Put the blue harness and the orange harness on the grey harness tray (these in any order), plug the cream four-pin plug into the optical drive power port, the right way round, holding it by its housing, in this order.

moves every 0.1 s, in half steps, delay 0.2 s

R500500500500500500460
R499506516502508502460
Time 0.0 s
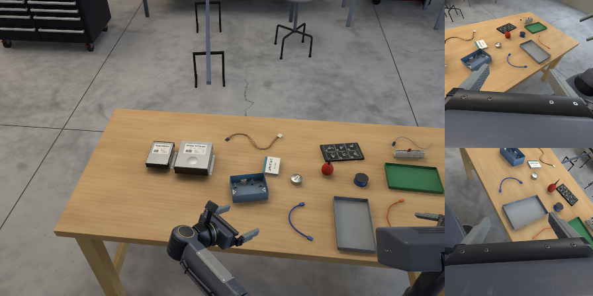C545 R633751412448559562551464578110e682724301 L505732413568543560567496426110e516705319

R498516542506520506460
R497524562508530508460
R499528568510534510460
R501530568510534510460
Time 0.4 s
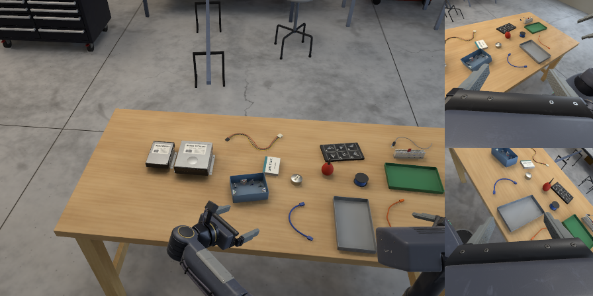C545 R633754419454555570562463570079e679719303 L505732413568543560567496426110e516705319

R503532566510536510460
R505532562510536510471
R507534558510536510500
R508536556510534510500
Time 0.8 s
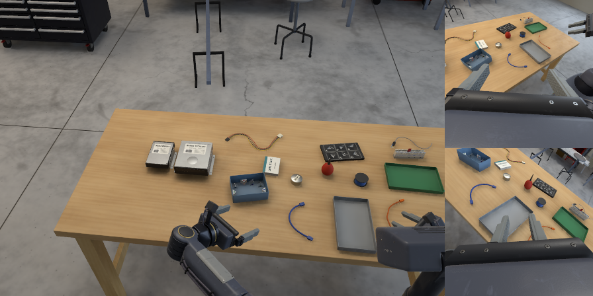C545 R633760433470547583579464549022e670708313 L505732413568543560567496426110e516705319

R510540554508532510500e450448592
R514542549505532512500e481462603
R518546547497534514500e515478611
R518550543493534516500
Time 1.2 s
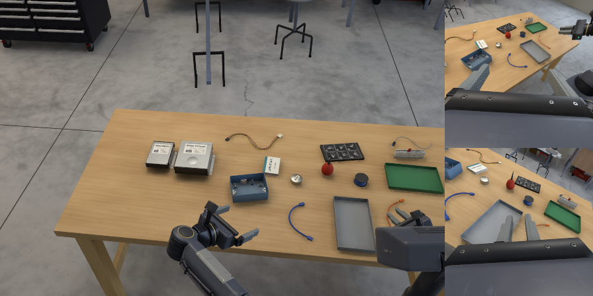C545 R635768444488541590591468527022e660697332 L505732413568543560567496426110e516705319

R520554541491532516500
R522558539489532517500
R524558535489532517500
R525560531491532516500
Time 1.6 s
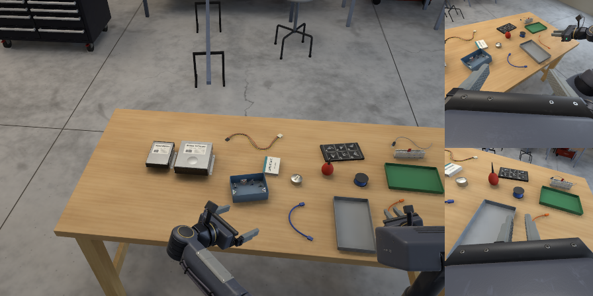C545 R639780453504547588598480506022e674699358 L505732413568543560567496426110e516705319

R527562531491532516500
R527564529491534516500
R527566527491534516500
R527562525491530514500e521552573
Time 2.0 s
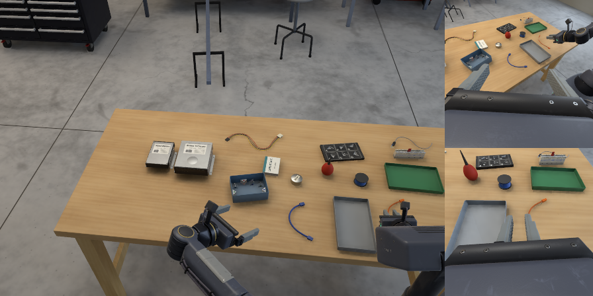C545 R645793460518554582598492484022e682709380 L505732413568543560567496426110e516705319

R525554521491526514500e517546557
R517538513494520510500
R508516506
hold
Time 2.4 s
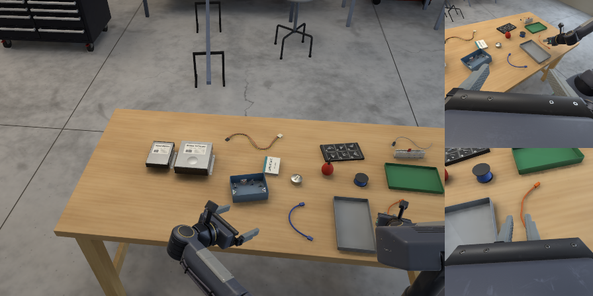C545 R649804465528561574594499465022e686718393 L505732413568543560567496426110e516705319

R502498498500500500500
hold
R505506512
R516518535
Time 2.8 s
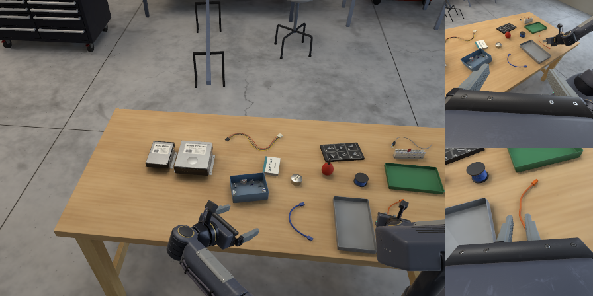C545 R650805465528562574593500464022e686718393 L505732413568543560567496426110e516705319

R522530549
R522532547
R518528537
R511526526
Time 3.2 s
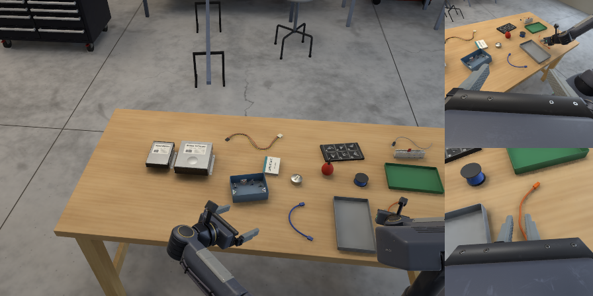C545 R653810473528562573593500464022e688724398 L505732413568543560567496426110e516705319

R507520514
R502510506
hold
hold
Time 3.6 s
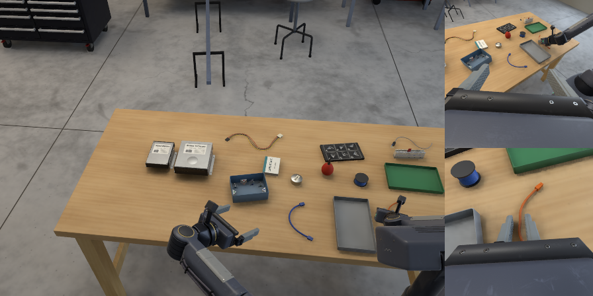C545 R655814477528562574594500465022e689728401 L505732413568543560567496426110e516705319

R502502500500500500478
hold
hold
hold
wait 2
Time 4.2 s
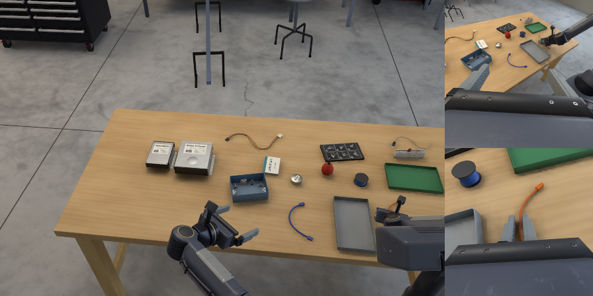C545 R655814477528561574594500465004e689728401 L505732413568543560567496426110e516705319

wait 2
R502470500500498500500
R502438500500494500500
R498408498500492500500
R496396496500490500500
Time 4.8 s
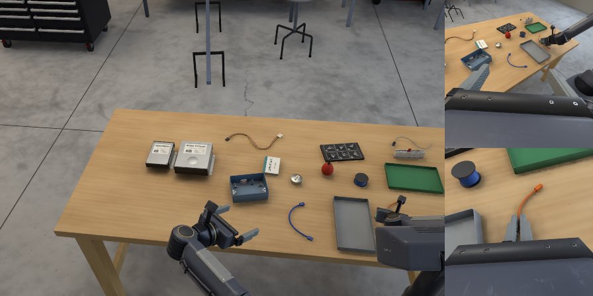C545 R655811478527562574594500466004e688723397 L505732413568543559567496426110e516705319

R490390496498490500500
R480396493498490500500e479448427
R449418484500488502500
R423450471500488502500
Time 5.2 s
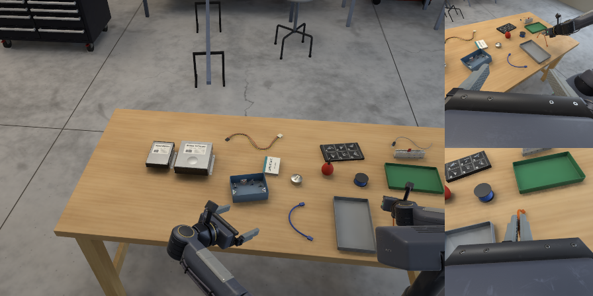C545 R654789477522562575596499472004e683710381 L505732413568543559567496426110e516705319

R402476466500488500500
R396492465500490500500
R398500464498492500500
R402502464498490500500
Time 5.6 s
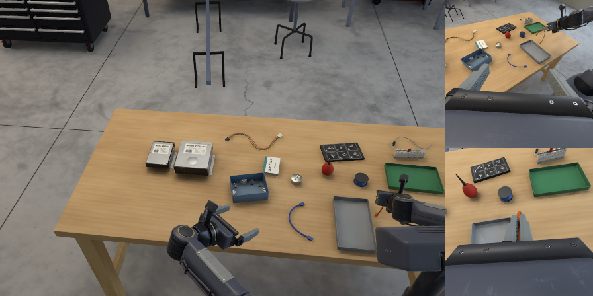C545 R637780472515562577598500481004e678707381 L505732413568543560567496426110e516705319

R421500471500492500500
R441500479500494500500e483508533
R469500487
hold
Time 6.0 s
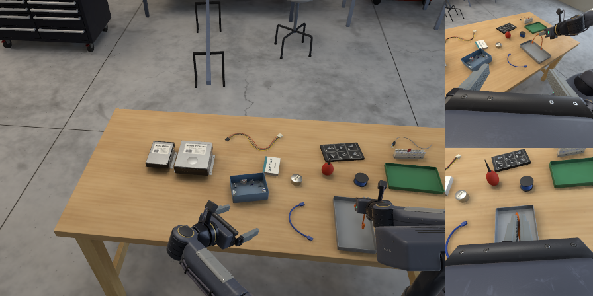C545 R618780465511563577599500486004e673708389 L505732413568543560567496426110e516705319

R500498498
hold
hold
hold
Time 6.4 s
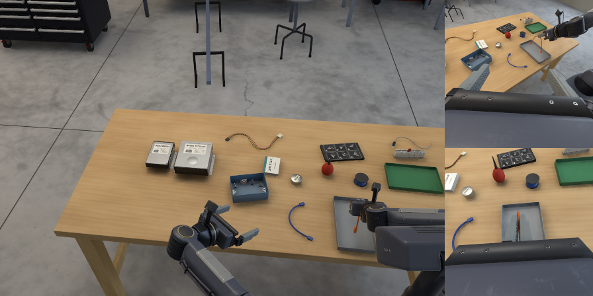C545 R616780464510563577599500487004e673708390 L505732413568543560567496426110e516705319

hold
hold
R502498498
hold
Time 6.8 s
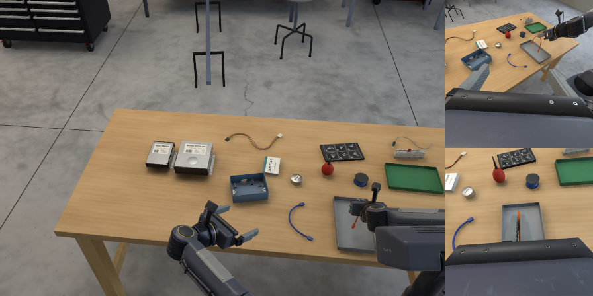C545 R616780464510563577599500487004e673708390 L505732413568543559567496426110e516705319

hold
hold
hold
hold
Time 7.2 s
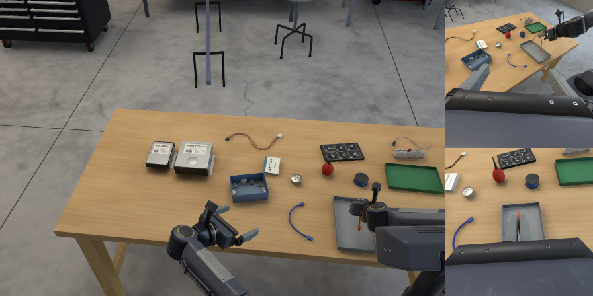C545 R616780464510563577599500487004e673708389 L505732413568543559567496426110e516705319

hold
hold
hold
R500526498
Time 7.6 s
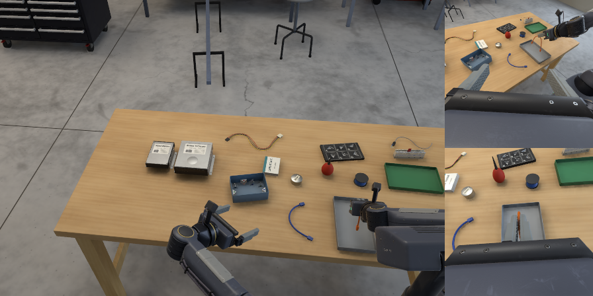C545 R616780464510563577599500487004e673708389 L505732413568543559567496426110e516705319

R500554498
R498576500
R492578500
R480574499
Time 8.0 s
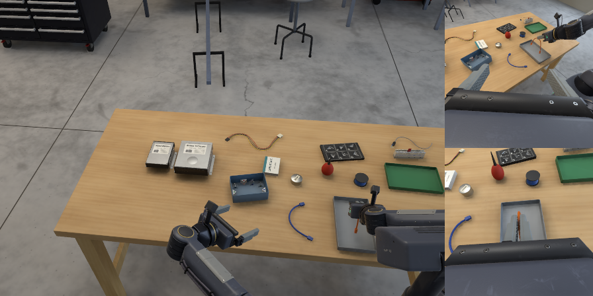C545 R616787464511563577599500487004e672712396 L505732413568543560567496426110e516705319

R472568499e475550571
R472560501
R478556501
R486550499
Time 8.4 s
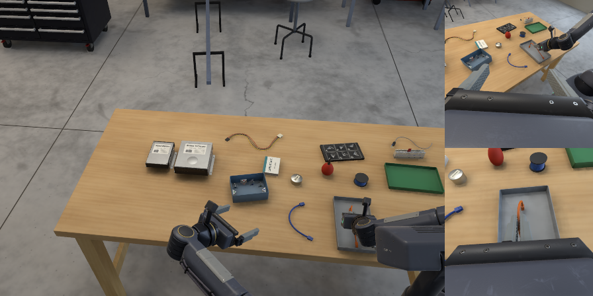C545 R611803465510563577599500487004e667722410 L505732413568543560567496426110e516705319

R494542498
R500524498 L502498498
hold
hold
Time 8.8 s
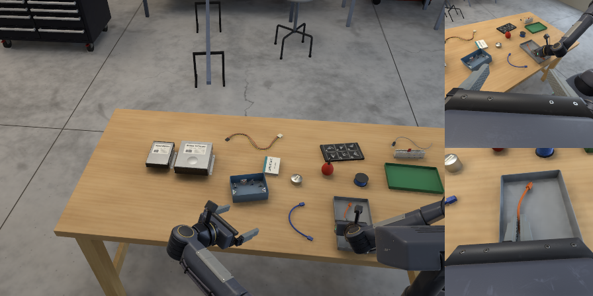C545 R608813465510563577599500487004e664728417 L505732413568543560567496426110e516705319

hold
hold
hold
hold
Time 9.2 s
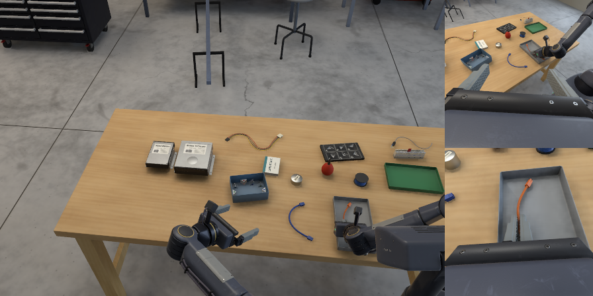C545 R608813465510563577599500487004e664728417 L505732413568543559567496426110e516705319

hold
hold
hold
hold
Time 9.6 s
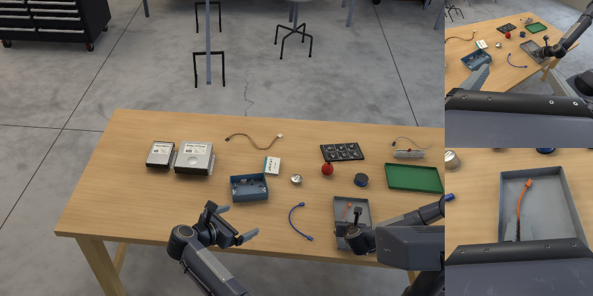C545 R608813465510563577599500487004e664728417 L505732413568543559567496426110e516705319

hold
hold
hold
hold
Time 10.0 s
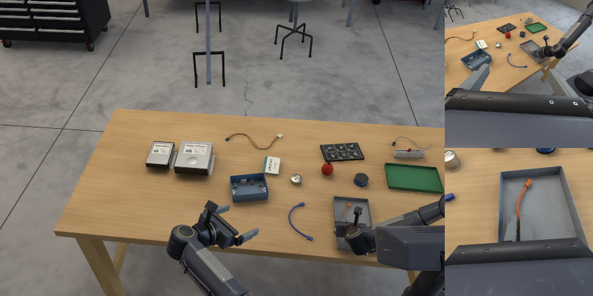C545 R608813465510563577599500487004e664728417 L505732413568543559567496426110e516705319

hold
hold
hold
hold
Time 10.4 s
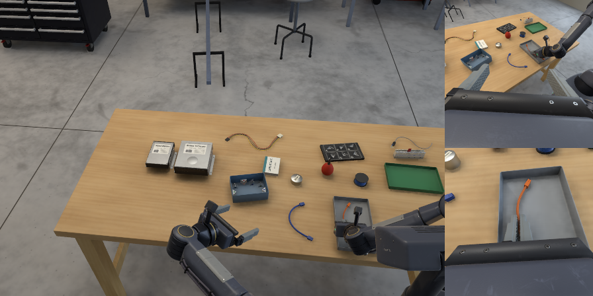C545 R608813465510563577599500487004e664728417 L505732413568543559567496426110e516705319

hold
hold
hold
hold
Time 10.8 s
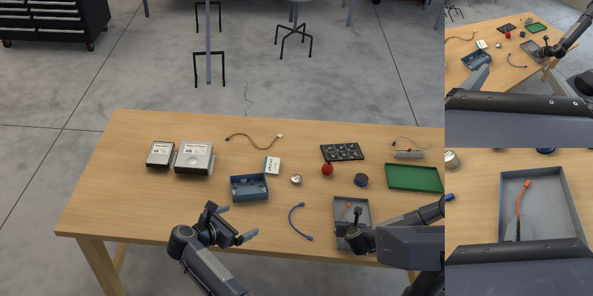C545 R608813465510563577599500487004e664728417 L505732413568543559567496426110e516705319

hold
hold
R500500498500500500518
hold
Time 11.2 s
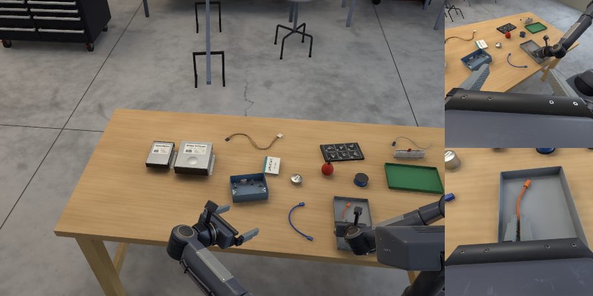C545 R608813465510563577599499487004e664728417 L505732413568543559567496426110e516705319

hold
hold
hold
hold
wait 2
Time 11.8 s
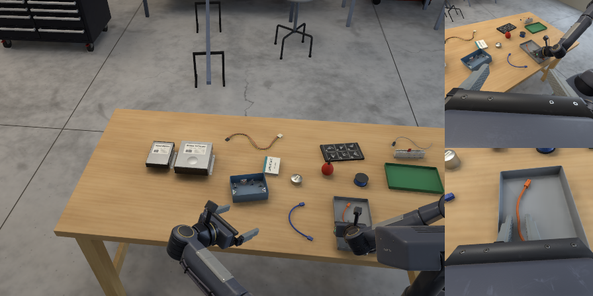C545 R608813465510563577599499487022e664728417 L505732413568543559567496426110e516705319

R500466500502496502500
R492438498502490502500
R460436494502486500500
R423456489502484500500
R399480488502484500500
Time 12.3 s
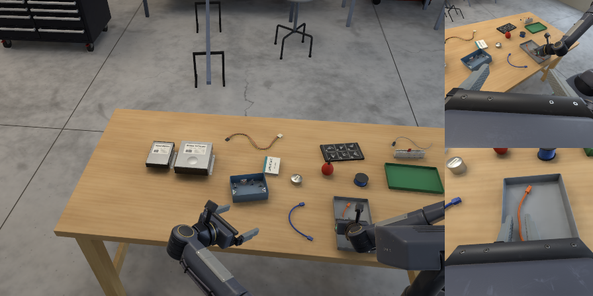C545 R607805465507562578600500491022e665722412 L505732413568543559567496426110e516705319

R391498487502484500500
R389508485502484500500e424530541
R387508485504484500500e422532538
R389508485504484500500
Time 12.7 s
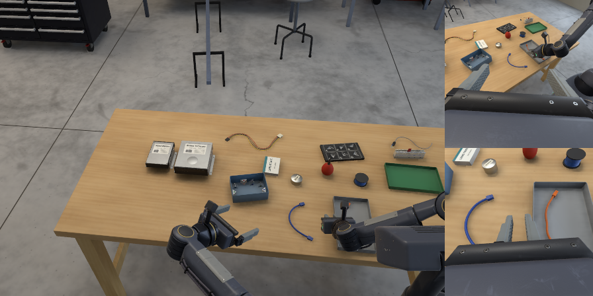C545 R586802463498562579600500503022e651725418 L505732413568543560567496426110e516705319

R393506485502486502500
R415504488502488502500
R438504491502490502500
R468502495
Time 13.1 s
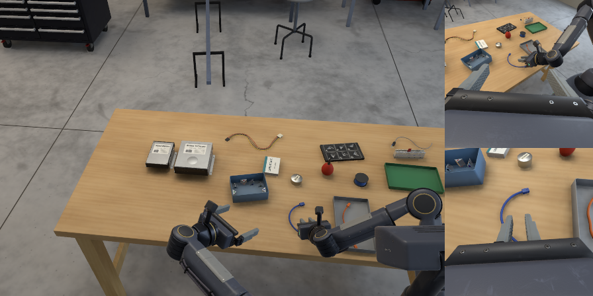C545 R563804460490560579599500513022e635730422 L505732413568543560567496426110e516705319

hold
hold
hold
R502498498
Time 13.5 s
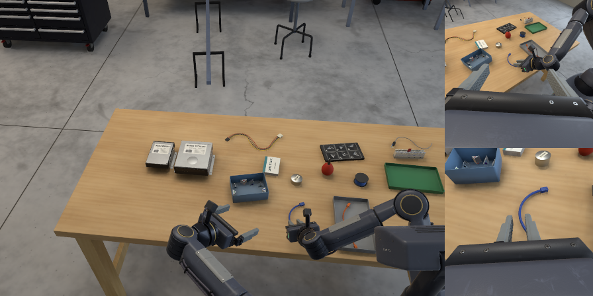C545 R557805459487560579599500516022e632731423 L505732413568543559567496426110e516705319

R500500502
R497514524
R496528544
R496534548
R496530540
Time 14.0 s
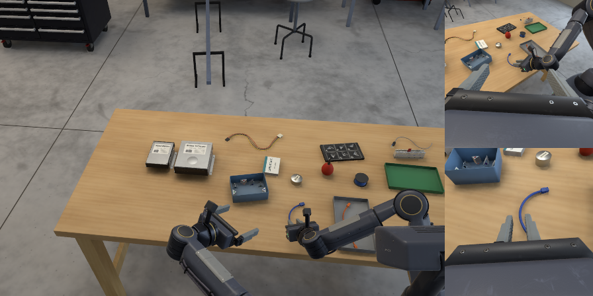C545 R556807463487559579599500517022e631734424 L505732413568543560567496426110e516705319

R497526528
R499522518
R500514508
hold
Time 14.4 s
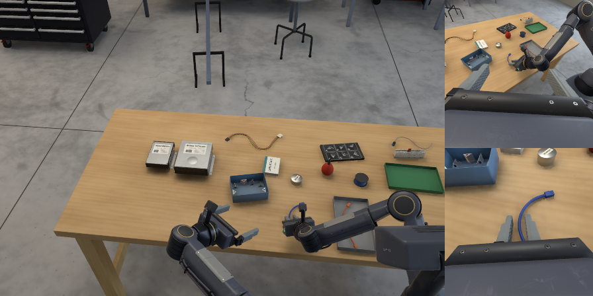C545 R555813471487560579599500516022e630739427 L505732413568543560567496426110e516705319

hold
hold
R502500498500498500478
hold
R502500500500500500500
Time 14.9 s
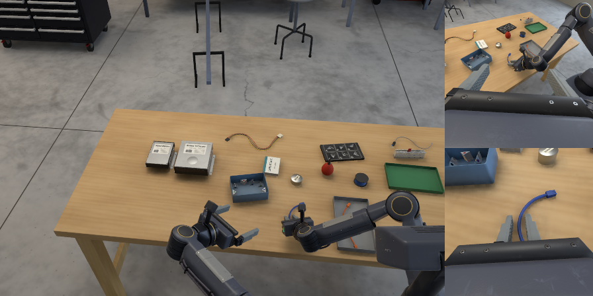C545 R555814472487559579599500516022e630739427 L505732413568543559567496426110e516705319

hold
hold
hold
hold
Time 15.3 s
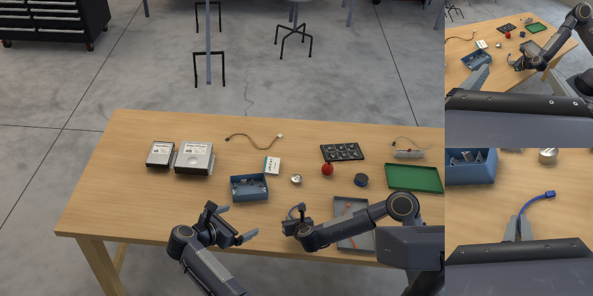C545 R555814472486559579599500517005e630739427 L505732413568543559567496426110e516705319

hold
R502468498500502500500
R502434498498506500500
R502404498498508500500e515456477
R504392498500510500500
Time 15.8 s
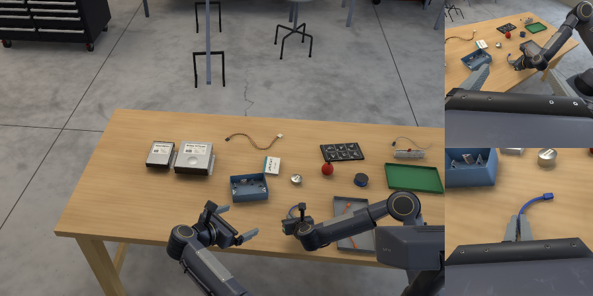C545 R555808472488560579599500515005e631736425 L505732413568543559567496426110e516705319

R514390497500510500500
R528392495498510500500
R560422491498512500500
R592454490498512500500
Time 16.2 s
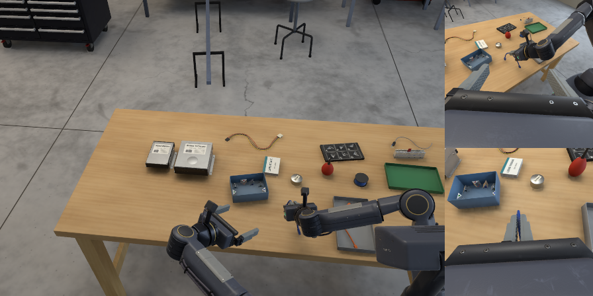C545 R558786471493561579600500508005e636725419 L505732413568543559567496426110e516705319

R610480487500510500500
R615494485500510500500e586474464
R613500485498510500500e582478462
R617500485498512498500e582476450
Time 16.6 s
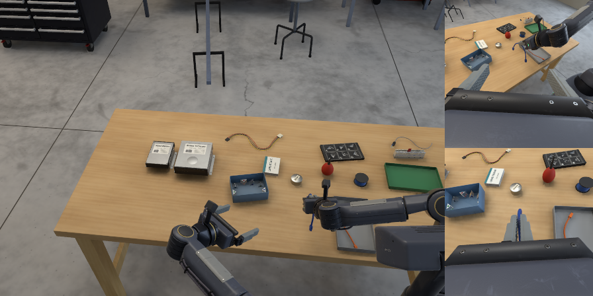C545 R578780469499561579600500501005e652718411 L505732413568543559567496426110e516705319

R615498485498510500500e575474441
R617500485498510500500
R613498485498510500500
R605500485498510500500
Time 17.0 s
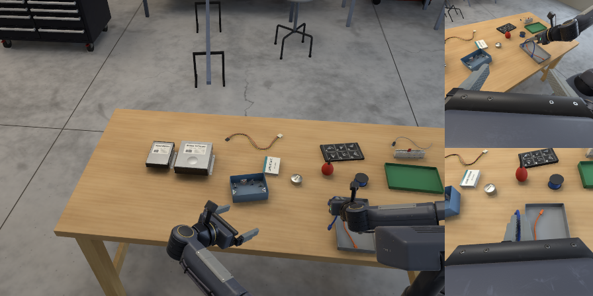C545 R603780466505562578600500493005e669712399 L505732413568543559567496426110e516705319

R590500488498508500500
R564500491500506498500
R534498496500504498500
R512498497
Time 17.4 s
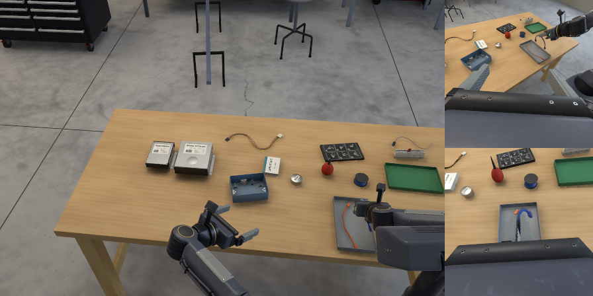C545 R621780463509563577599500488005e677707384 L505732413568543559567496426110e516705319

hold
hold
hold
hold
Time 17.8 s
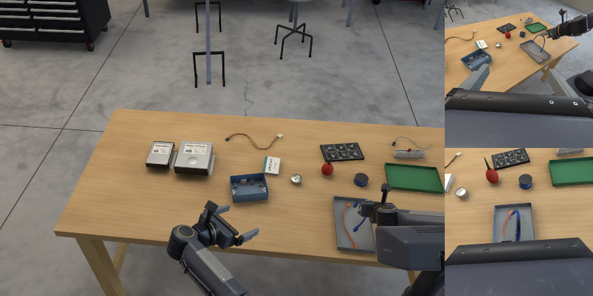C545 R623780463510563577599500487005e677707383 L505732413568543559567496426110e516705319

hold
hold
R502526500
R500556500e506528548
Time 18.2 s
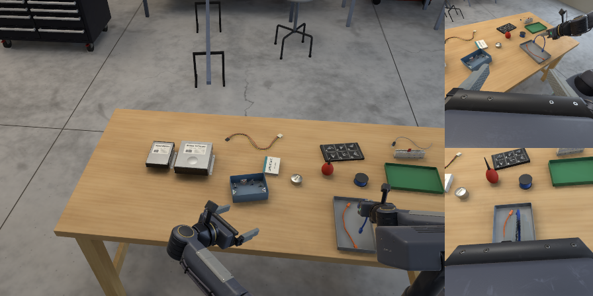C545 R623780463510563577599500487005e677707383 L505732413568543560567496426110e516705319

R494576500e505542568
R488578501
R474572501
R462560502
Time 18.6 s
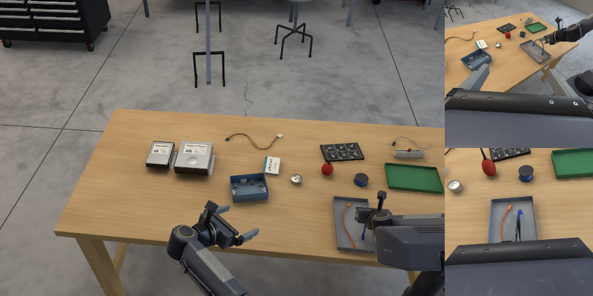C545 R622794464510563577599500487005e677715396 L505732413568543560567496426110e516705319

R460556502
R468554501
R480550501
R492542498
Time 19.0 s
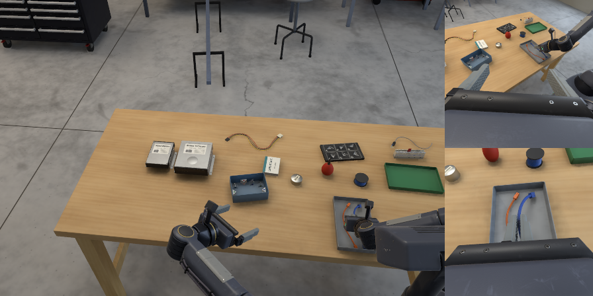C545 R614807464510563577599499487005e671724410 L505732413568543560567496426110e516705319

R500524498
hold
hold
hold
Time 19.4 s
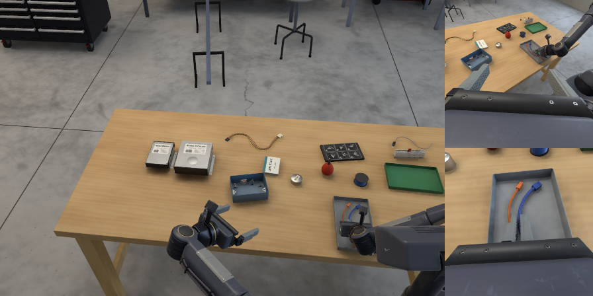C545 R613813464510563577599500487005e669728415 L505732413568543560567496426110e516705319

hold
hold
R500498498500500500517
hold
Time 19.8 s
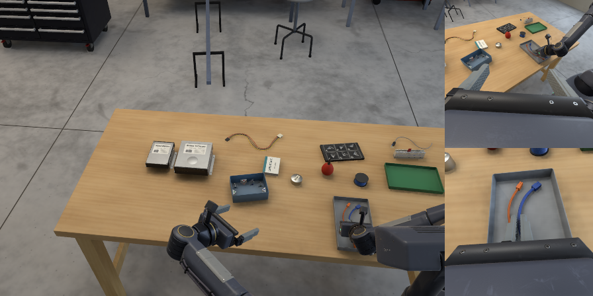C545 R613812464510563577599500487005e669728415 L505732413568543559567496426110e516705319

hold
hold
hold
hold
R506472504500498500512
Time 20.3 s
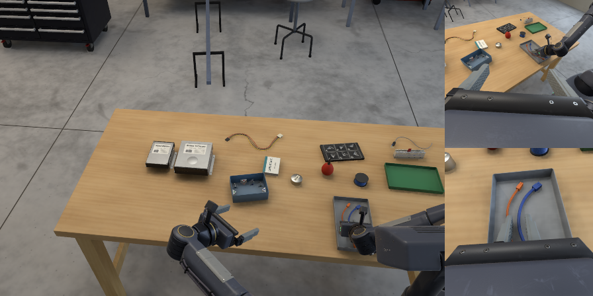C545 R613812464510563577599500487022e669728415 L505732413568543559567496426110e516705319

R510448508498494500500
R514452509490484498500
R514472509482472495500e546470444
R517484511480466495500
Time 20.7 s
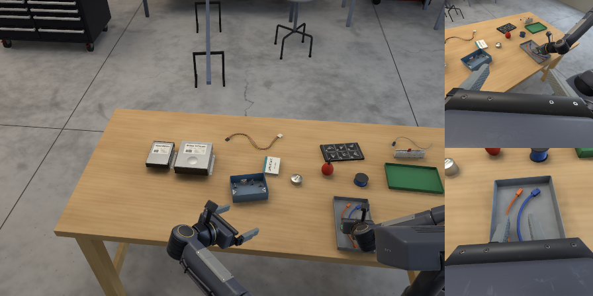C545 R614806466508564576600499490034e673722407 L505732413568543559567496426110e516705319

R519486515480466495500
R521486517480466495500
R521484515480464495500
R521486515482464495500
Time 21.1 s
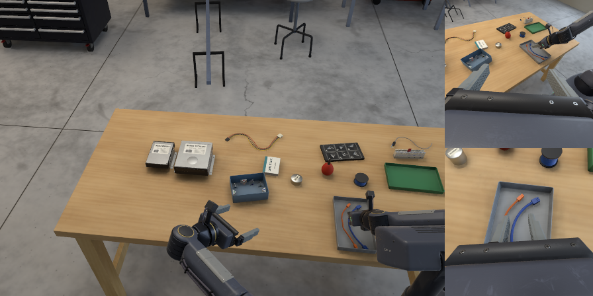C545 R618802469494575566599495514034e681718397 L505732413568543559567496426110e516705319

R521486515482466495500
R523486515480466495500
R523486513480466495500e541544514
R523486513480464495500
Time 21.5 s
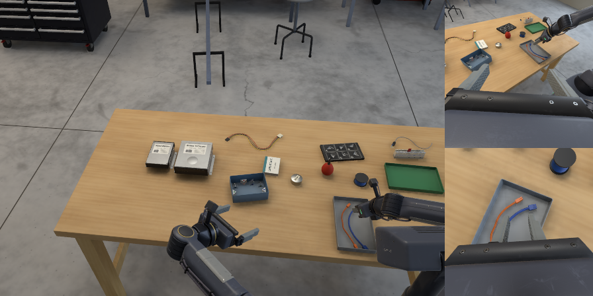C545 R622799472482584552592496538034e687720394 L505732413568543559567496426110e516705319

R521488511482466495500
R512492507488478497500
hold
hold
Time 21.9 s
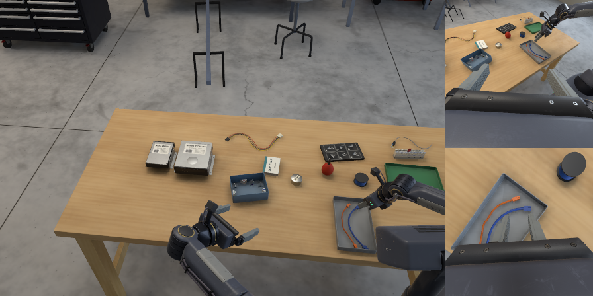C545 R626797475475590535581500559034e693729398 L505732413568543559567496426110e516705319

hold
hold
R502492498 L500492498
R502482498e500484498 L500482498e500484500
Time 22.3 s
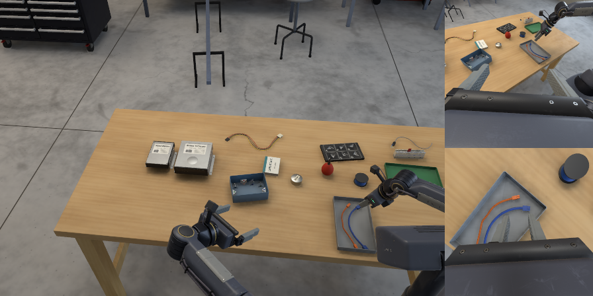C545 R627797475475591533580500560034e693729398 L505732413568543559567496426110e516705319

R500470498e500470500 L502470498e500470500
R500460498e500460500 L502460498e500460500
R500450498e500456498 L500452498e500458500
R500446498e500454496 L500448496e500456500
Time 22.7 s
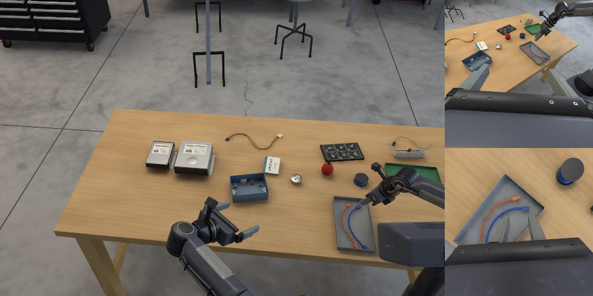C545 R627791475475591533580500560034e693723398 L505726413568543559567496426110e516700319

R500450498e500454498 L502450496e500456500
R500454498e500456500 L502454498e500456500
R500456498e500458500 L500456498e500456500
R500456498e500458500 L500456498e500458500
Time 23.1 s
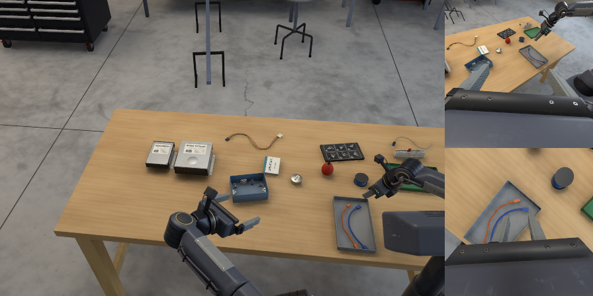C545 R627780475475591534580500560034e692714398 L505715413568543559567496426110e516690319

R502458498e500458500 L500458498e500458500
R502458498e500458500 L500458498e500458500
R500456498e500458500 L500456498e500456500
R500456498e500456500 L502454498e500456500
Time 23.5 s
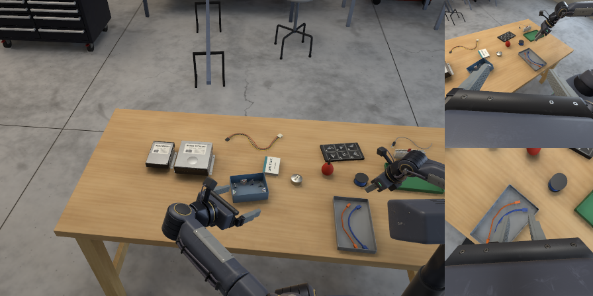C545 R627772475475591534580500560034e692705398 L505707413568543560567496426110e516682319

R500458498e500458500 L502456498e500458500
R500458498e500458500 L500458496e500458500
R500458498e500460500 L500460496e500458500
R500456498e500458500 L500456498e500458500
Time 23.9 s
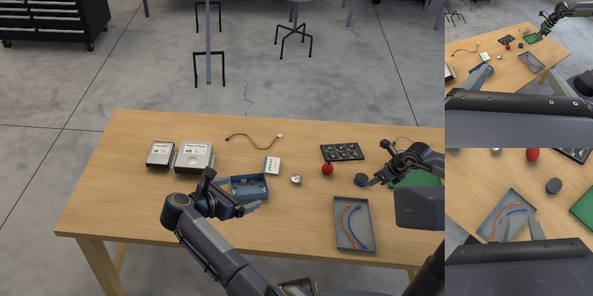C545 R627763475475591534580500560034e692696398 L505697413568543559567496426110e516673319

R500454498e500458498 L502456498e500458500
R502458498e500458498 L500460498e500460500
R502466498e502462500 L500466496e500460500
R500478498e502470504 L500476498e498464500
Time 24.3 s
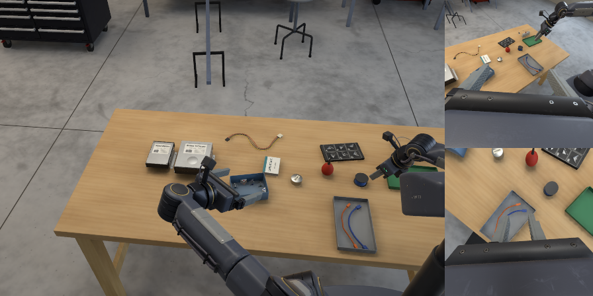C545 R627754475475591534580500560034e692687398 L505689413568543559567496426110e516664319

hold
R500496498
hold
hold
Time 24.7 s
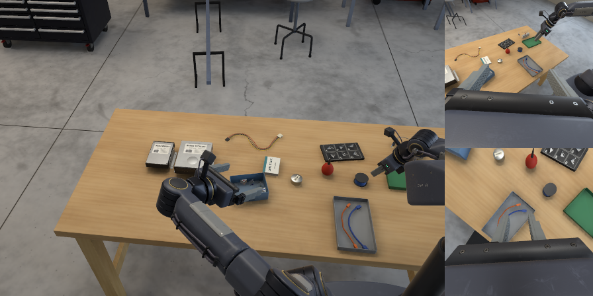C545 R627752475475591533580500560034e693683398 L505686414568543559567496426110e516659319

hold
hold
B503503501
B507507503
B512513506
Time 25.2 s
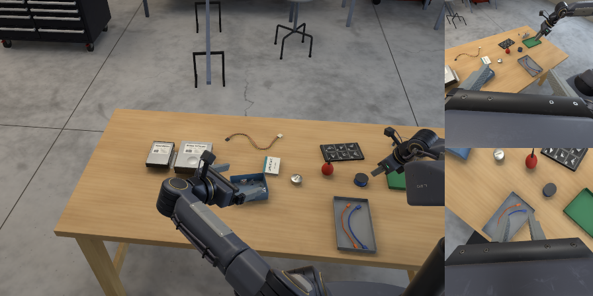C545 R627751475475591534580500560034e692683399 L505686413568543559567496426110e515659319

L498500500 B517519508
B522524510
B527529513
B531533515
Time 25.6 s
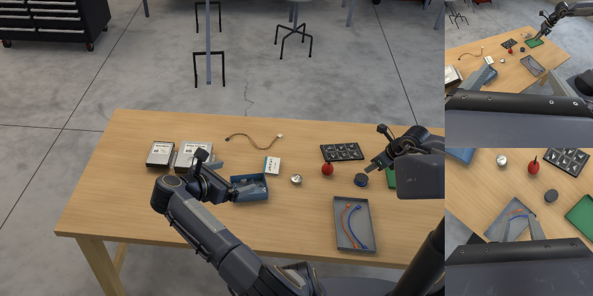C545 R618751482474591533579500562034e684683408 L498686417567543561569496427110e509659324

B535538517
B538542519
B541545520
B545549522
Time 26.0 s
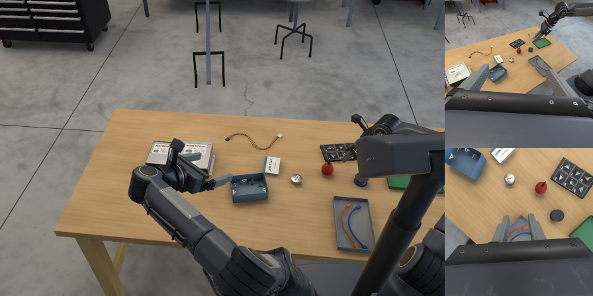C545 R598751497472591532576500565034e666683427 L481686428564543564572496431110e495659335

B546551522
B547553523
B550555524
B549554524
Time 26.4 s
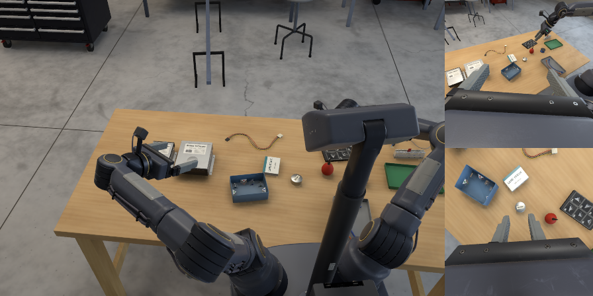C545 R568751517470591530571500570034e639683452 L455686440560543568576496435110e475659349

B551556525
B550555525
B549554524
B547552523
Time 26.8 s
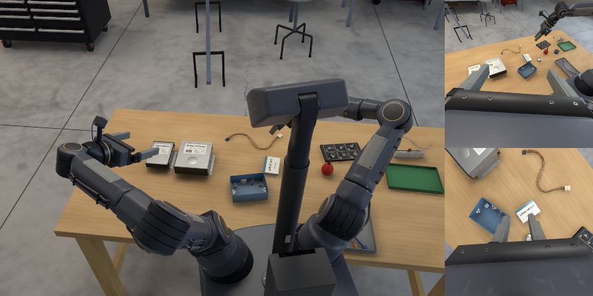C545 R532751537468591528566500575034e608683477 L426686452555543572581496441110e452659363

B546551522
B543547521
B541545520
B537540518
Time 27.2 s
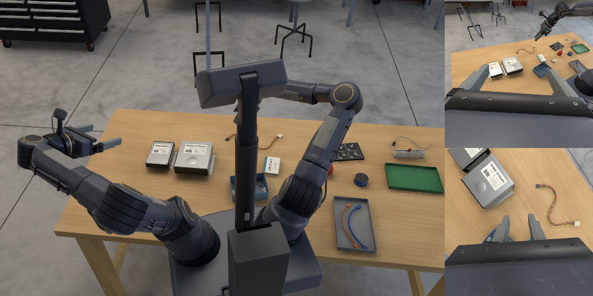C545 R498751553467591526561500579034e579683498 L397686461550543575584496447110e430659374

B533536516
B529532514
B525527512
B520522510
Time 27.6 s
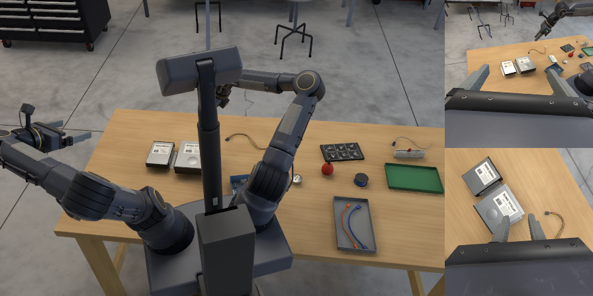C545 R471751564465591524557500582034e556683513 L375686467546543578587496451110e414660381

B515517508
B511512505
hold
hold
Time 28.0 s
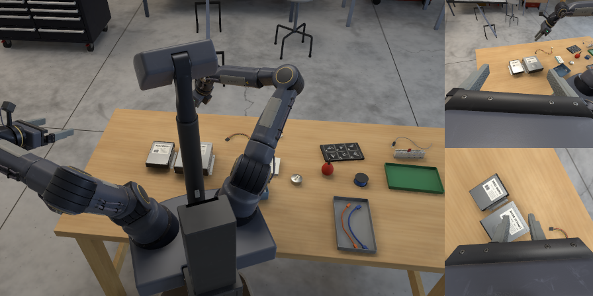C545 R457751569465591523555500584034e545683519 L363686470544543579588496453110e406660384

hold
hold
hold
hold
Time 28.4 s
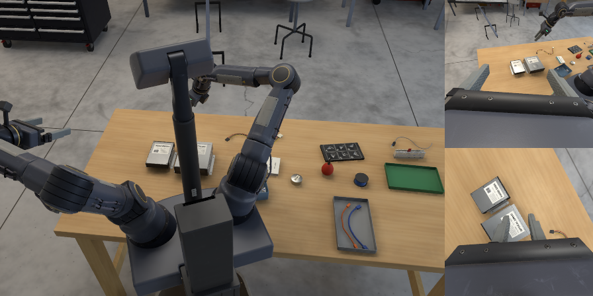C545 R456751569465591523554500584034e544683520 L363686470543543579588496454110e405659385

hold
R506500498500498500500
R528512503502490496500
R554528508502480490500
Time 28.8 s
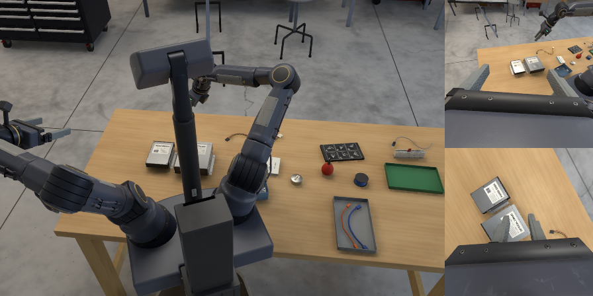C545 R456751570465591523554500584034e544683520 L363686470543543579588496454110e405659385

R577540513501470488500
R589546516501464486500
R593548516501464484500
R595548516501464484500
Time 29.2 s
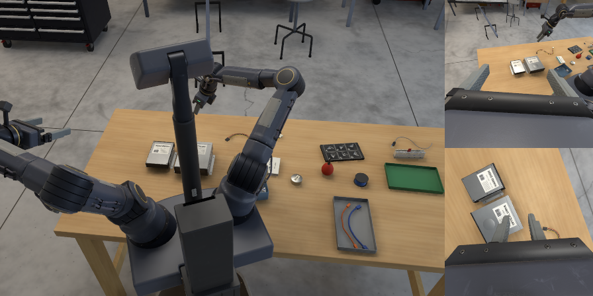C545 R468758572467593518540496592034e552689519 L363686470544543579588496454110e405659385

R595548516503464484500
R593548516503464484500
R593548516501464484500
R593546516501464484500
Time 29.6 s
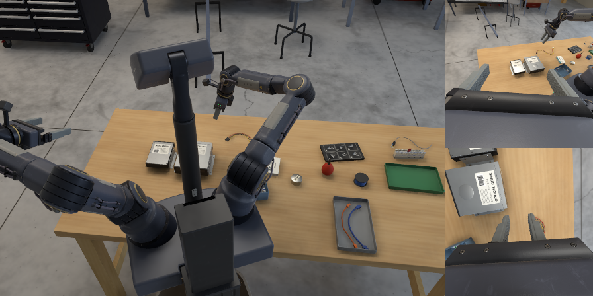C545 R488768576475596512513491599034e560695517 L363686470544543579588496454110e405659385

R591546518503464484500
R593546518503464484500
R593546518503464484500
R593546516501464484500
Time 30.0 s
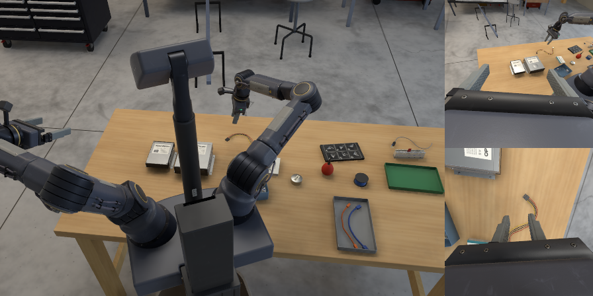C545 R507778580483598508486490598034e565702516 L363686470543543579588496454110e405659385

R595548518501462484500
R593546518503462484500
R593546518503464484500e518536495
R591544518503464484500
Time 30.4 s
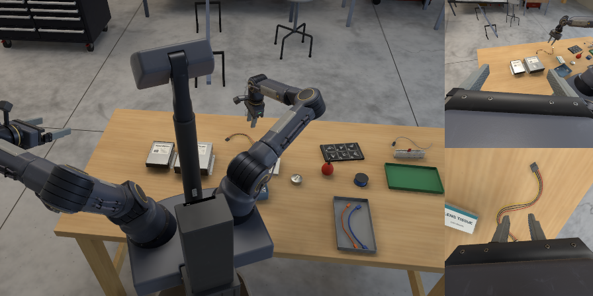C545 R527788583492600505459492591034e569708515 L363686470543543579588496454110e405659385

R593546520503464484500
R589544518503466484500
R573536515501472486500
R554524510502478490500
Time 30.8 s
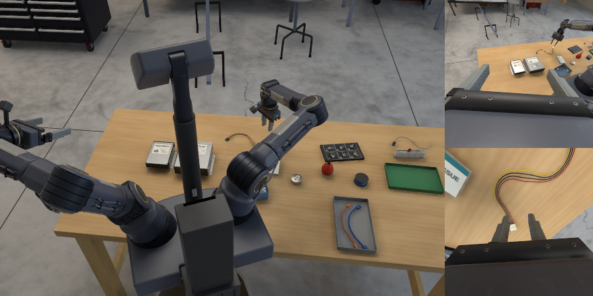C545 R546798588502600506436496577034e572715515 L363686470543543579588496454110e405660385

R526512505
R510502500502496498500
hold
hold
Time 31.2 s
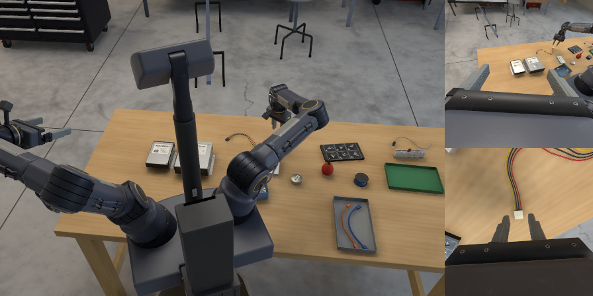C545 R556803589507599508427500568034e573718514 L363686470543543579588496454110e405660385

hold
hold
R498498498
R496498498
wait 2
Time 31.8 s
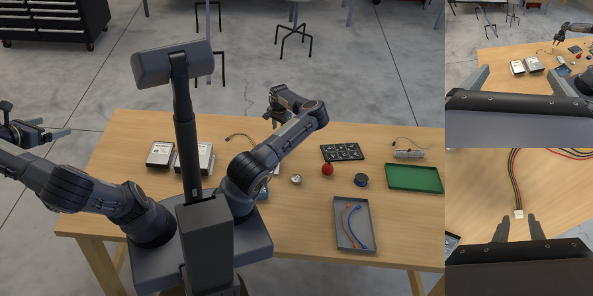C545 R556803589507599508427500568034e573718514 L363686470543543579588496454110e405660385

hold
R502522500
R504546500
R506550500
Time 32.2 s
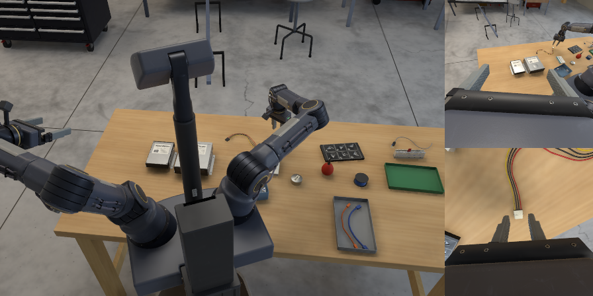C545 R556805590507599508427500568034e573719515 L363686470543543579588496454110e405660385

R504536500
R502528500
R500522500
R500514498
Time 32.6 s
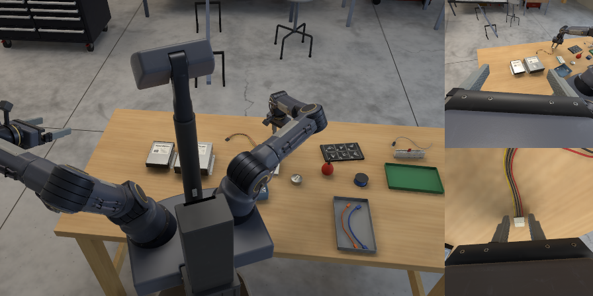C545 R557814590507599508427500568034e572724516 L363686470543543579588496454110e405660385

hold
R500498498
hold
R500496500500500500466
hold
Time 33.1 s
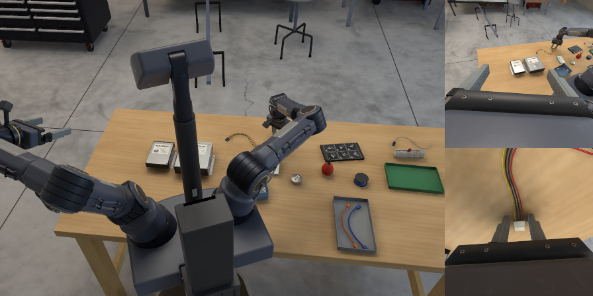C545 R557816590507599508427500568034e572725516 L363686470543543579588496454110e405660385

R500498498
hold
hold
hold
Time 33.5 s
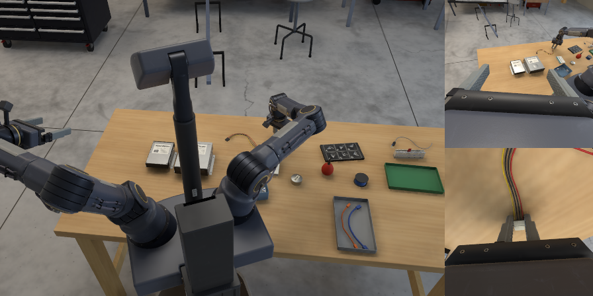C545 R557815590507599508427500568020e572725516 L363686470543543579588496454110e405660385

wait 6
R492476496500508500500
R482450495500518500500
R470436495500528500500
R464440494500534500500
R460446492500538500500
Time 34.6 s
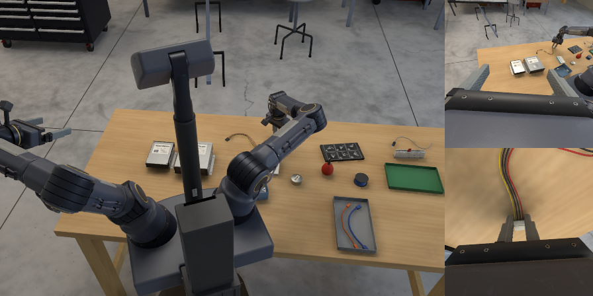C545 R554809589508599508433500574020e571719516 L363686470543543579588496454110e405660385

R456450492500540500500
R452462492500538500500
R448470492500538500500e481486515
R444482491500538500500
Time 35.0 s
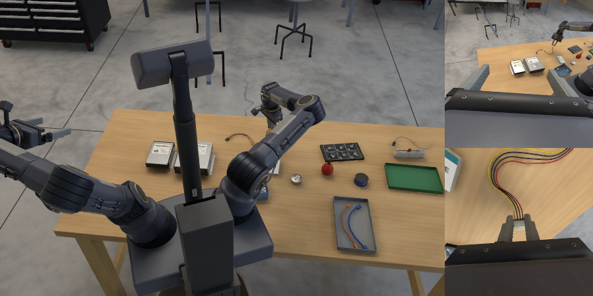C545 R546798588510599505456500590020e567712518 L363686470543543579588496454110e405660385

R438488491500538500500
R435494489500538500500
R433496489500538502500
R436496491500538502500
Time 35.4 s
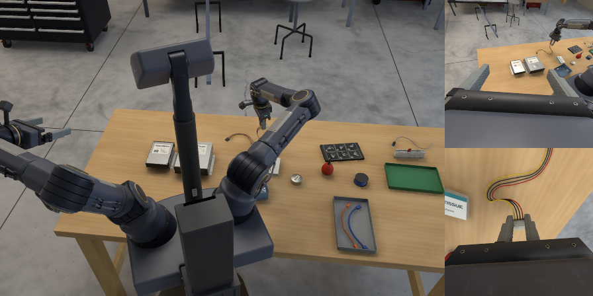C545 R533795587511599502482500598020e562710522 L363686470543543579588496454110e405659385

R436496491500538500500
R434498491500538500500
R432498491500540500500
R432498493500540500500
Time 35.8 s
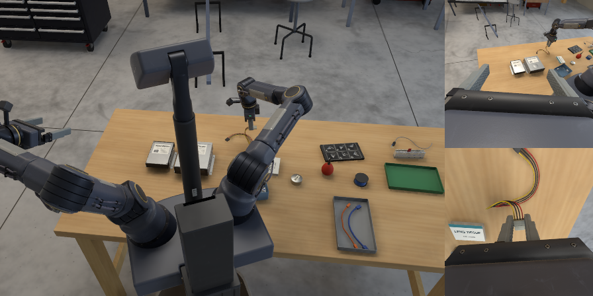C545 R520795585511599499510500600020e555709527 L363686470543543579588496454110e405659385

R436498493500538500500
R436500495500538502500
R434502497500538502500
R434502499500538500500
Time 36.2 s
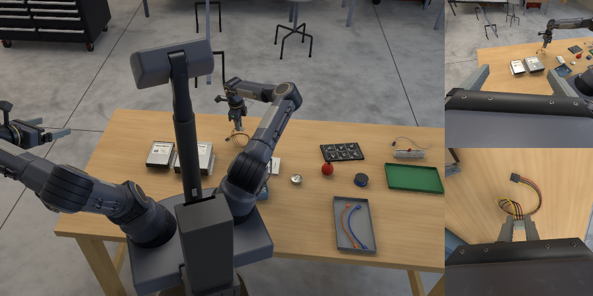C545 R505795584510599496537500593020e547710532 L363686470543543579588496454110e405659385

R436502499500538500500
R440502501502538500500
R438502503502538500500
R436506505500538500500e453520518
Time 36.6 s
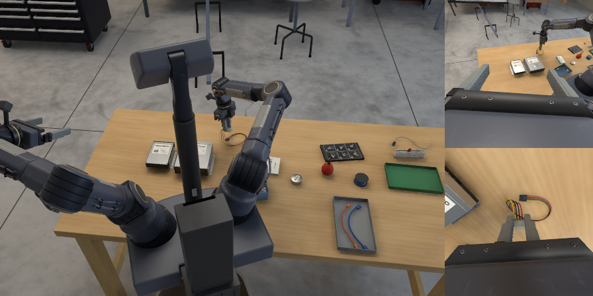C545 R492795584508599493562500579020e538712536 L363686470543543579588496454110e405659385

R438506505500538500500e455522516
R436508505500540500500
R436506507502540502500
R438506509502538502500
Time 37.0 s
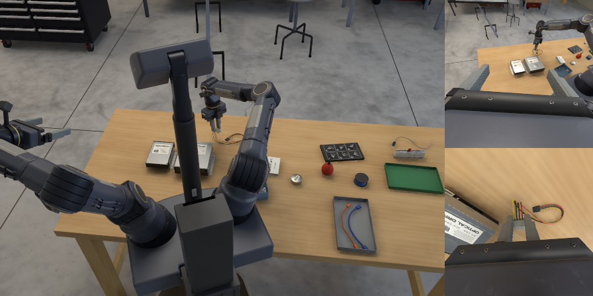C545 R478797586506599491581500558020e527716540 L363686470543543579588496454110e405660385

R438508509500538500500
R440510505500538500500
R442512503502538500500
R446518498502538500500
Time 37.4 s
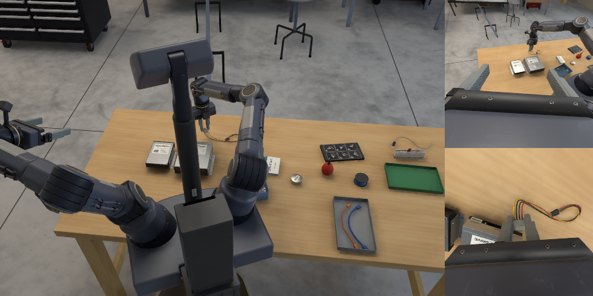C545 R465799588504599490594500533020e516719542 L363686470543543579588496454110e405660385

R446526492500538500500
R449532488500538502500
R455534482500536502500
R467528471500528500500
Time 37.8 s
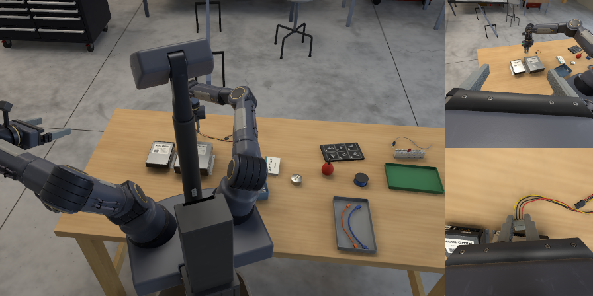C545 R453803587501599489600500506020e507724542 L363686470543543579588496454110e405660385

R478518465500516500500
R489508474
R498502490500502500500
hold
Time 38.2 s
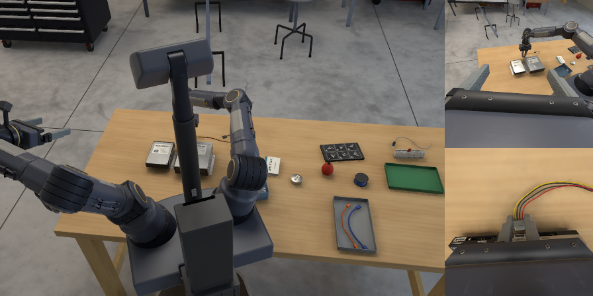C545 R446809582499599490599500488020e506725542 L362686470544543579588496454110e405660385

hold
hold
hold
hold
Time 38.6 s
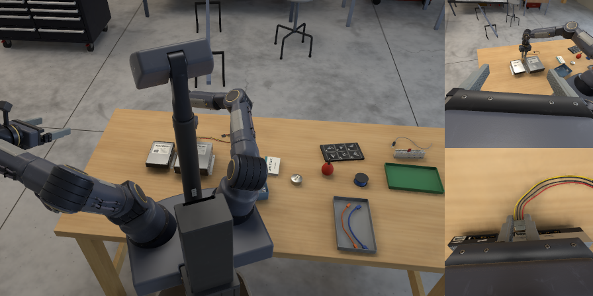C545 R446809581499599489599500488020e506725542 L363686470544543579588496454110e405660385

R504498500
hold
hold
hold
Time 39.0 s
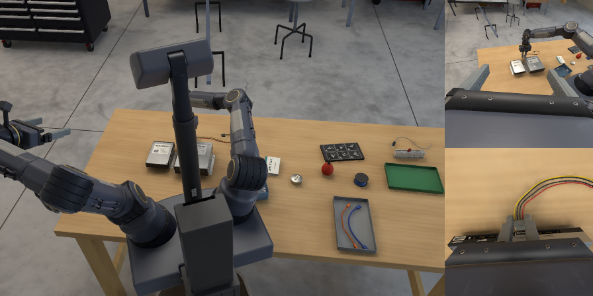C545 R446809581499599489599500488020e506725542 L362686470544543579588496454110e405660385

hold
hold
hold
hold
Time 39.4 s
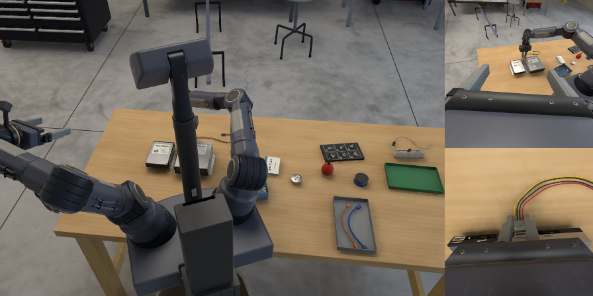C545 R447809581499599489599500488020e506725542 L363686470544543579588496454110e405660385

hold
R502498490500502500500
R499498482500504500500
R499498480
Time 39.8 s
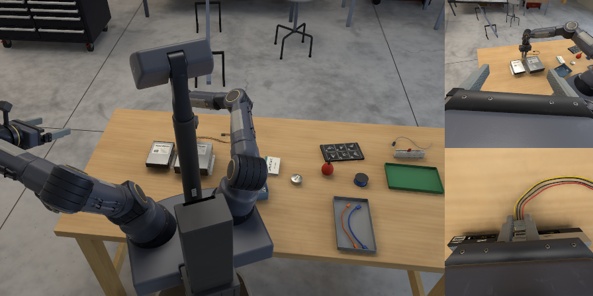C545 R447809581499599489599500488020e506724542 L363686470544543579588496454110e405660385

R501498484
R501498484
R499498484
R499500482
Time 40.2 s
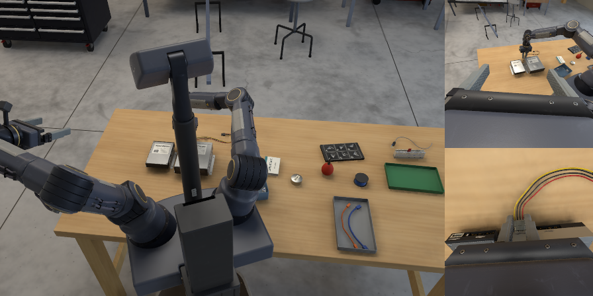C545 R446809578499599490599500486020e508723542 L363686470544543579588496454110e405660385

R497500478496500500500
hold
hold
hold
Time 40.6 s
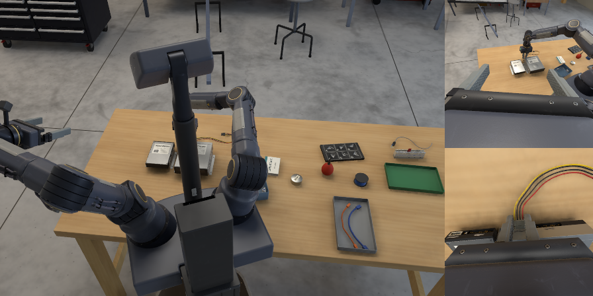C545 R446809577499600491599500485020e508722542 L363686470544543579588496454110e405660385

hold
R497500478
R497500472492498502500
R495502468
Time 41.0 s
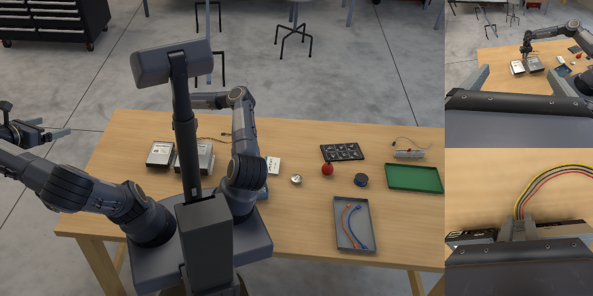C545 R446809577499600491599500485020e509722542 L363686470544543579588496454110e405660384

R494502464490498500500
R494502460490498500500
R492502462490498500500
R492504462
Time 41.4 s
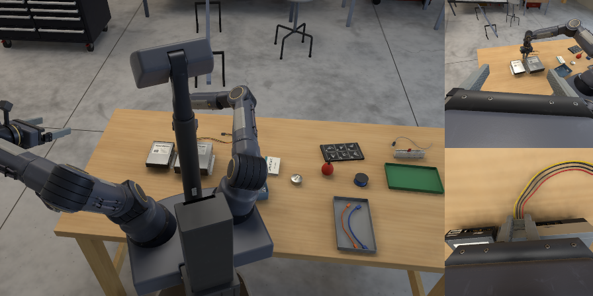C545 R446809575498600491599500485021e510721542 L363686470543543579588496454110e405660384

hold
R495502468
hold
hold
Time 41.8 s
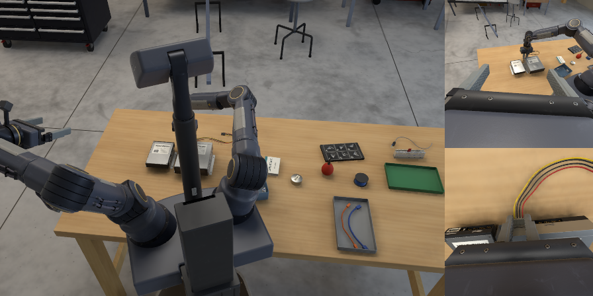C545 R446809574498600490599500485020e510721542 L363686470543543579588496454110e405660384

R495502474
R497502480492498500500
R497500486496498500500
R500500492
R500500496498500500500
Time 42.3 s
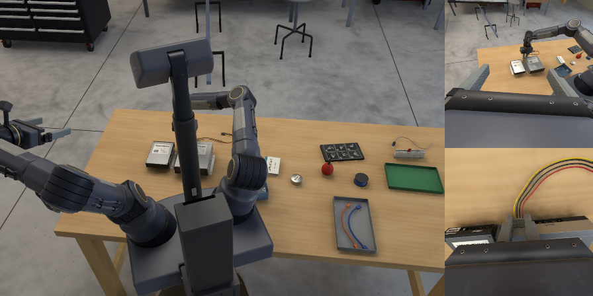C545 R446809574498599490599500486020e509721542 L363686470543543579588496454110e405660384

R502500502500500500500
hold
hold
R502498502502500498516
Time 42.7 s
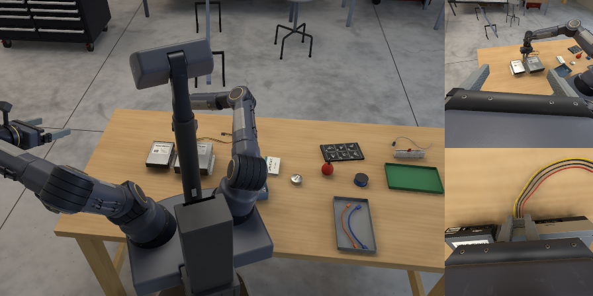C545 R446809574498599490599500486020e509722542 L363686470543543579588496454110e405660384

hold
R502498502502500500500
hold
hold
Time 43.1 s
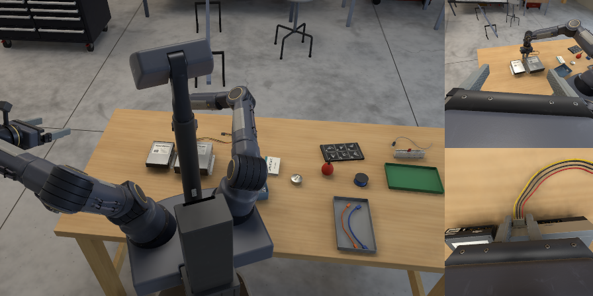C545 R446809575499600490599500486036e509722542 L362686470544543579588496454110e405660385

hold
R500486502
R502462510
R503436520
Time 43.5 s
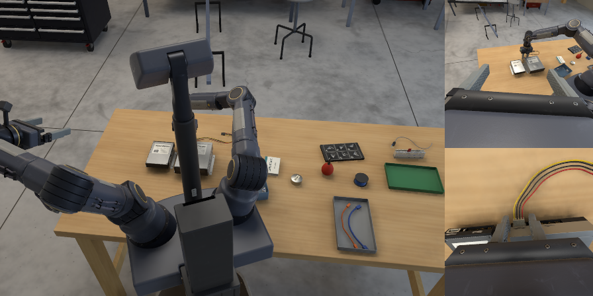C545 R446808575499600490599500486036e509721542 L363686470544543579588496454110e405660385

R505422530
R506420534
R505434528
R503456518
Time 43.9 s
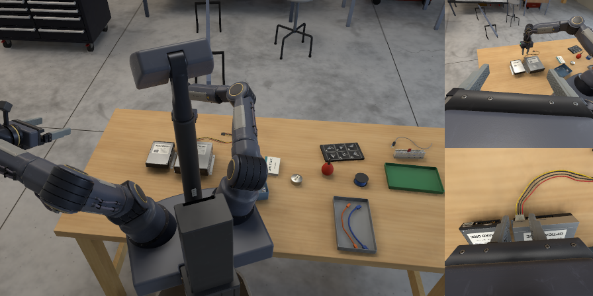C545 R447793581499600491599500486036e508715541 L363686470543543579588496454110e405660385

R502478508
hold
hold
hold
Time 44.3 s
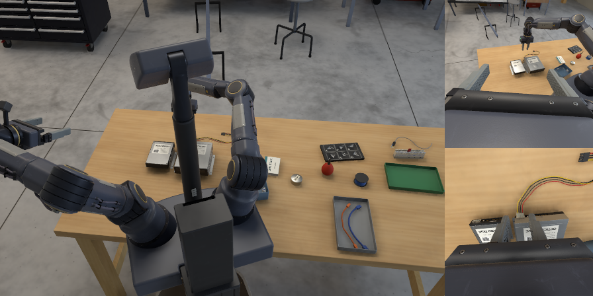C545 R447787584499600490599500486036e507713541 L363686470543543579588496454110e405660385

hold
hold
hold
hold
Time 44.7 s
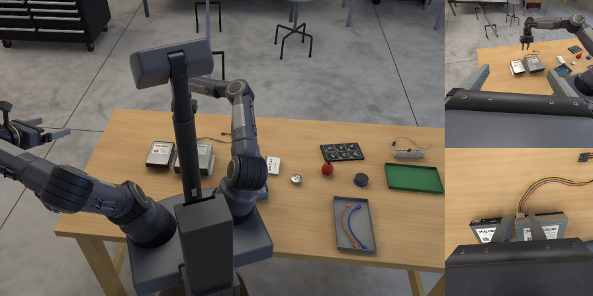C545 R447788584499600490599500486036e507713541 L363686470543543579588496454110e405660385

hold
hold
hold
hold
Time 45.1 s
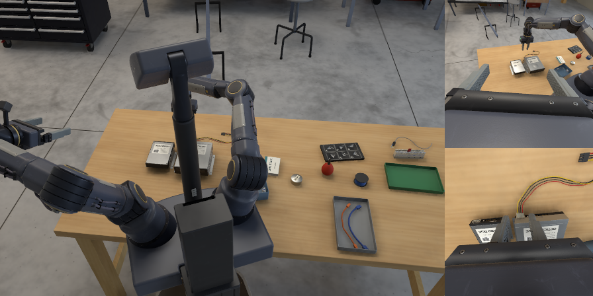C545 R447788584499600490599500486036e507713541 L363686470544543579588496454110e405660385

done
